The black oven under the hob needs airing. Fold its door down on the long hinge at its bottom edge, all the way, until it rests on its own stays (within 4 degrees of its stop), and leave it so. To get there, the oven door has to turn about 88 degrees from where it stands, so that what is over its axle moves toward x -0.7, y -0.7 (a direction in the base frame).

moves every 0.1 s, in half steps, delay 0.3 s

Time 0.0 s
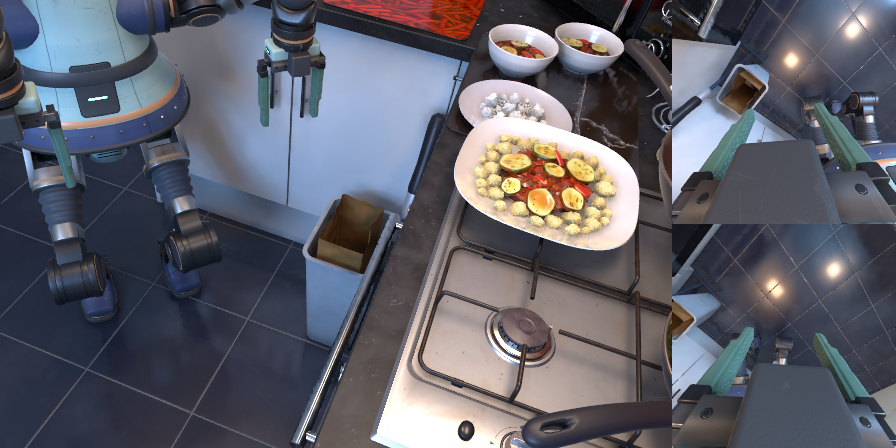C545 R409635386499600500409499459080e348587419 L490649456500600501409500459080e509600523

hold
R500496500 L500496500
R500482500e500482500 L500482500e500482500
R500466500e500464500 L500466500e500464500
R500454500e500456500 L500454500e500456500
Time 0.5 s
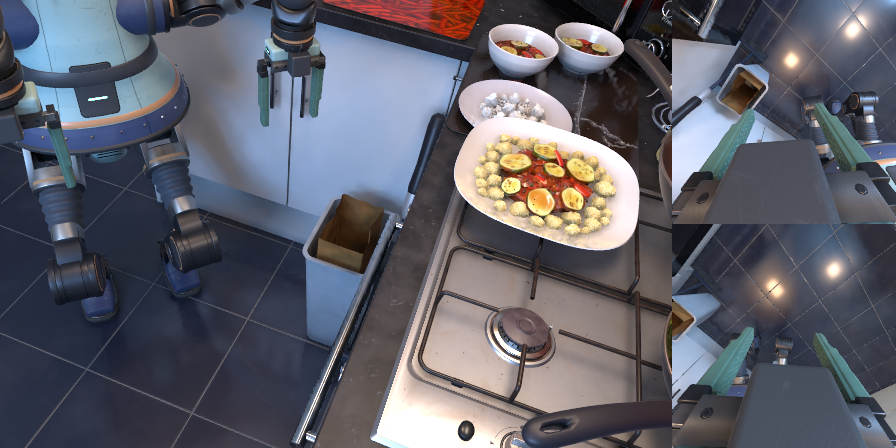C545 R409635386499600500409499459080e348587419 L490649456500600501409500459080e509600523

R500448500e504456502 L500446500e499454498
R500452500e503458500 L500452500e499456498
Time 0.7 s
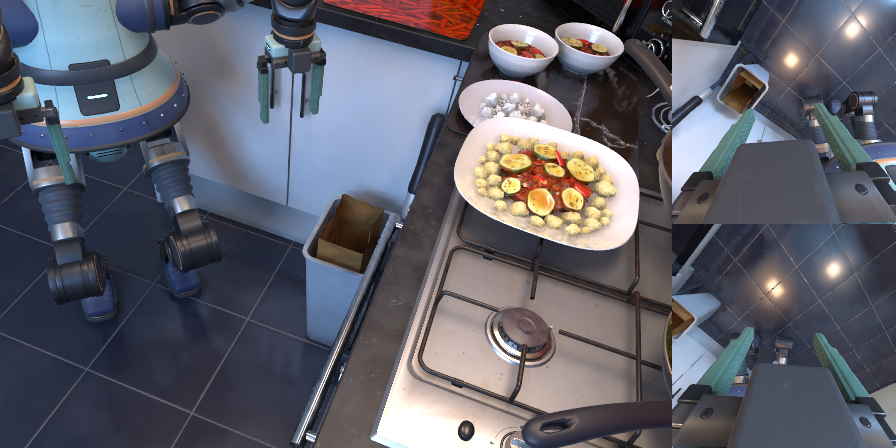C545 R409631386499600500409499459080e348583419 L490645456500600501409500459080e508596523

R500458500e500458500 L500460500e500460500
R500460500e500458500 L500462500e500460500
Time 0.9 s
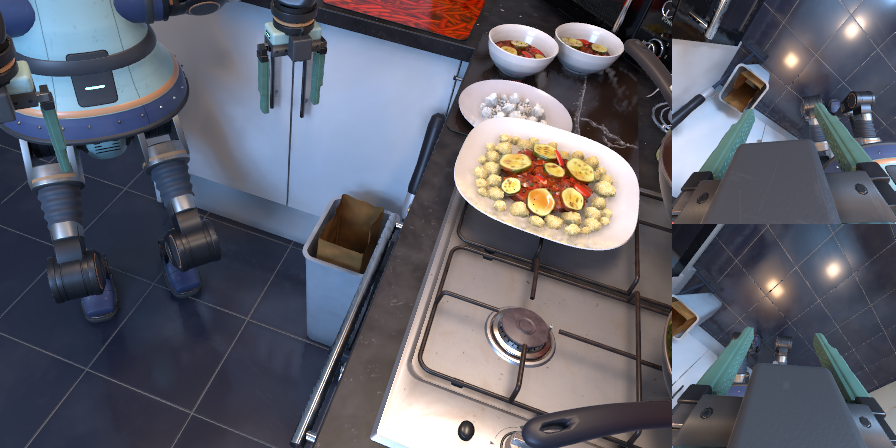C545 R409626386499600500409499459080e348578419 L490639456500600501409500459080e508591523

R500460500e500460500 L500460500e500458500
R500464500e499462498 L500464500e500460500
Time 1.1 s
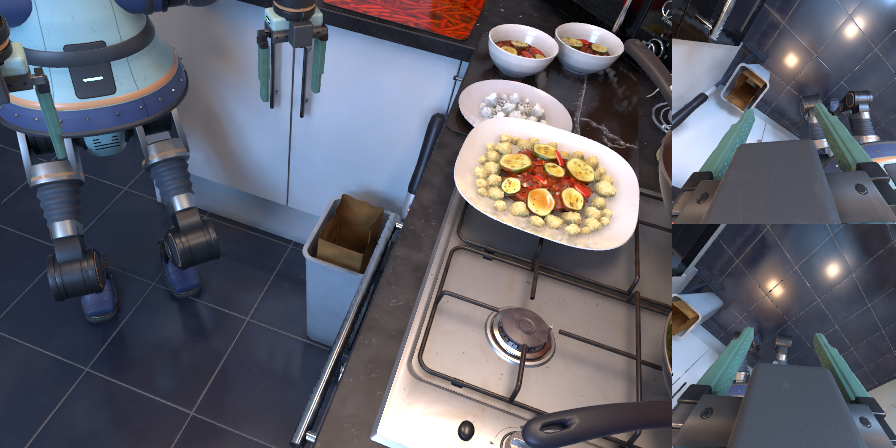C545 R409621386499600500409499459080e348574419 L490635456500600501409500459080e508587523

R500474500e495462496 L500472500e503464500
R500490500
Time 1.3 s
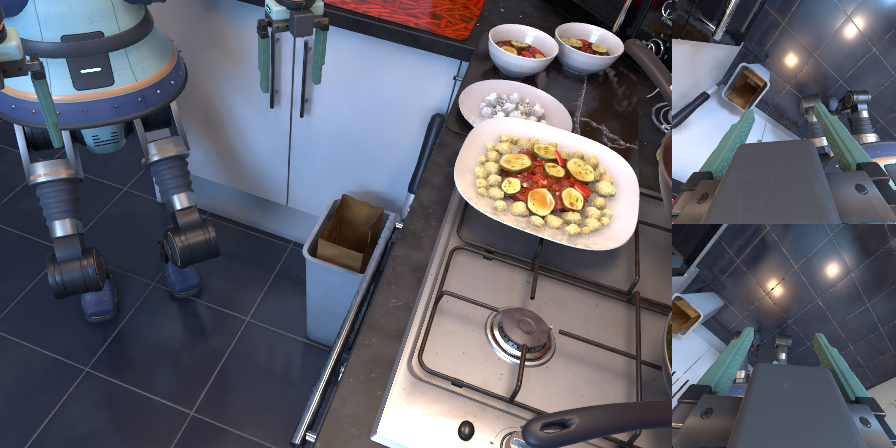C545 R409616386499600500409499459080e348569419 L490630456500600501409500459080e508582523

hold
hold
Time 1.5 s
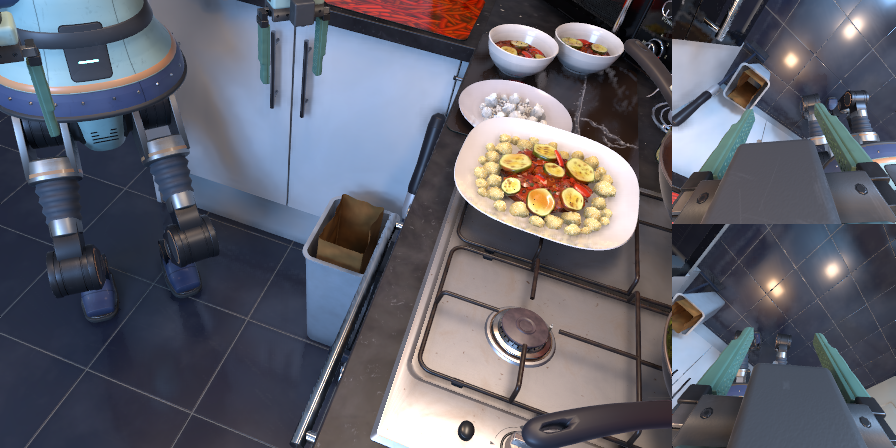C545 R409613386499600500409499459080e348565419 L490627456500600501409500459080e509578523

R500498500
hold
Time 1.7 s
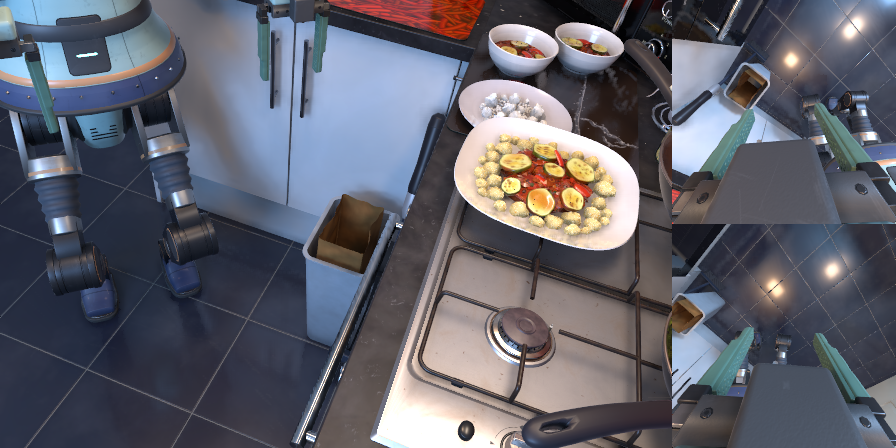C545 R409613386499600500409499459080e348565419 L490627456500600501409500459080e509578523

L502502496499502498466
L509518486498506491500
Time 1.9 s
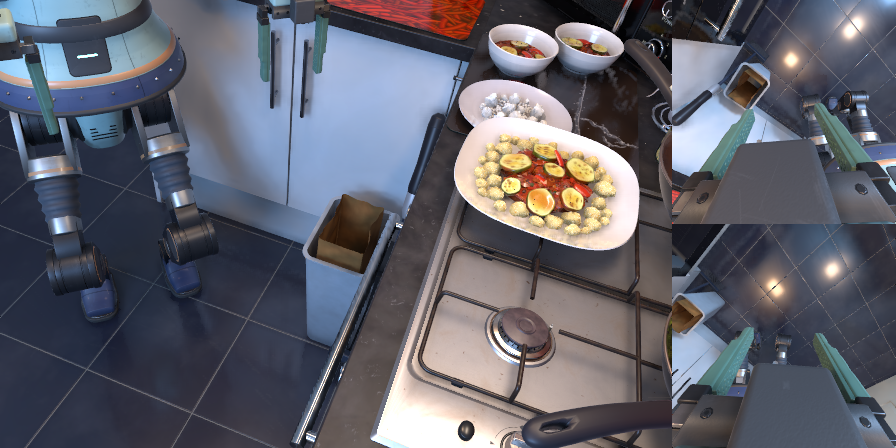C545 R409613386499600500409499459080e348565419 L490627456500600501409500459080e509578523

L517536472498512484500
L527558457496520475500
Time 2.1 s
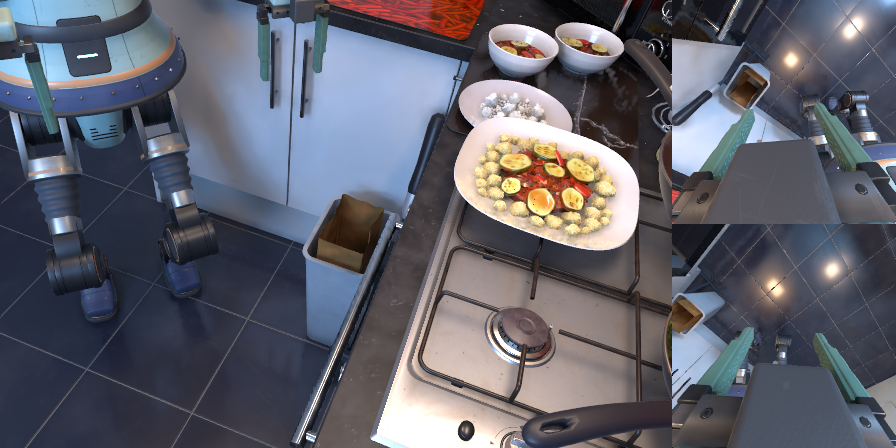C545 R409613386499600500409499459080e348565419 L490627455500600500409500459078e509578523

L537574444494528466500
L541582436494532462500e494504449
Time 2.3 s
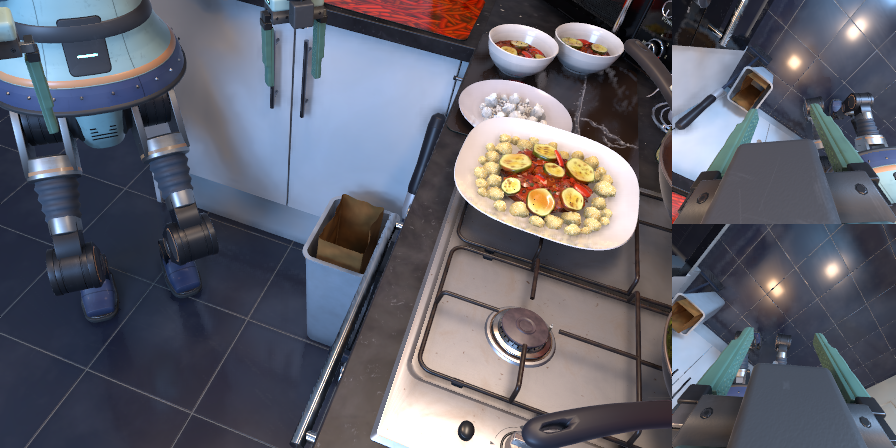C545 R409613386499600500409499459080e348565419 L492631453506600500407505463060e509578521

L540582431494530462500
L542584430492532460500e496526442
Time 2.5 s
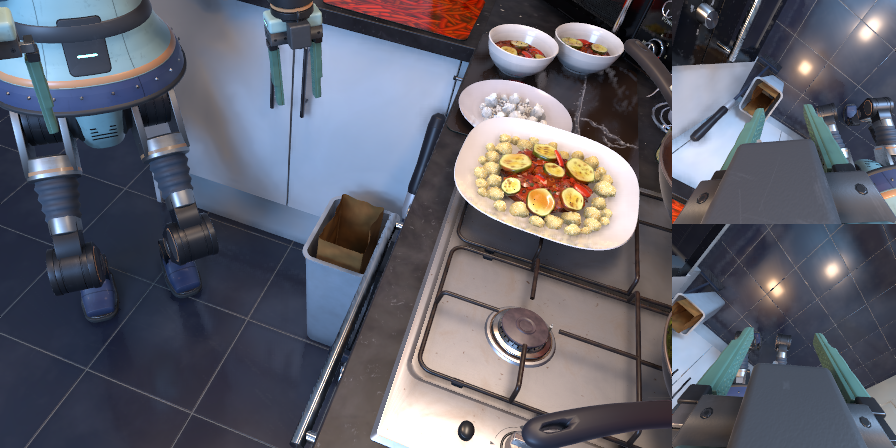C545 R409613386499600500409499459080e348565419 L496639447518598497405516473046e508579516

L542584430492532460500e499542443
L541586428492532460500e499554443
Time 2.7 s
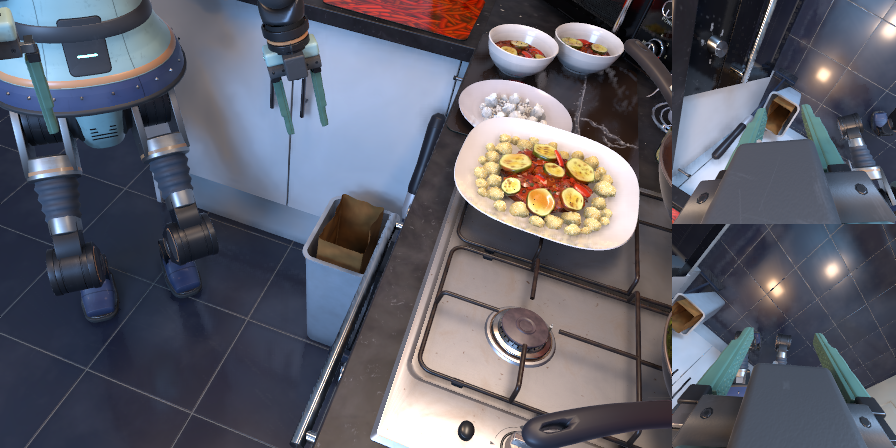C545 R409613386499600500409499459080e348565419 L501648439531595492406529483046e507580510

L539582430492532460500e495556444
L539580430492532460500e495568451
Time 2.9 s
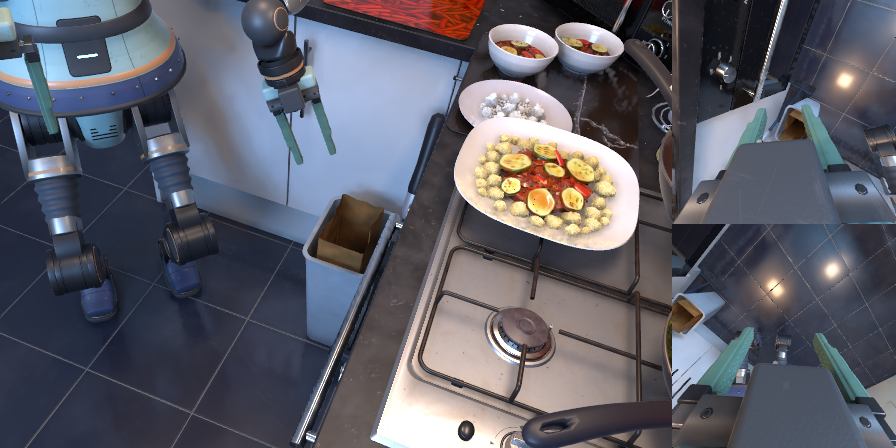C545 R409613386499600500409499459080e348565419 L505658432543589485410542494046e507584503

L538582428491532459500e493576455
L536578432491532462500e488582459
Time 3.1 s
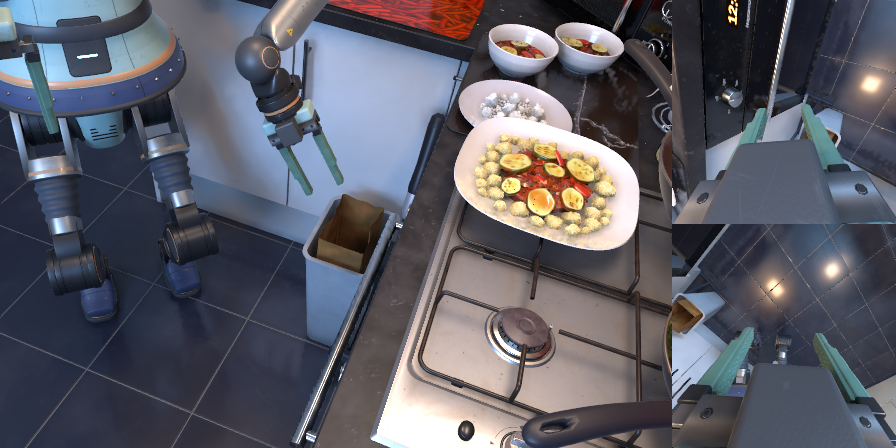C545 R409613386499600500409499459080e348565419 L509667424553582477417555503046e507590497

Re500500500 L533570437493530465500e487580470
L526554452495522474500e489568483
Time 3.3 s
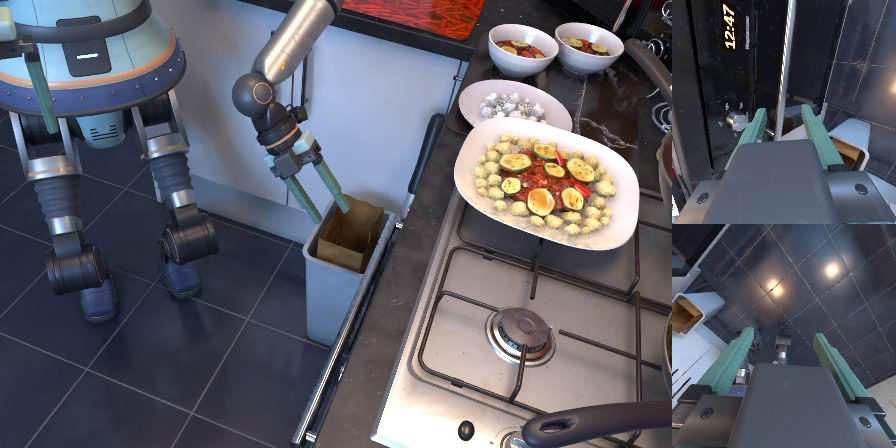C545 R409613386499600500409499459080e348565419 L513676416561572468427567511046e506599491

L517538467495516481500
L509516483
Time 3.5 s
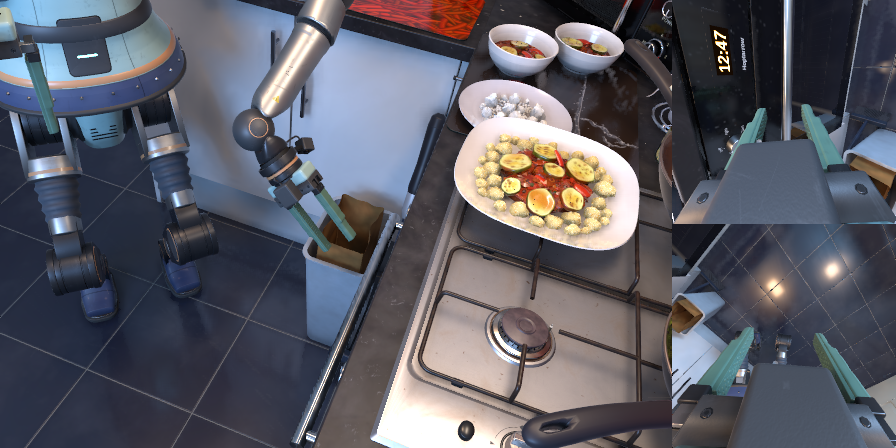C545 R409613386499600500409499459080e348565419 L517684409566563459438576517046e504607487

L504504495498502497500
hold
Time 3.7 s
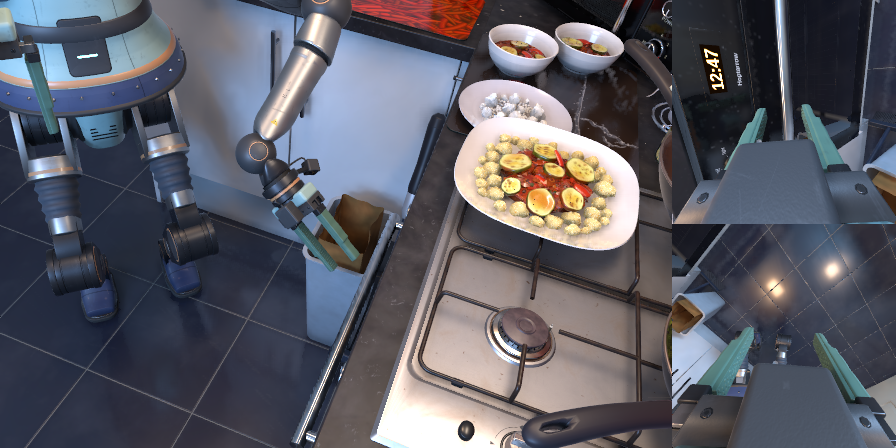C545 R409613386499600500409499459080e348565419 L519688405568558454445581520046e503613486

hold
L501500502
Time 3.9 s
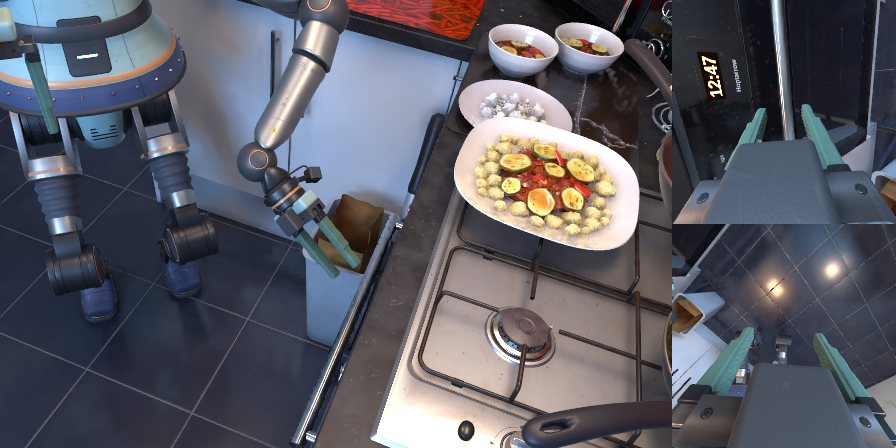C545 R409613386499600500409499459080e348565419 L519689404568556453446582520046e503614486

hold
hold
L503500500
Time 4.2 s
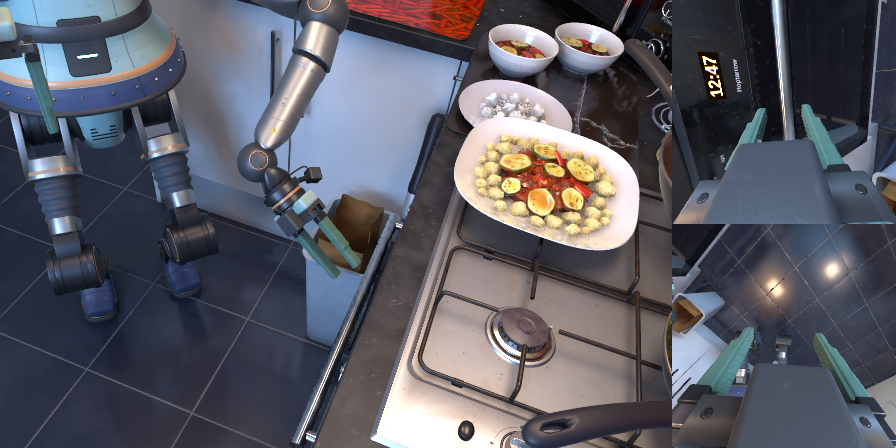C545 R409613386499600500409499459080e348565419 L519689405568556453446582520046e503614486

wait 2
L502502499
L512512486
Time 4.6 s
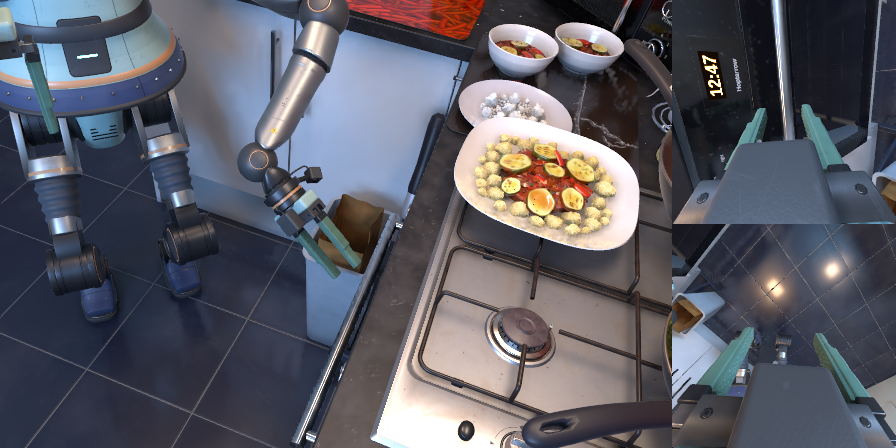C545 R409613386499600500409499459080e348565419 L520689405568556453446582520046e503614486

L524526469
L534534459
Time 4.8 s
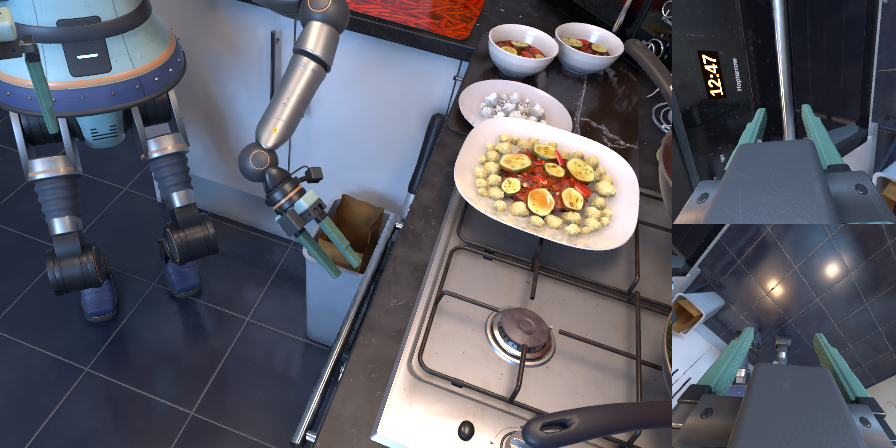C545 R409613386499600500409499459080e348565419 L520689405568556453446582520046e503614486

L536536458
L529530465
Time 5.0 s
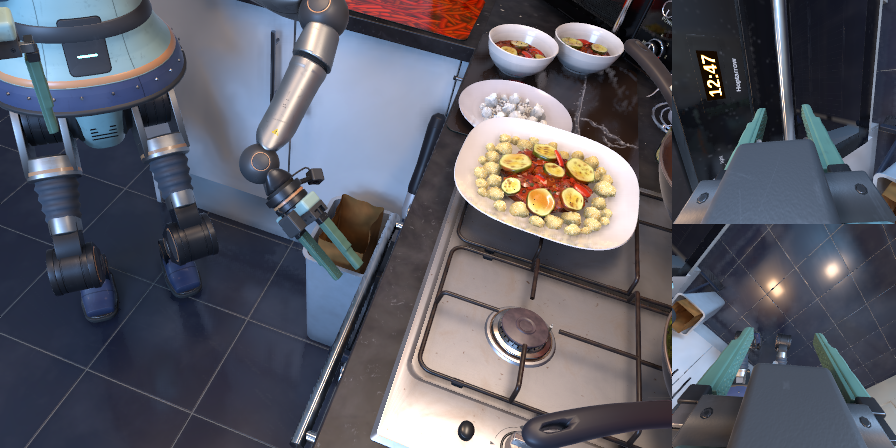C545 R409613386499600500409499459080e348565419 L521691403568556453446582520046e501616484

L519522475500502500460
L511512484500502500460
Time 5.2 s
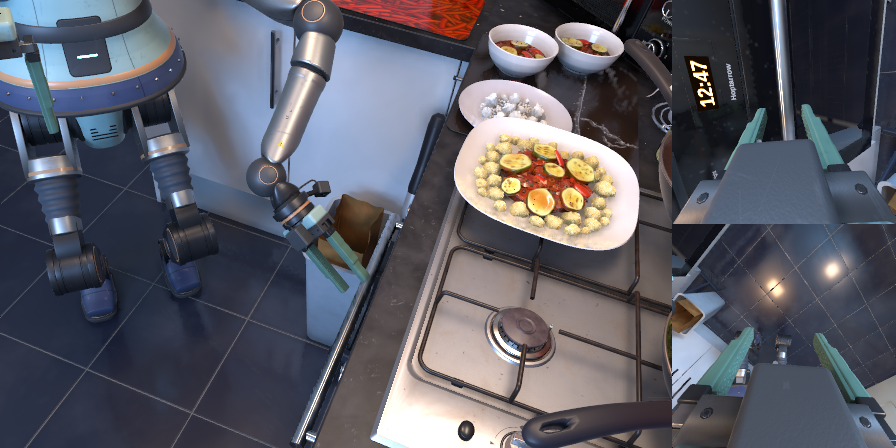C545 R409613386499600500409499459080e348565419 L526695398568556453446582520046e498620481

L507506492500500500460
L500502497500500500464
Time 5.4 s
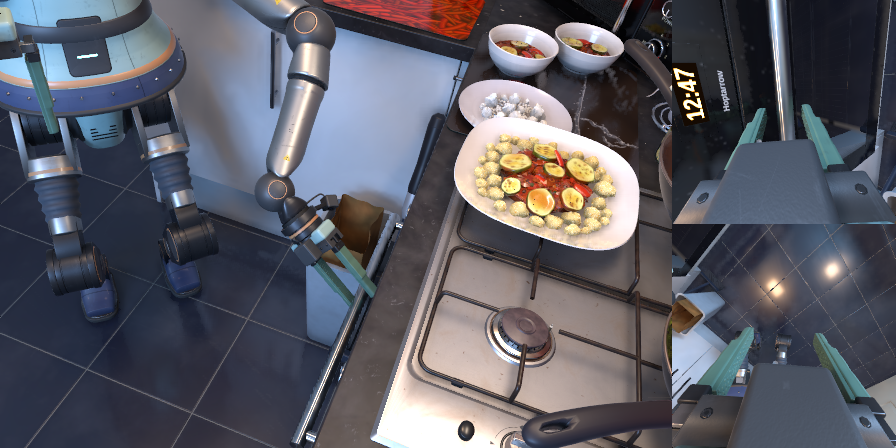C545 R409613386499600500409499459080e348565419 L528698394568556453446582520046e496622479

hold
hold
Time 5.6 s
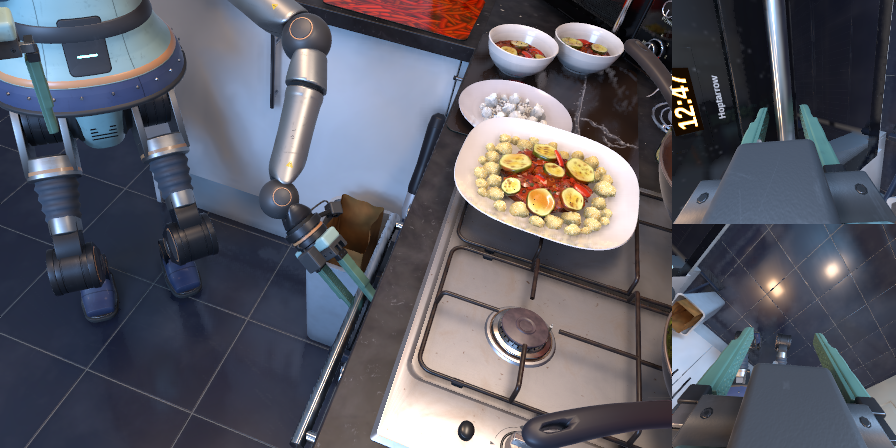C545 R409613386499600500409499459080e348565419 L529699393568556453446582520032e495623478

hold
hold
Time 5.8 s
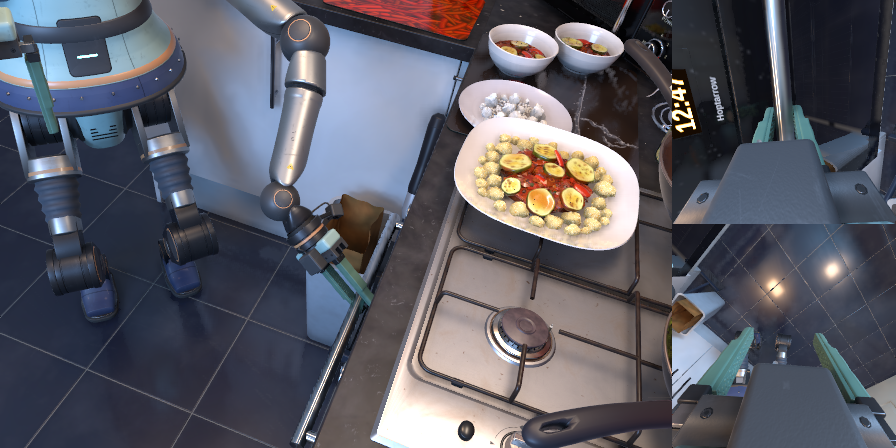C545 R409613386499600500409499459080e348565419 L529699393568556453446582520021e495623478

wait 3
L497498500
hold
hold
L485498504
L470502510
L446506519e499494496
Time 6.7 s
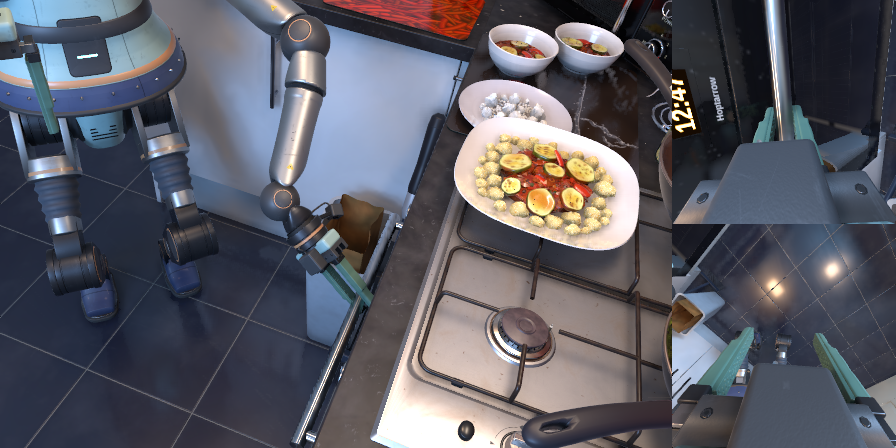C545 R409613386499600500409499459080e348565419 L529699393568556453446582520021e495623478

L422514527501502504500
L396524535502502509500
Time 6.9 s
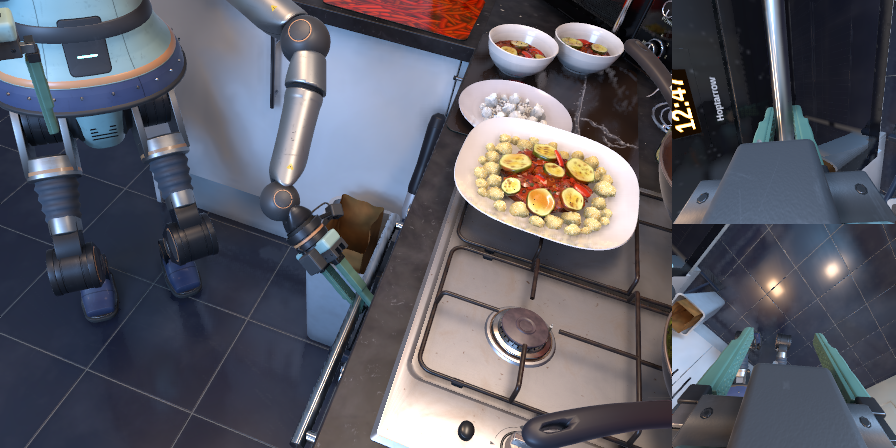C545 R409613386499600500409499459080e348565419 L529699393568556453447582520021e495623478

L382534540503504513500
L379542540502506516500
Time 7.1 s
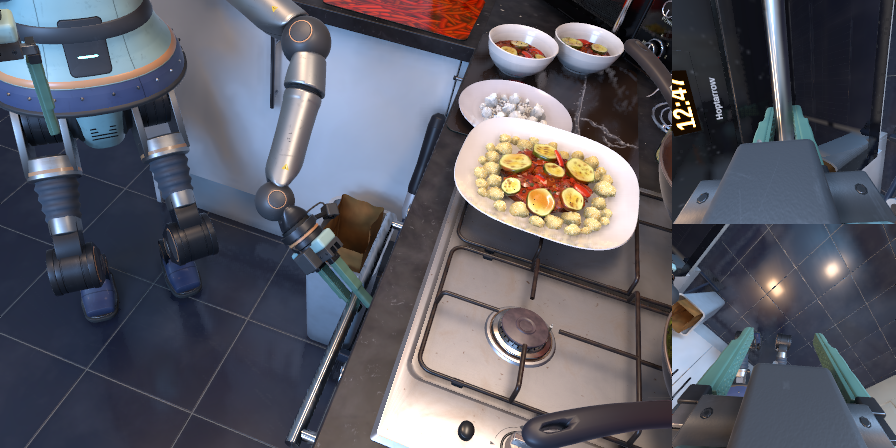C545 R410613386499600500409499459080e348565419 L525700394569554452448583519021e495623478

L387548536499506516500e489520496
L392556533501506517500e484524492
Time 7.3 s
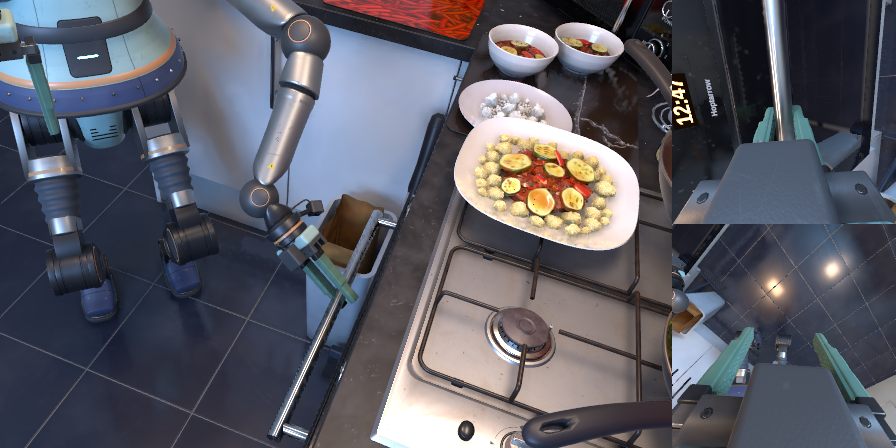C545 R409613386499600500409499459080e348565419 L516702398568555453447582520022e495624478

L396562532499508518500e481534495
L399570529499508518500e478542497
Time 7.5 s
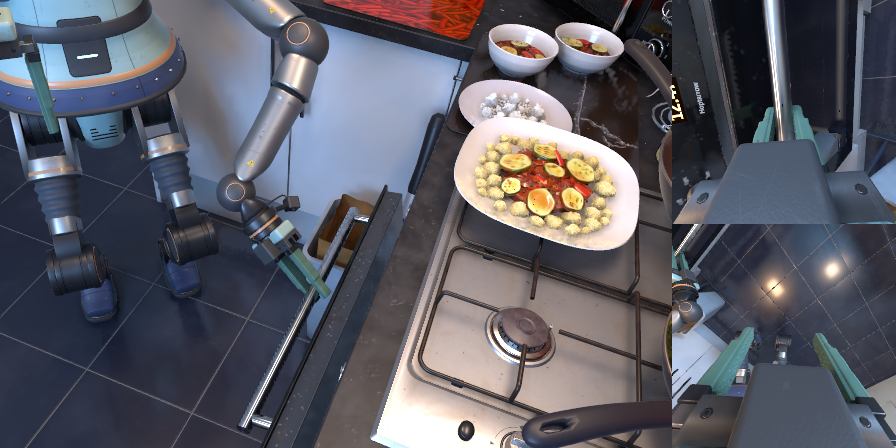C545 R409613386499600500409499459080e348565419 L504706402566558452444580521022e494626477

L399578529499508521500e473548498
L405582527499508521500e470550498
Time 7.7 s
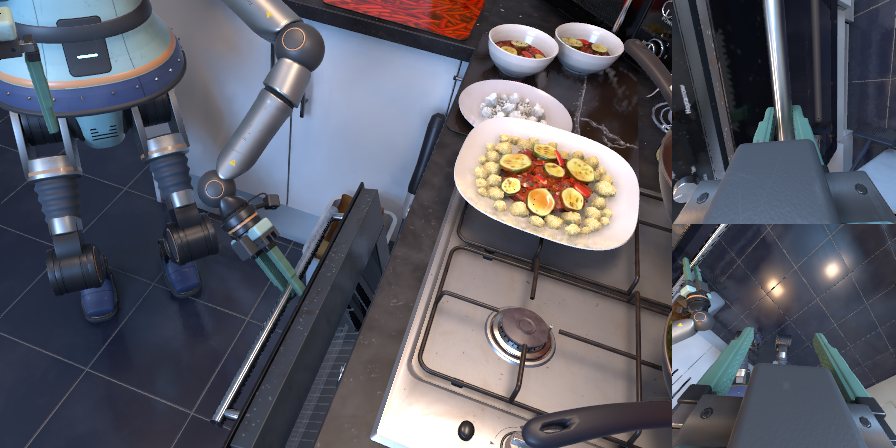C545 R409613387499600500409499459080e348565419 L494710406563560450442579522022e492629476

L413582524499508518500
L419586522498506517500
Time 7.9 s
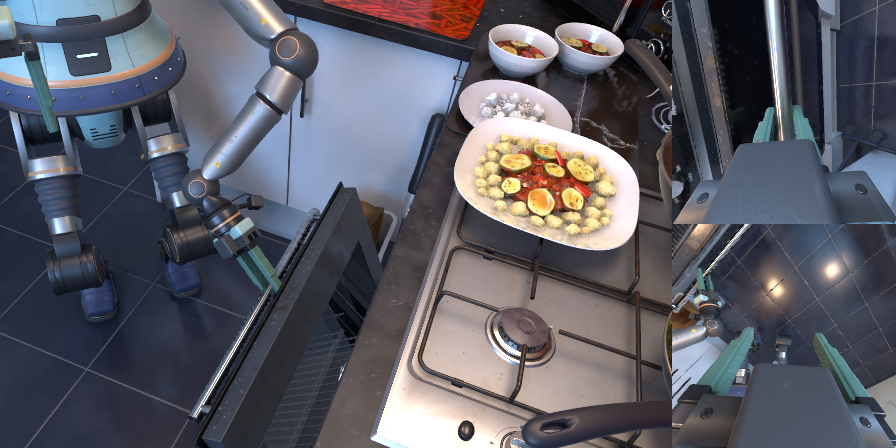C545 R409613387499600500409499459080e348565419 L484717410559563449439576523022e489634476

L425586520497506512510
L429588519497506512508
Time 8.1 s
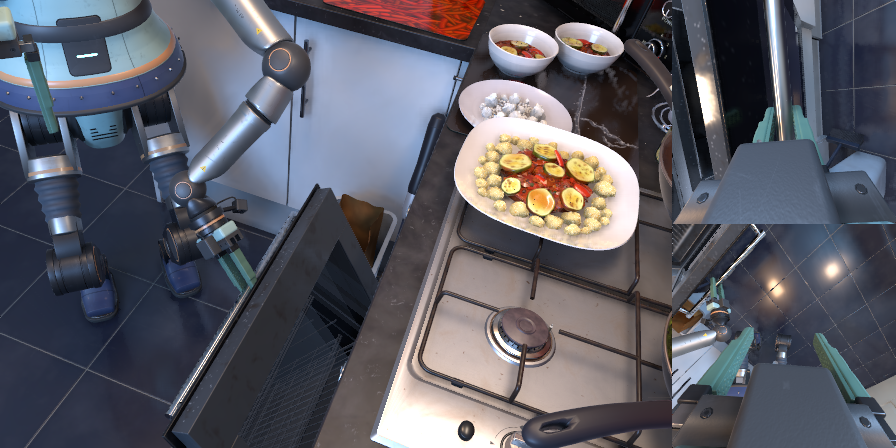C545 R409613386499600500409499459080e348565419 L475725413554566447435572524021e485640476

L435588520497506510500
L435584527496504505500
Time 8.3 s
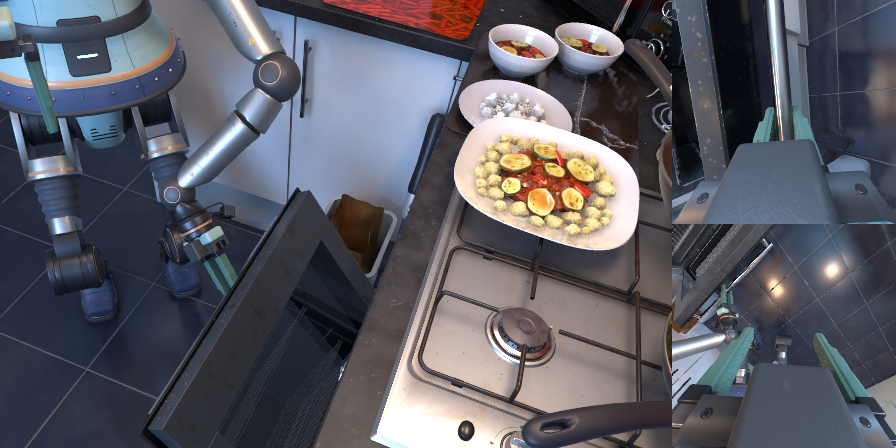C545 R409613387499600500409499459080e348565419 L466733416551567445434571525022e479647476

L434580533496504501500
L432576540497502502500
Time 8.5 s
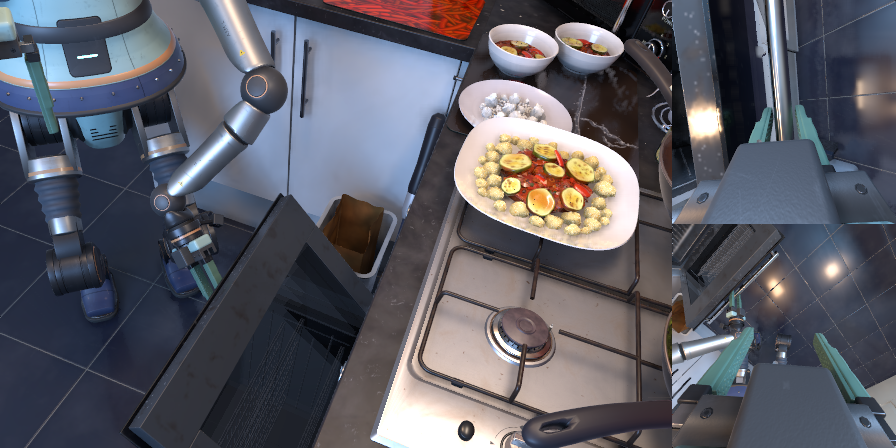C545 R409613386499600500409499459080e348565419 L459743417547568443432569525030e473654478

L430570544502502509500
L430562544507502520500
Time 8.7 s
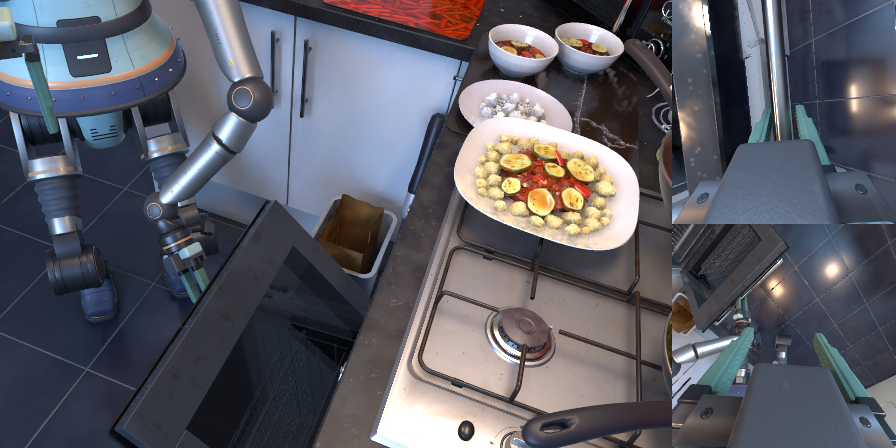C545 R409613386499600500409499459080e348565419 L452752420546567442432568525030e464661480

L432556542510500530500
L442542537511500534500
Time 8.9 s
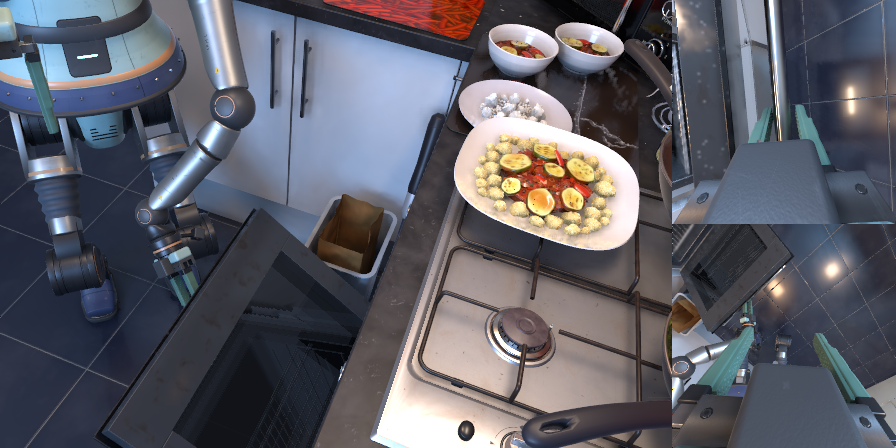C545 R409613386499600500409499459080e348565419 L444760425544567441431568525030e457666483

L451534535513500533500
L462524529513500533500
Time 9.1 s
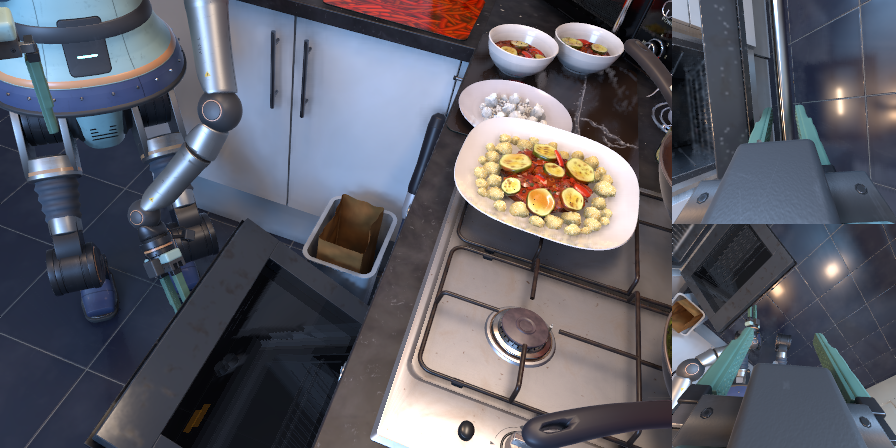C545 R409613386499600500409499459080e348565419 L437767430538573443425561528029e454669486

L470516523512500531500
L482512516509500525500
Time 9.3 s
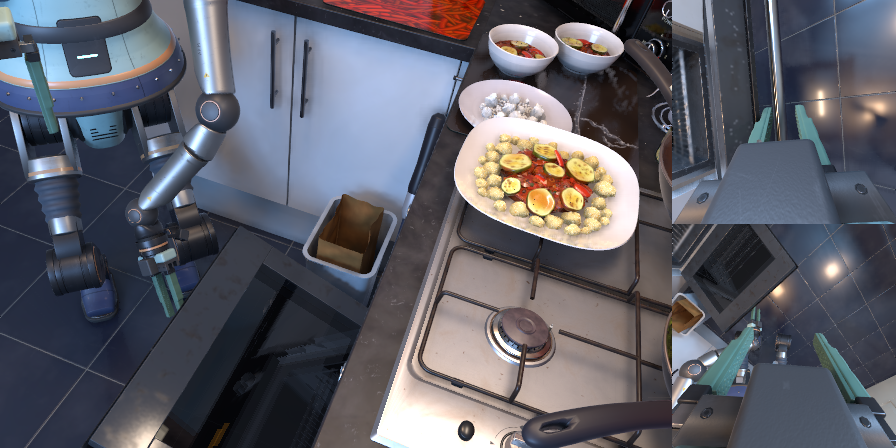C545 R409613386499600500409499459080e348565419 L430771434528580446418549530029e455669487

L485508514507500520500
L492504509504500512500
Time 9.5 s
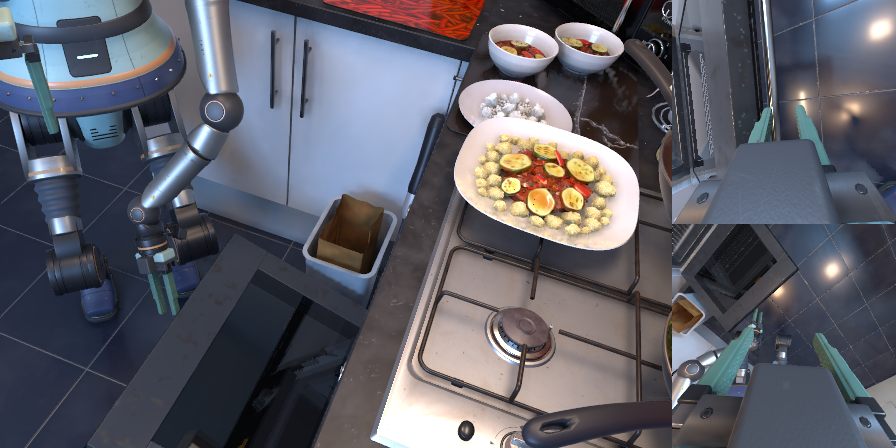C545 R409613386499600500409499459080e348565419 L427774437518585451413537532030e458669488

hold
hold
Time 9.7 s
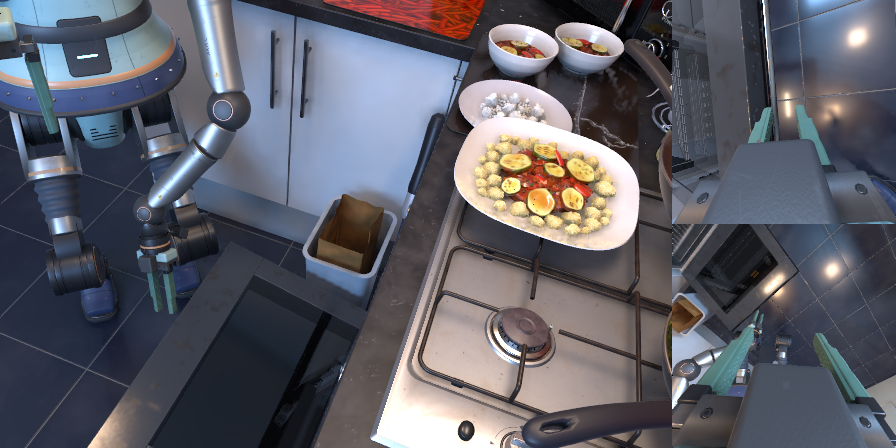C545 R409613386499600500409499459080e348565419 L424775439510588453410528533030e461668489

hold
hold
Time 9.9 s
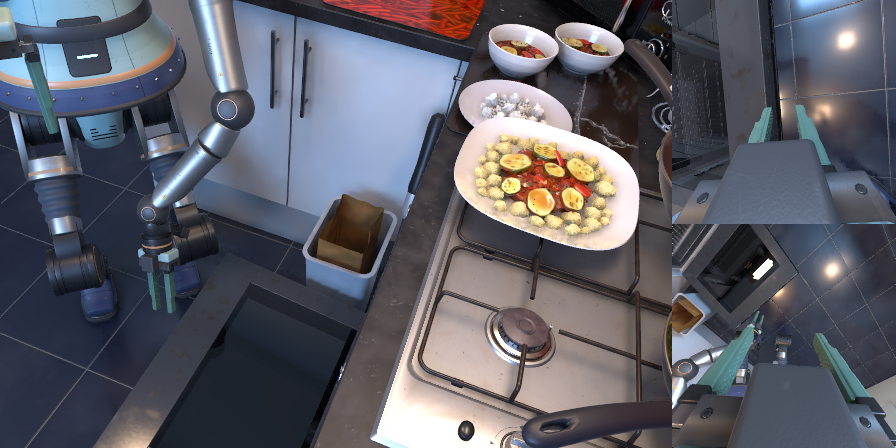C545 R409613386499600500409499459080e348565419 L424775439507589454409524534030e461668489

hold
hold
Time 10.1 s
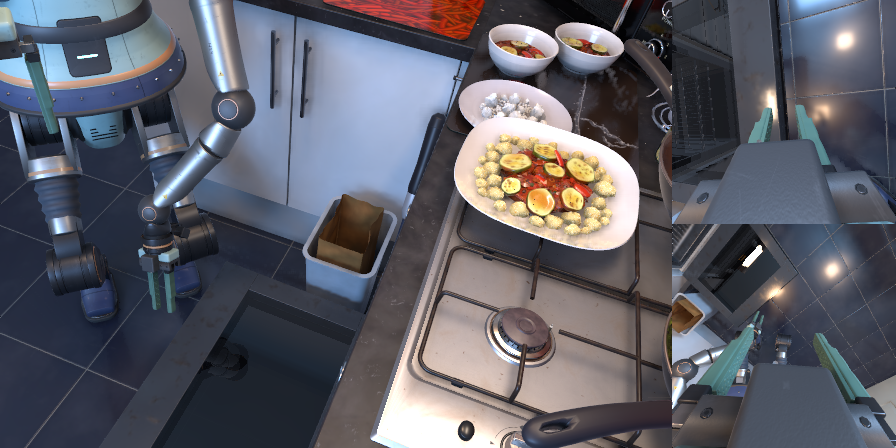C545 R409613386499600500409499459080e348565419 L424775439507589454409524534030e461668489

L500502500
hold
L500500500
hold
L501496502501500502500
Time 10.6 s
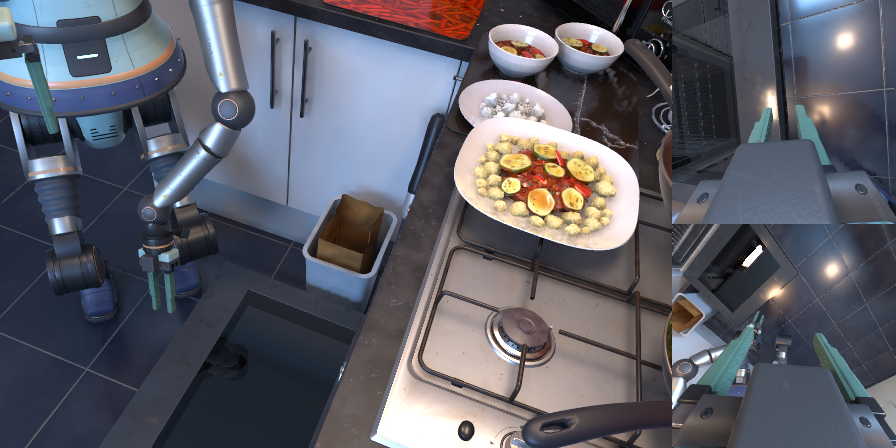C545 R409613386499600500409499459080e348565419 L424775439507589454409524534030e461669489

L500472510502500506500e535482493
L499440518503500510500e564468491
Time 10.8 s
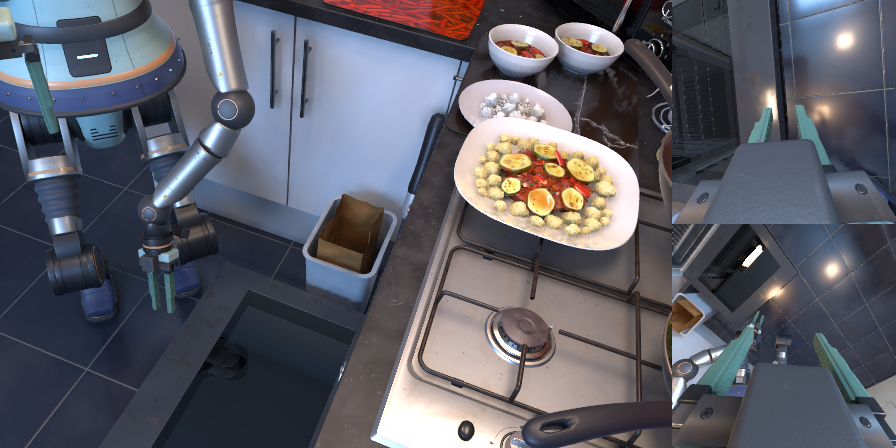C545 R409613386499600500409499459080e348565419 L424775439507589454409524534030e461668489

L500416520503500510500e576458494
L499402516503500510500e574452494
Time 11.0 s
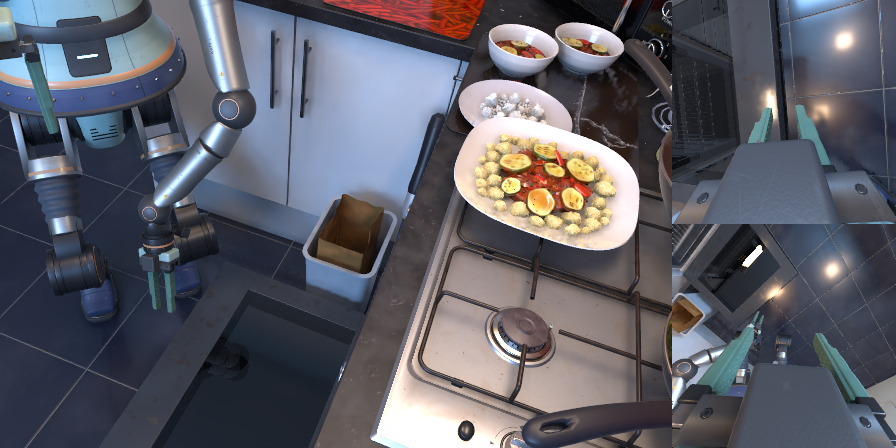C545 R409613386499600500409499459080e348565419 L424773440505589455409522534030e464667488

L500396510503500508500e565448493
L502392506502500503540e554448491
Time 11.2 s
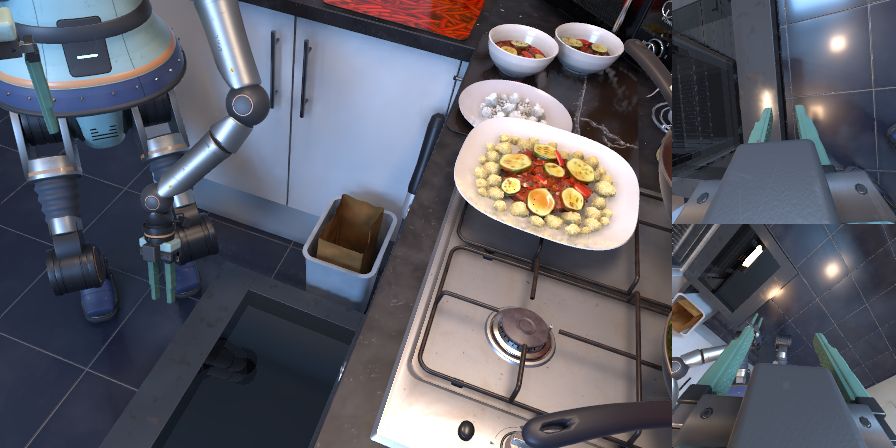C545 R409613386499600500409499459080e348565419 L424764443501590456408518534030e473662488

L500406503501500502540e541456491
L500424500500500500540e528466491
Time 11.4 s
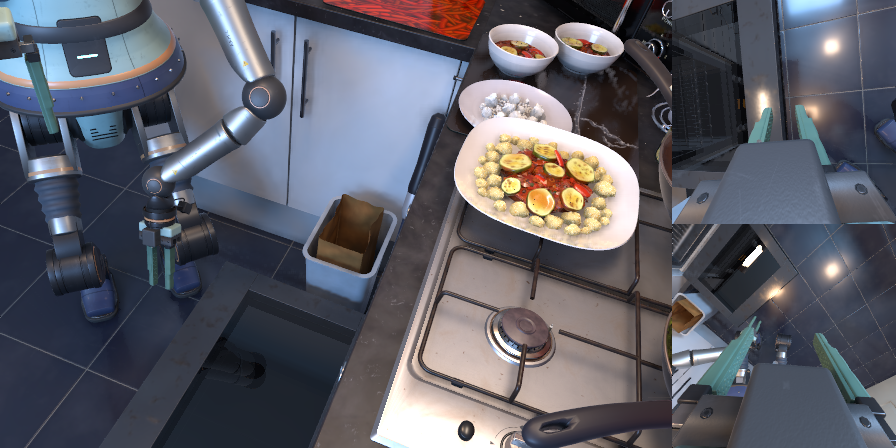C545 R409613386499600500409499459080e348565419 L424752444499590457407515534030e480657487

L500456500500500500537e515480493
hold
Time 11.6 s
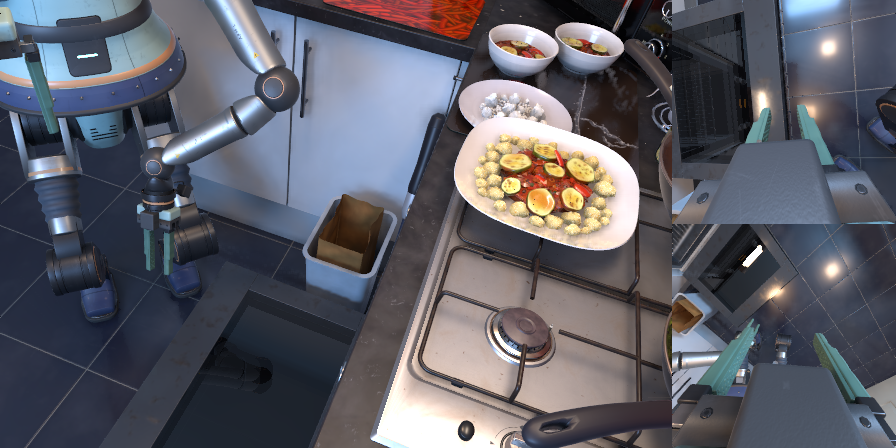C545 R409613386499600500409499459080e348565419 L424741444498591458407514534043e485652486

L500500500
hold
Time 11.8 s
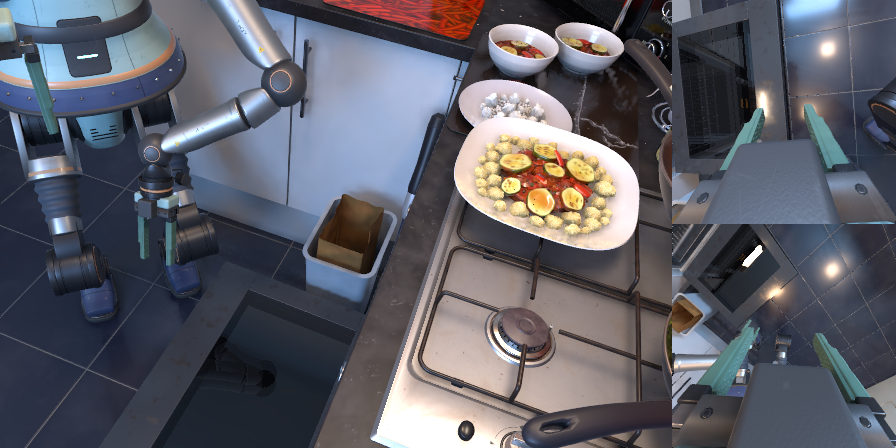C545 R409613386499600500409499459080e348565419 L424736444498591458407514534061e487649485

hold
hold
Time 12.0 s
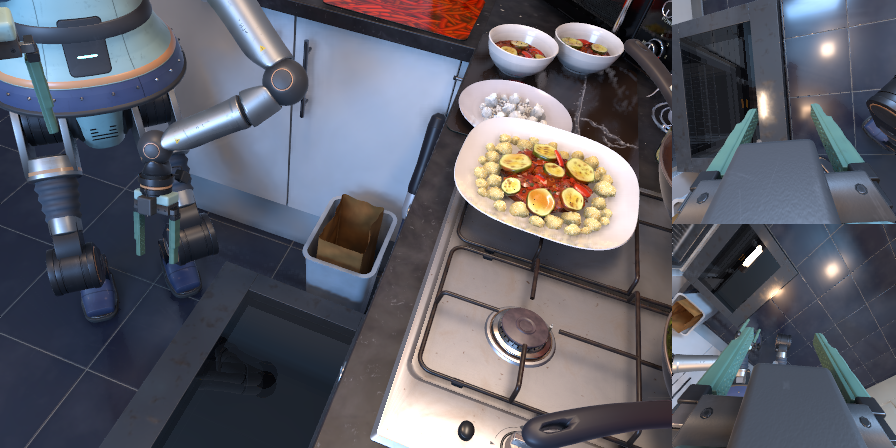C545 R409613386499600500409499459080e348565419 L424736444498591458407514534079e487649485

hold
hold
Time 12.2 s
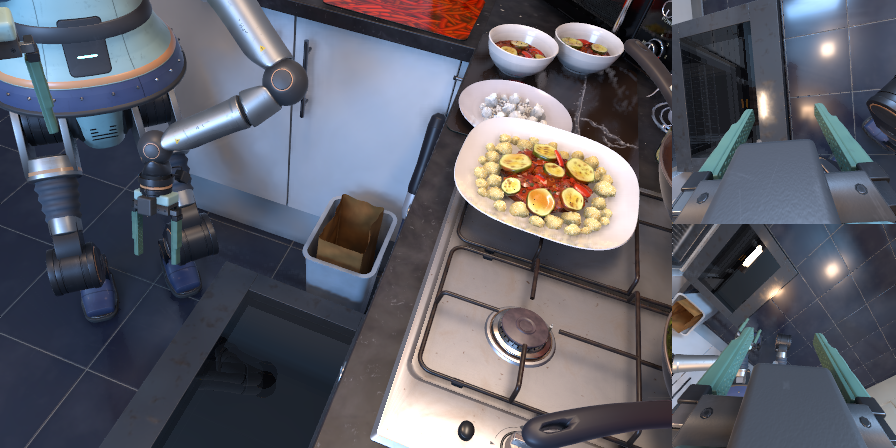C545 R409613386499600500409499459080e348565419 L424736444498591458407514534080e487649485

hold
hold
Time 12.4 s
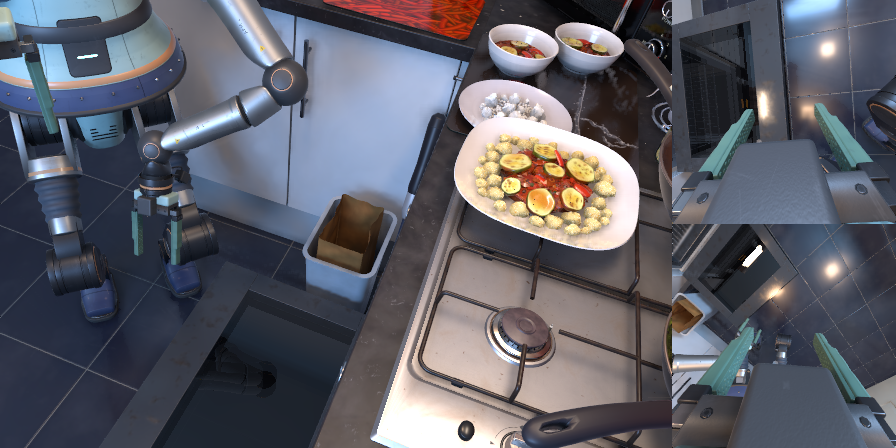C545 R409613386499600500409499459080e348565419 L424736444498591458407514534080e487649485

hold
hold
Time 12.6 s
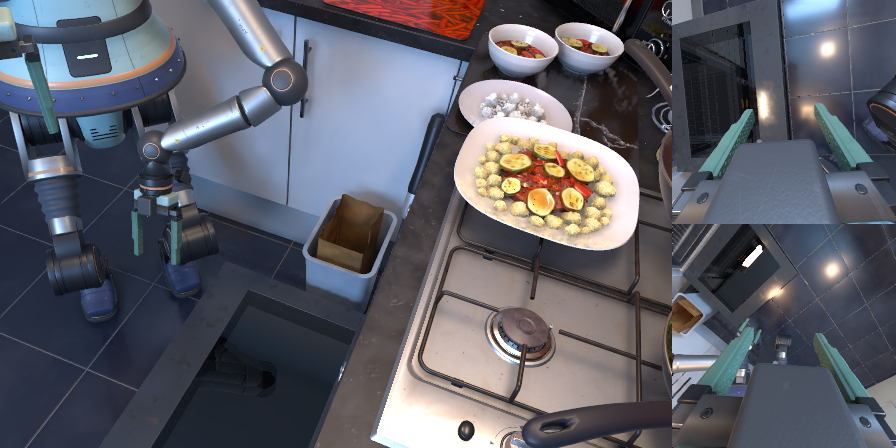C545 R409613386499600500409499459080e348565419 L424736444498591458407514534080e487649485

hold
hold
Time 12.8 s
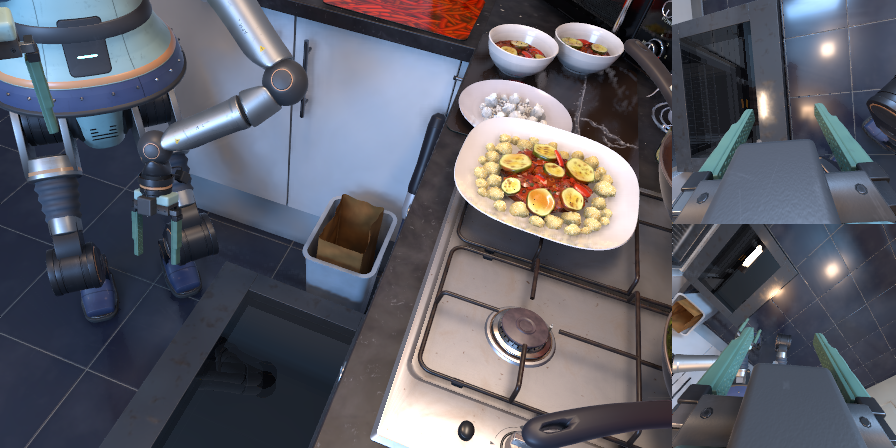C545 R409613386499600500409499459080e348565419 L424736444498591458407514534080e487649485

done
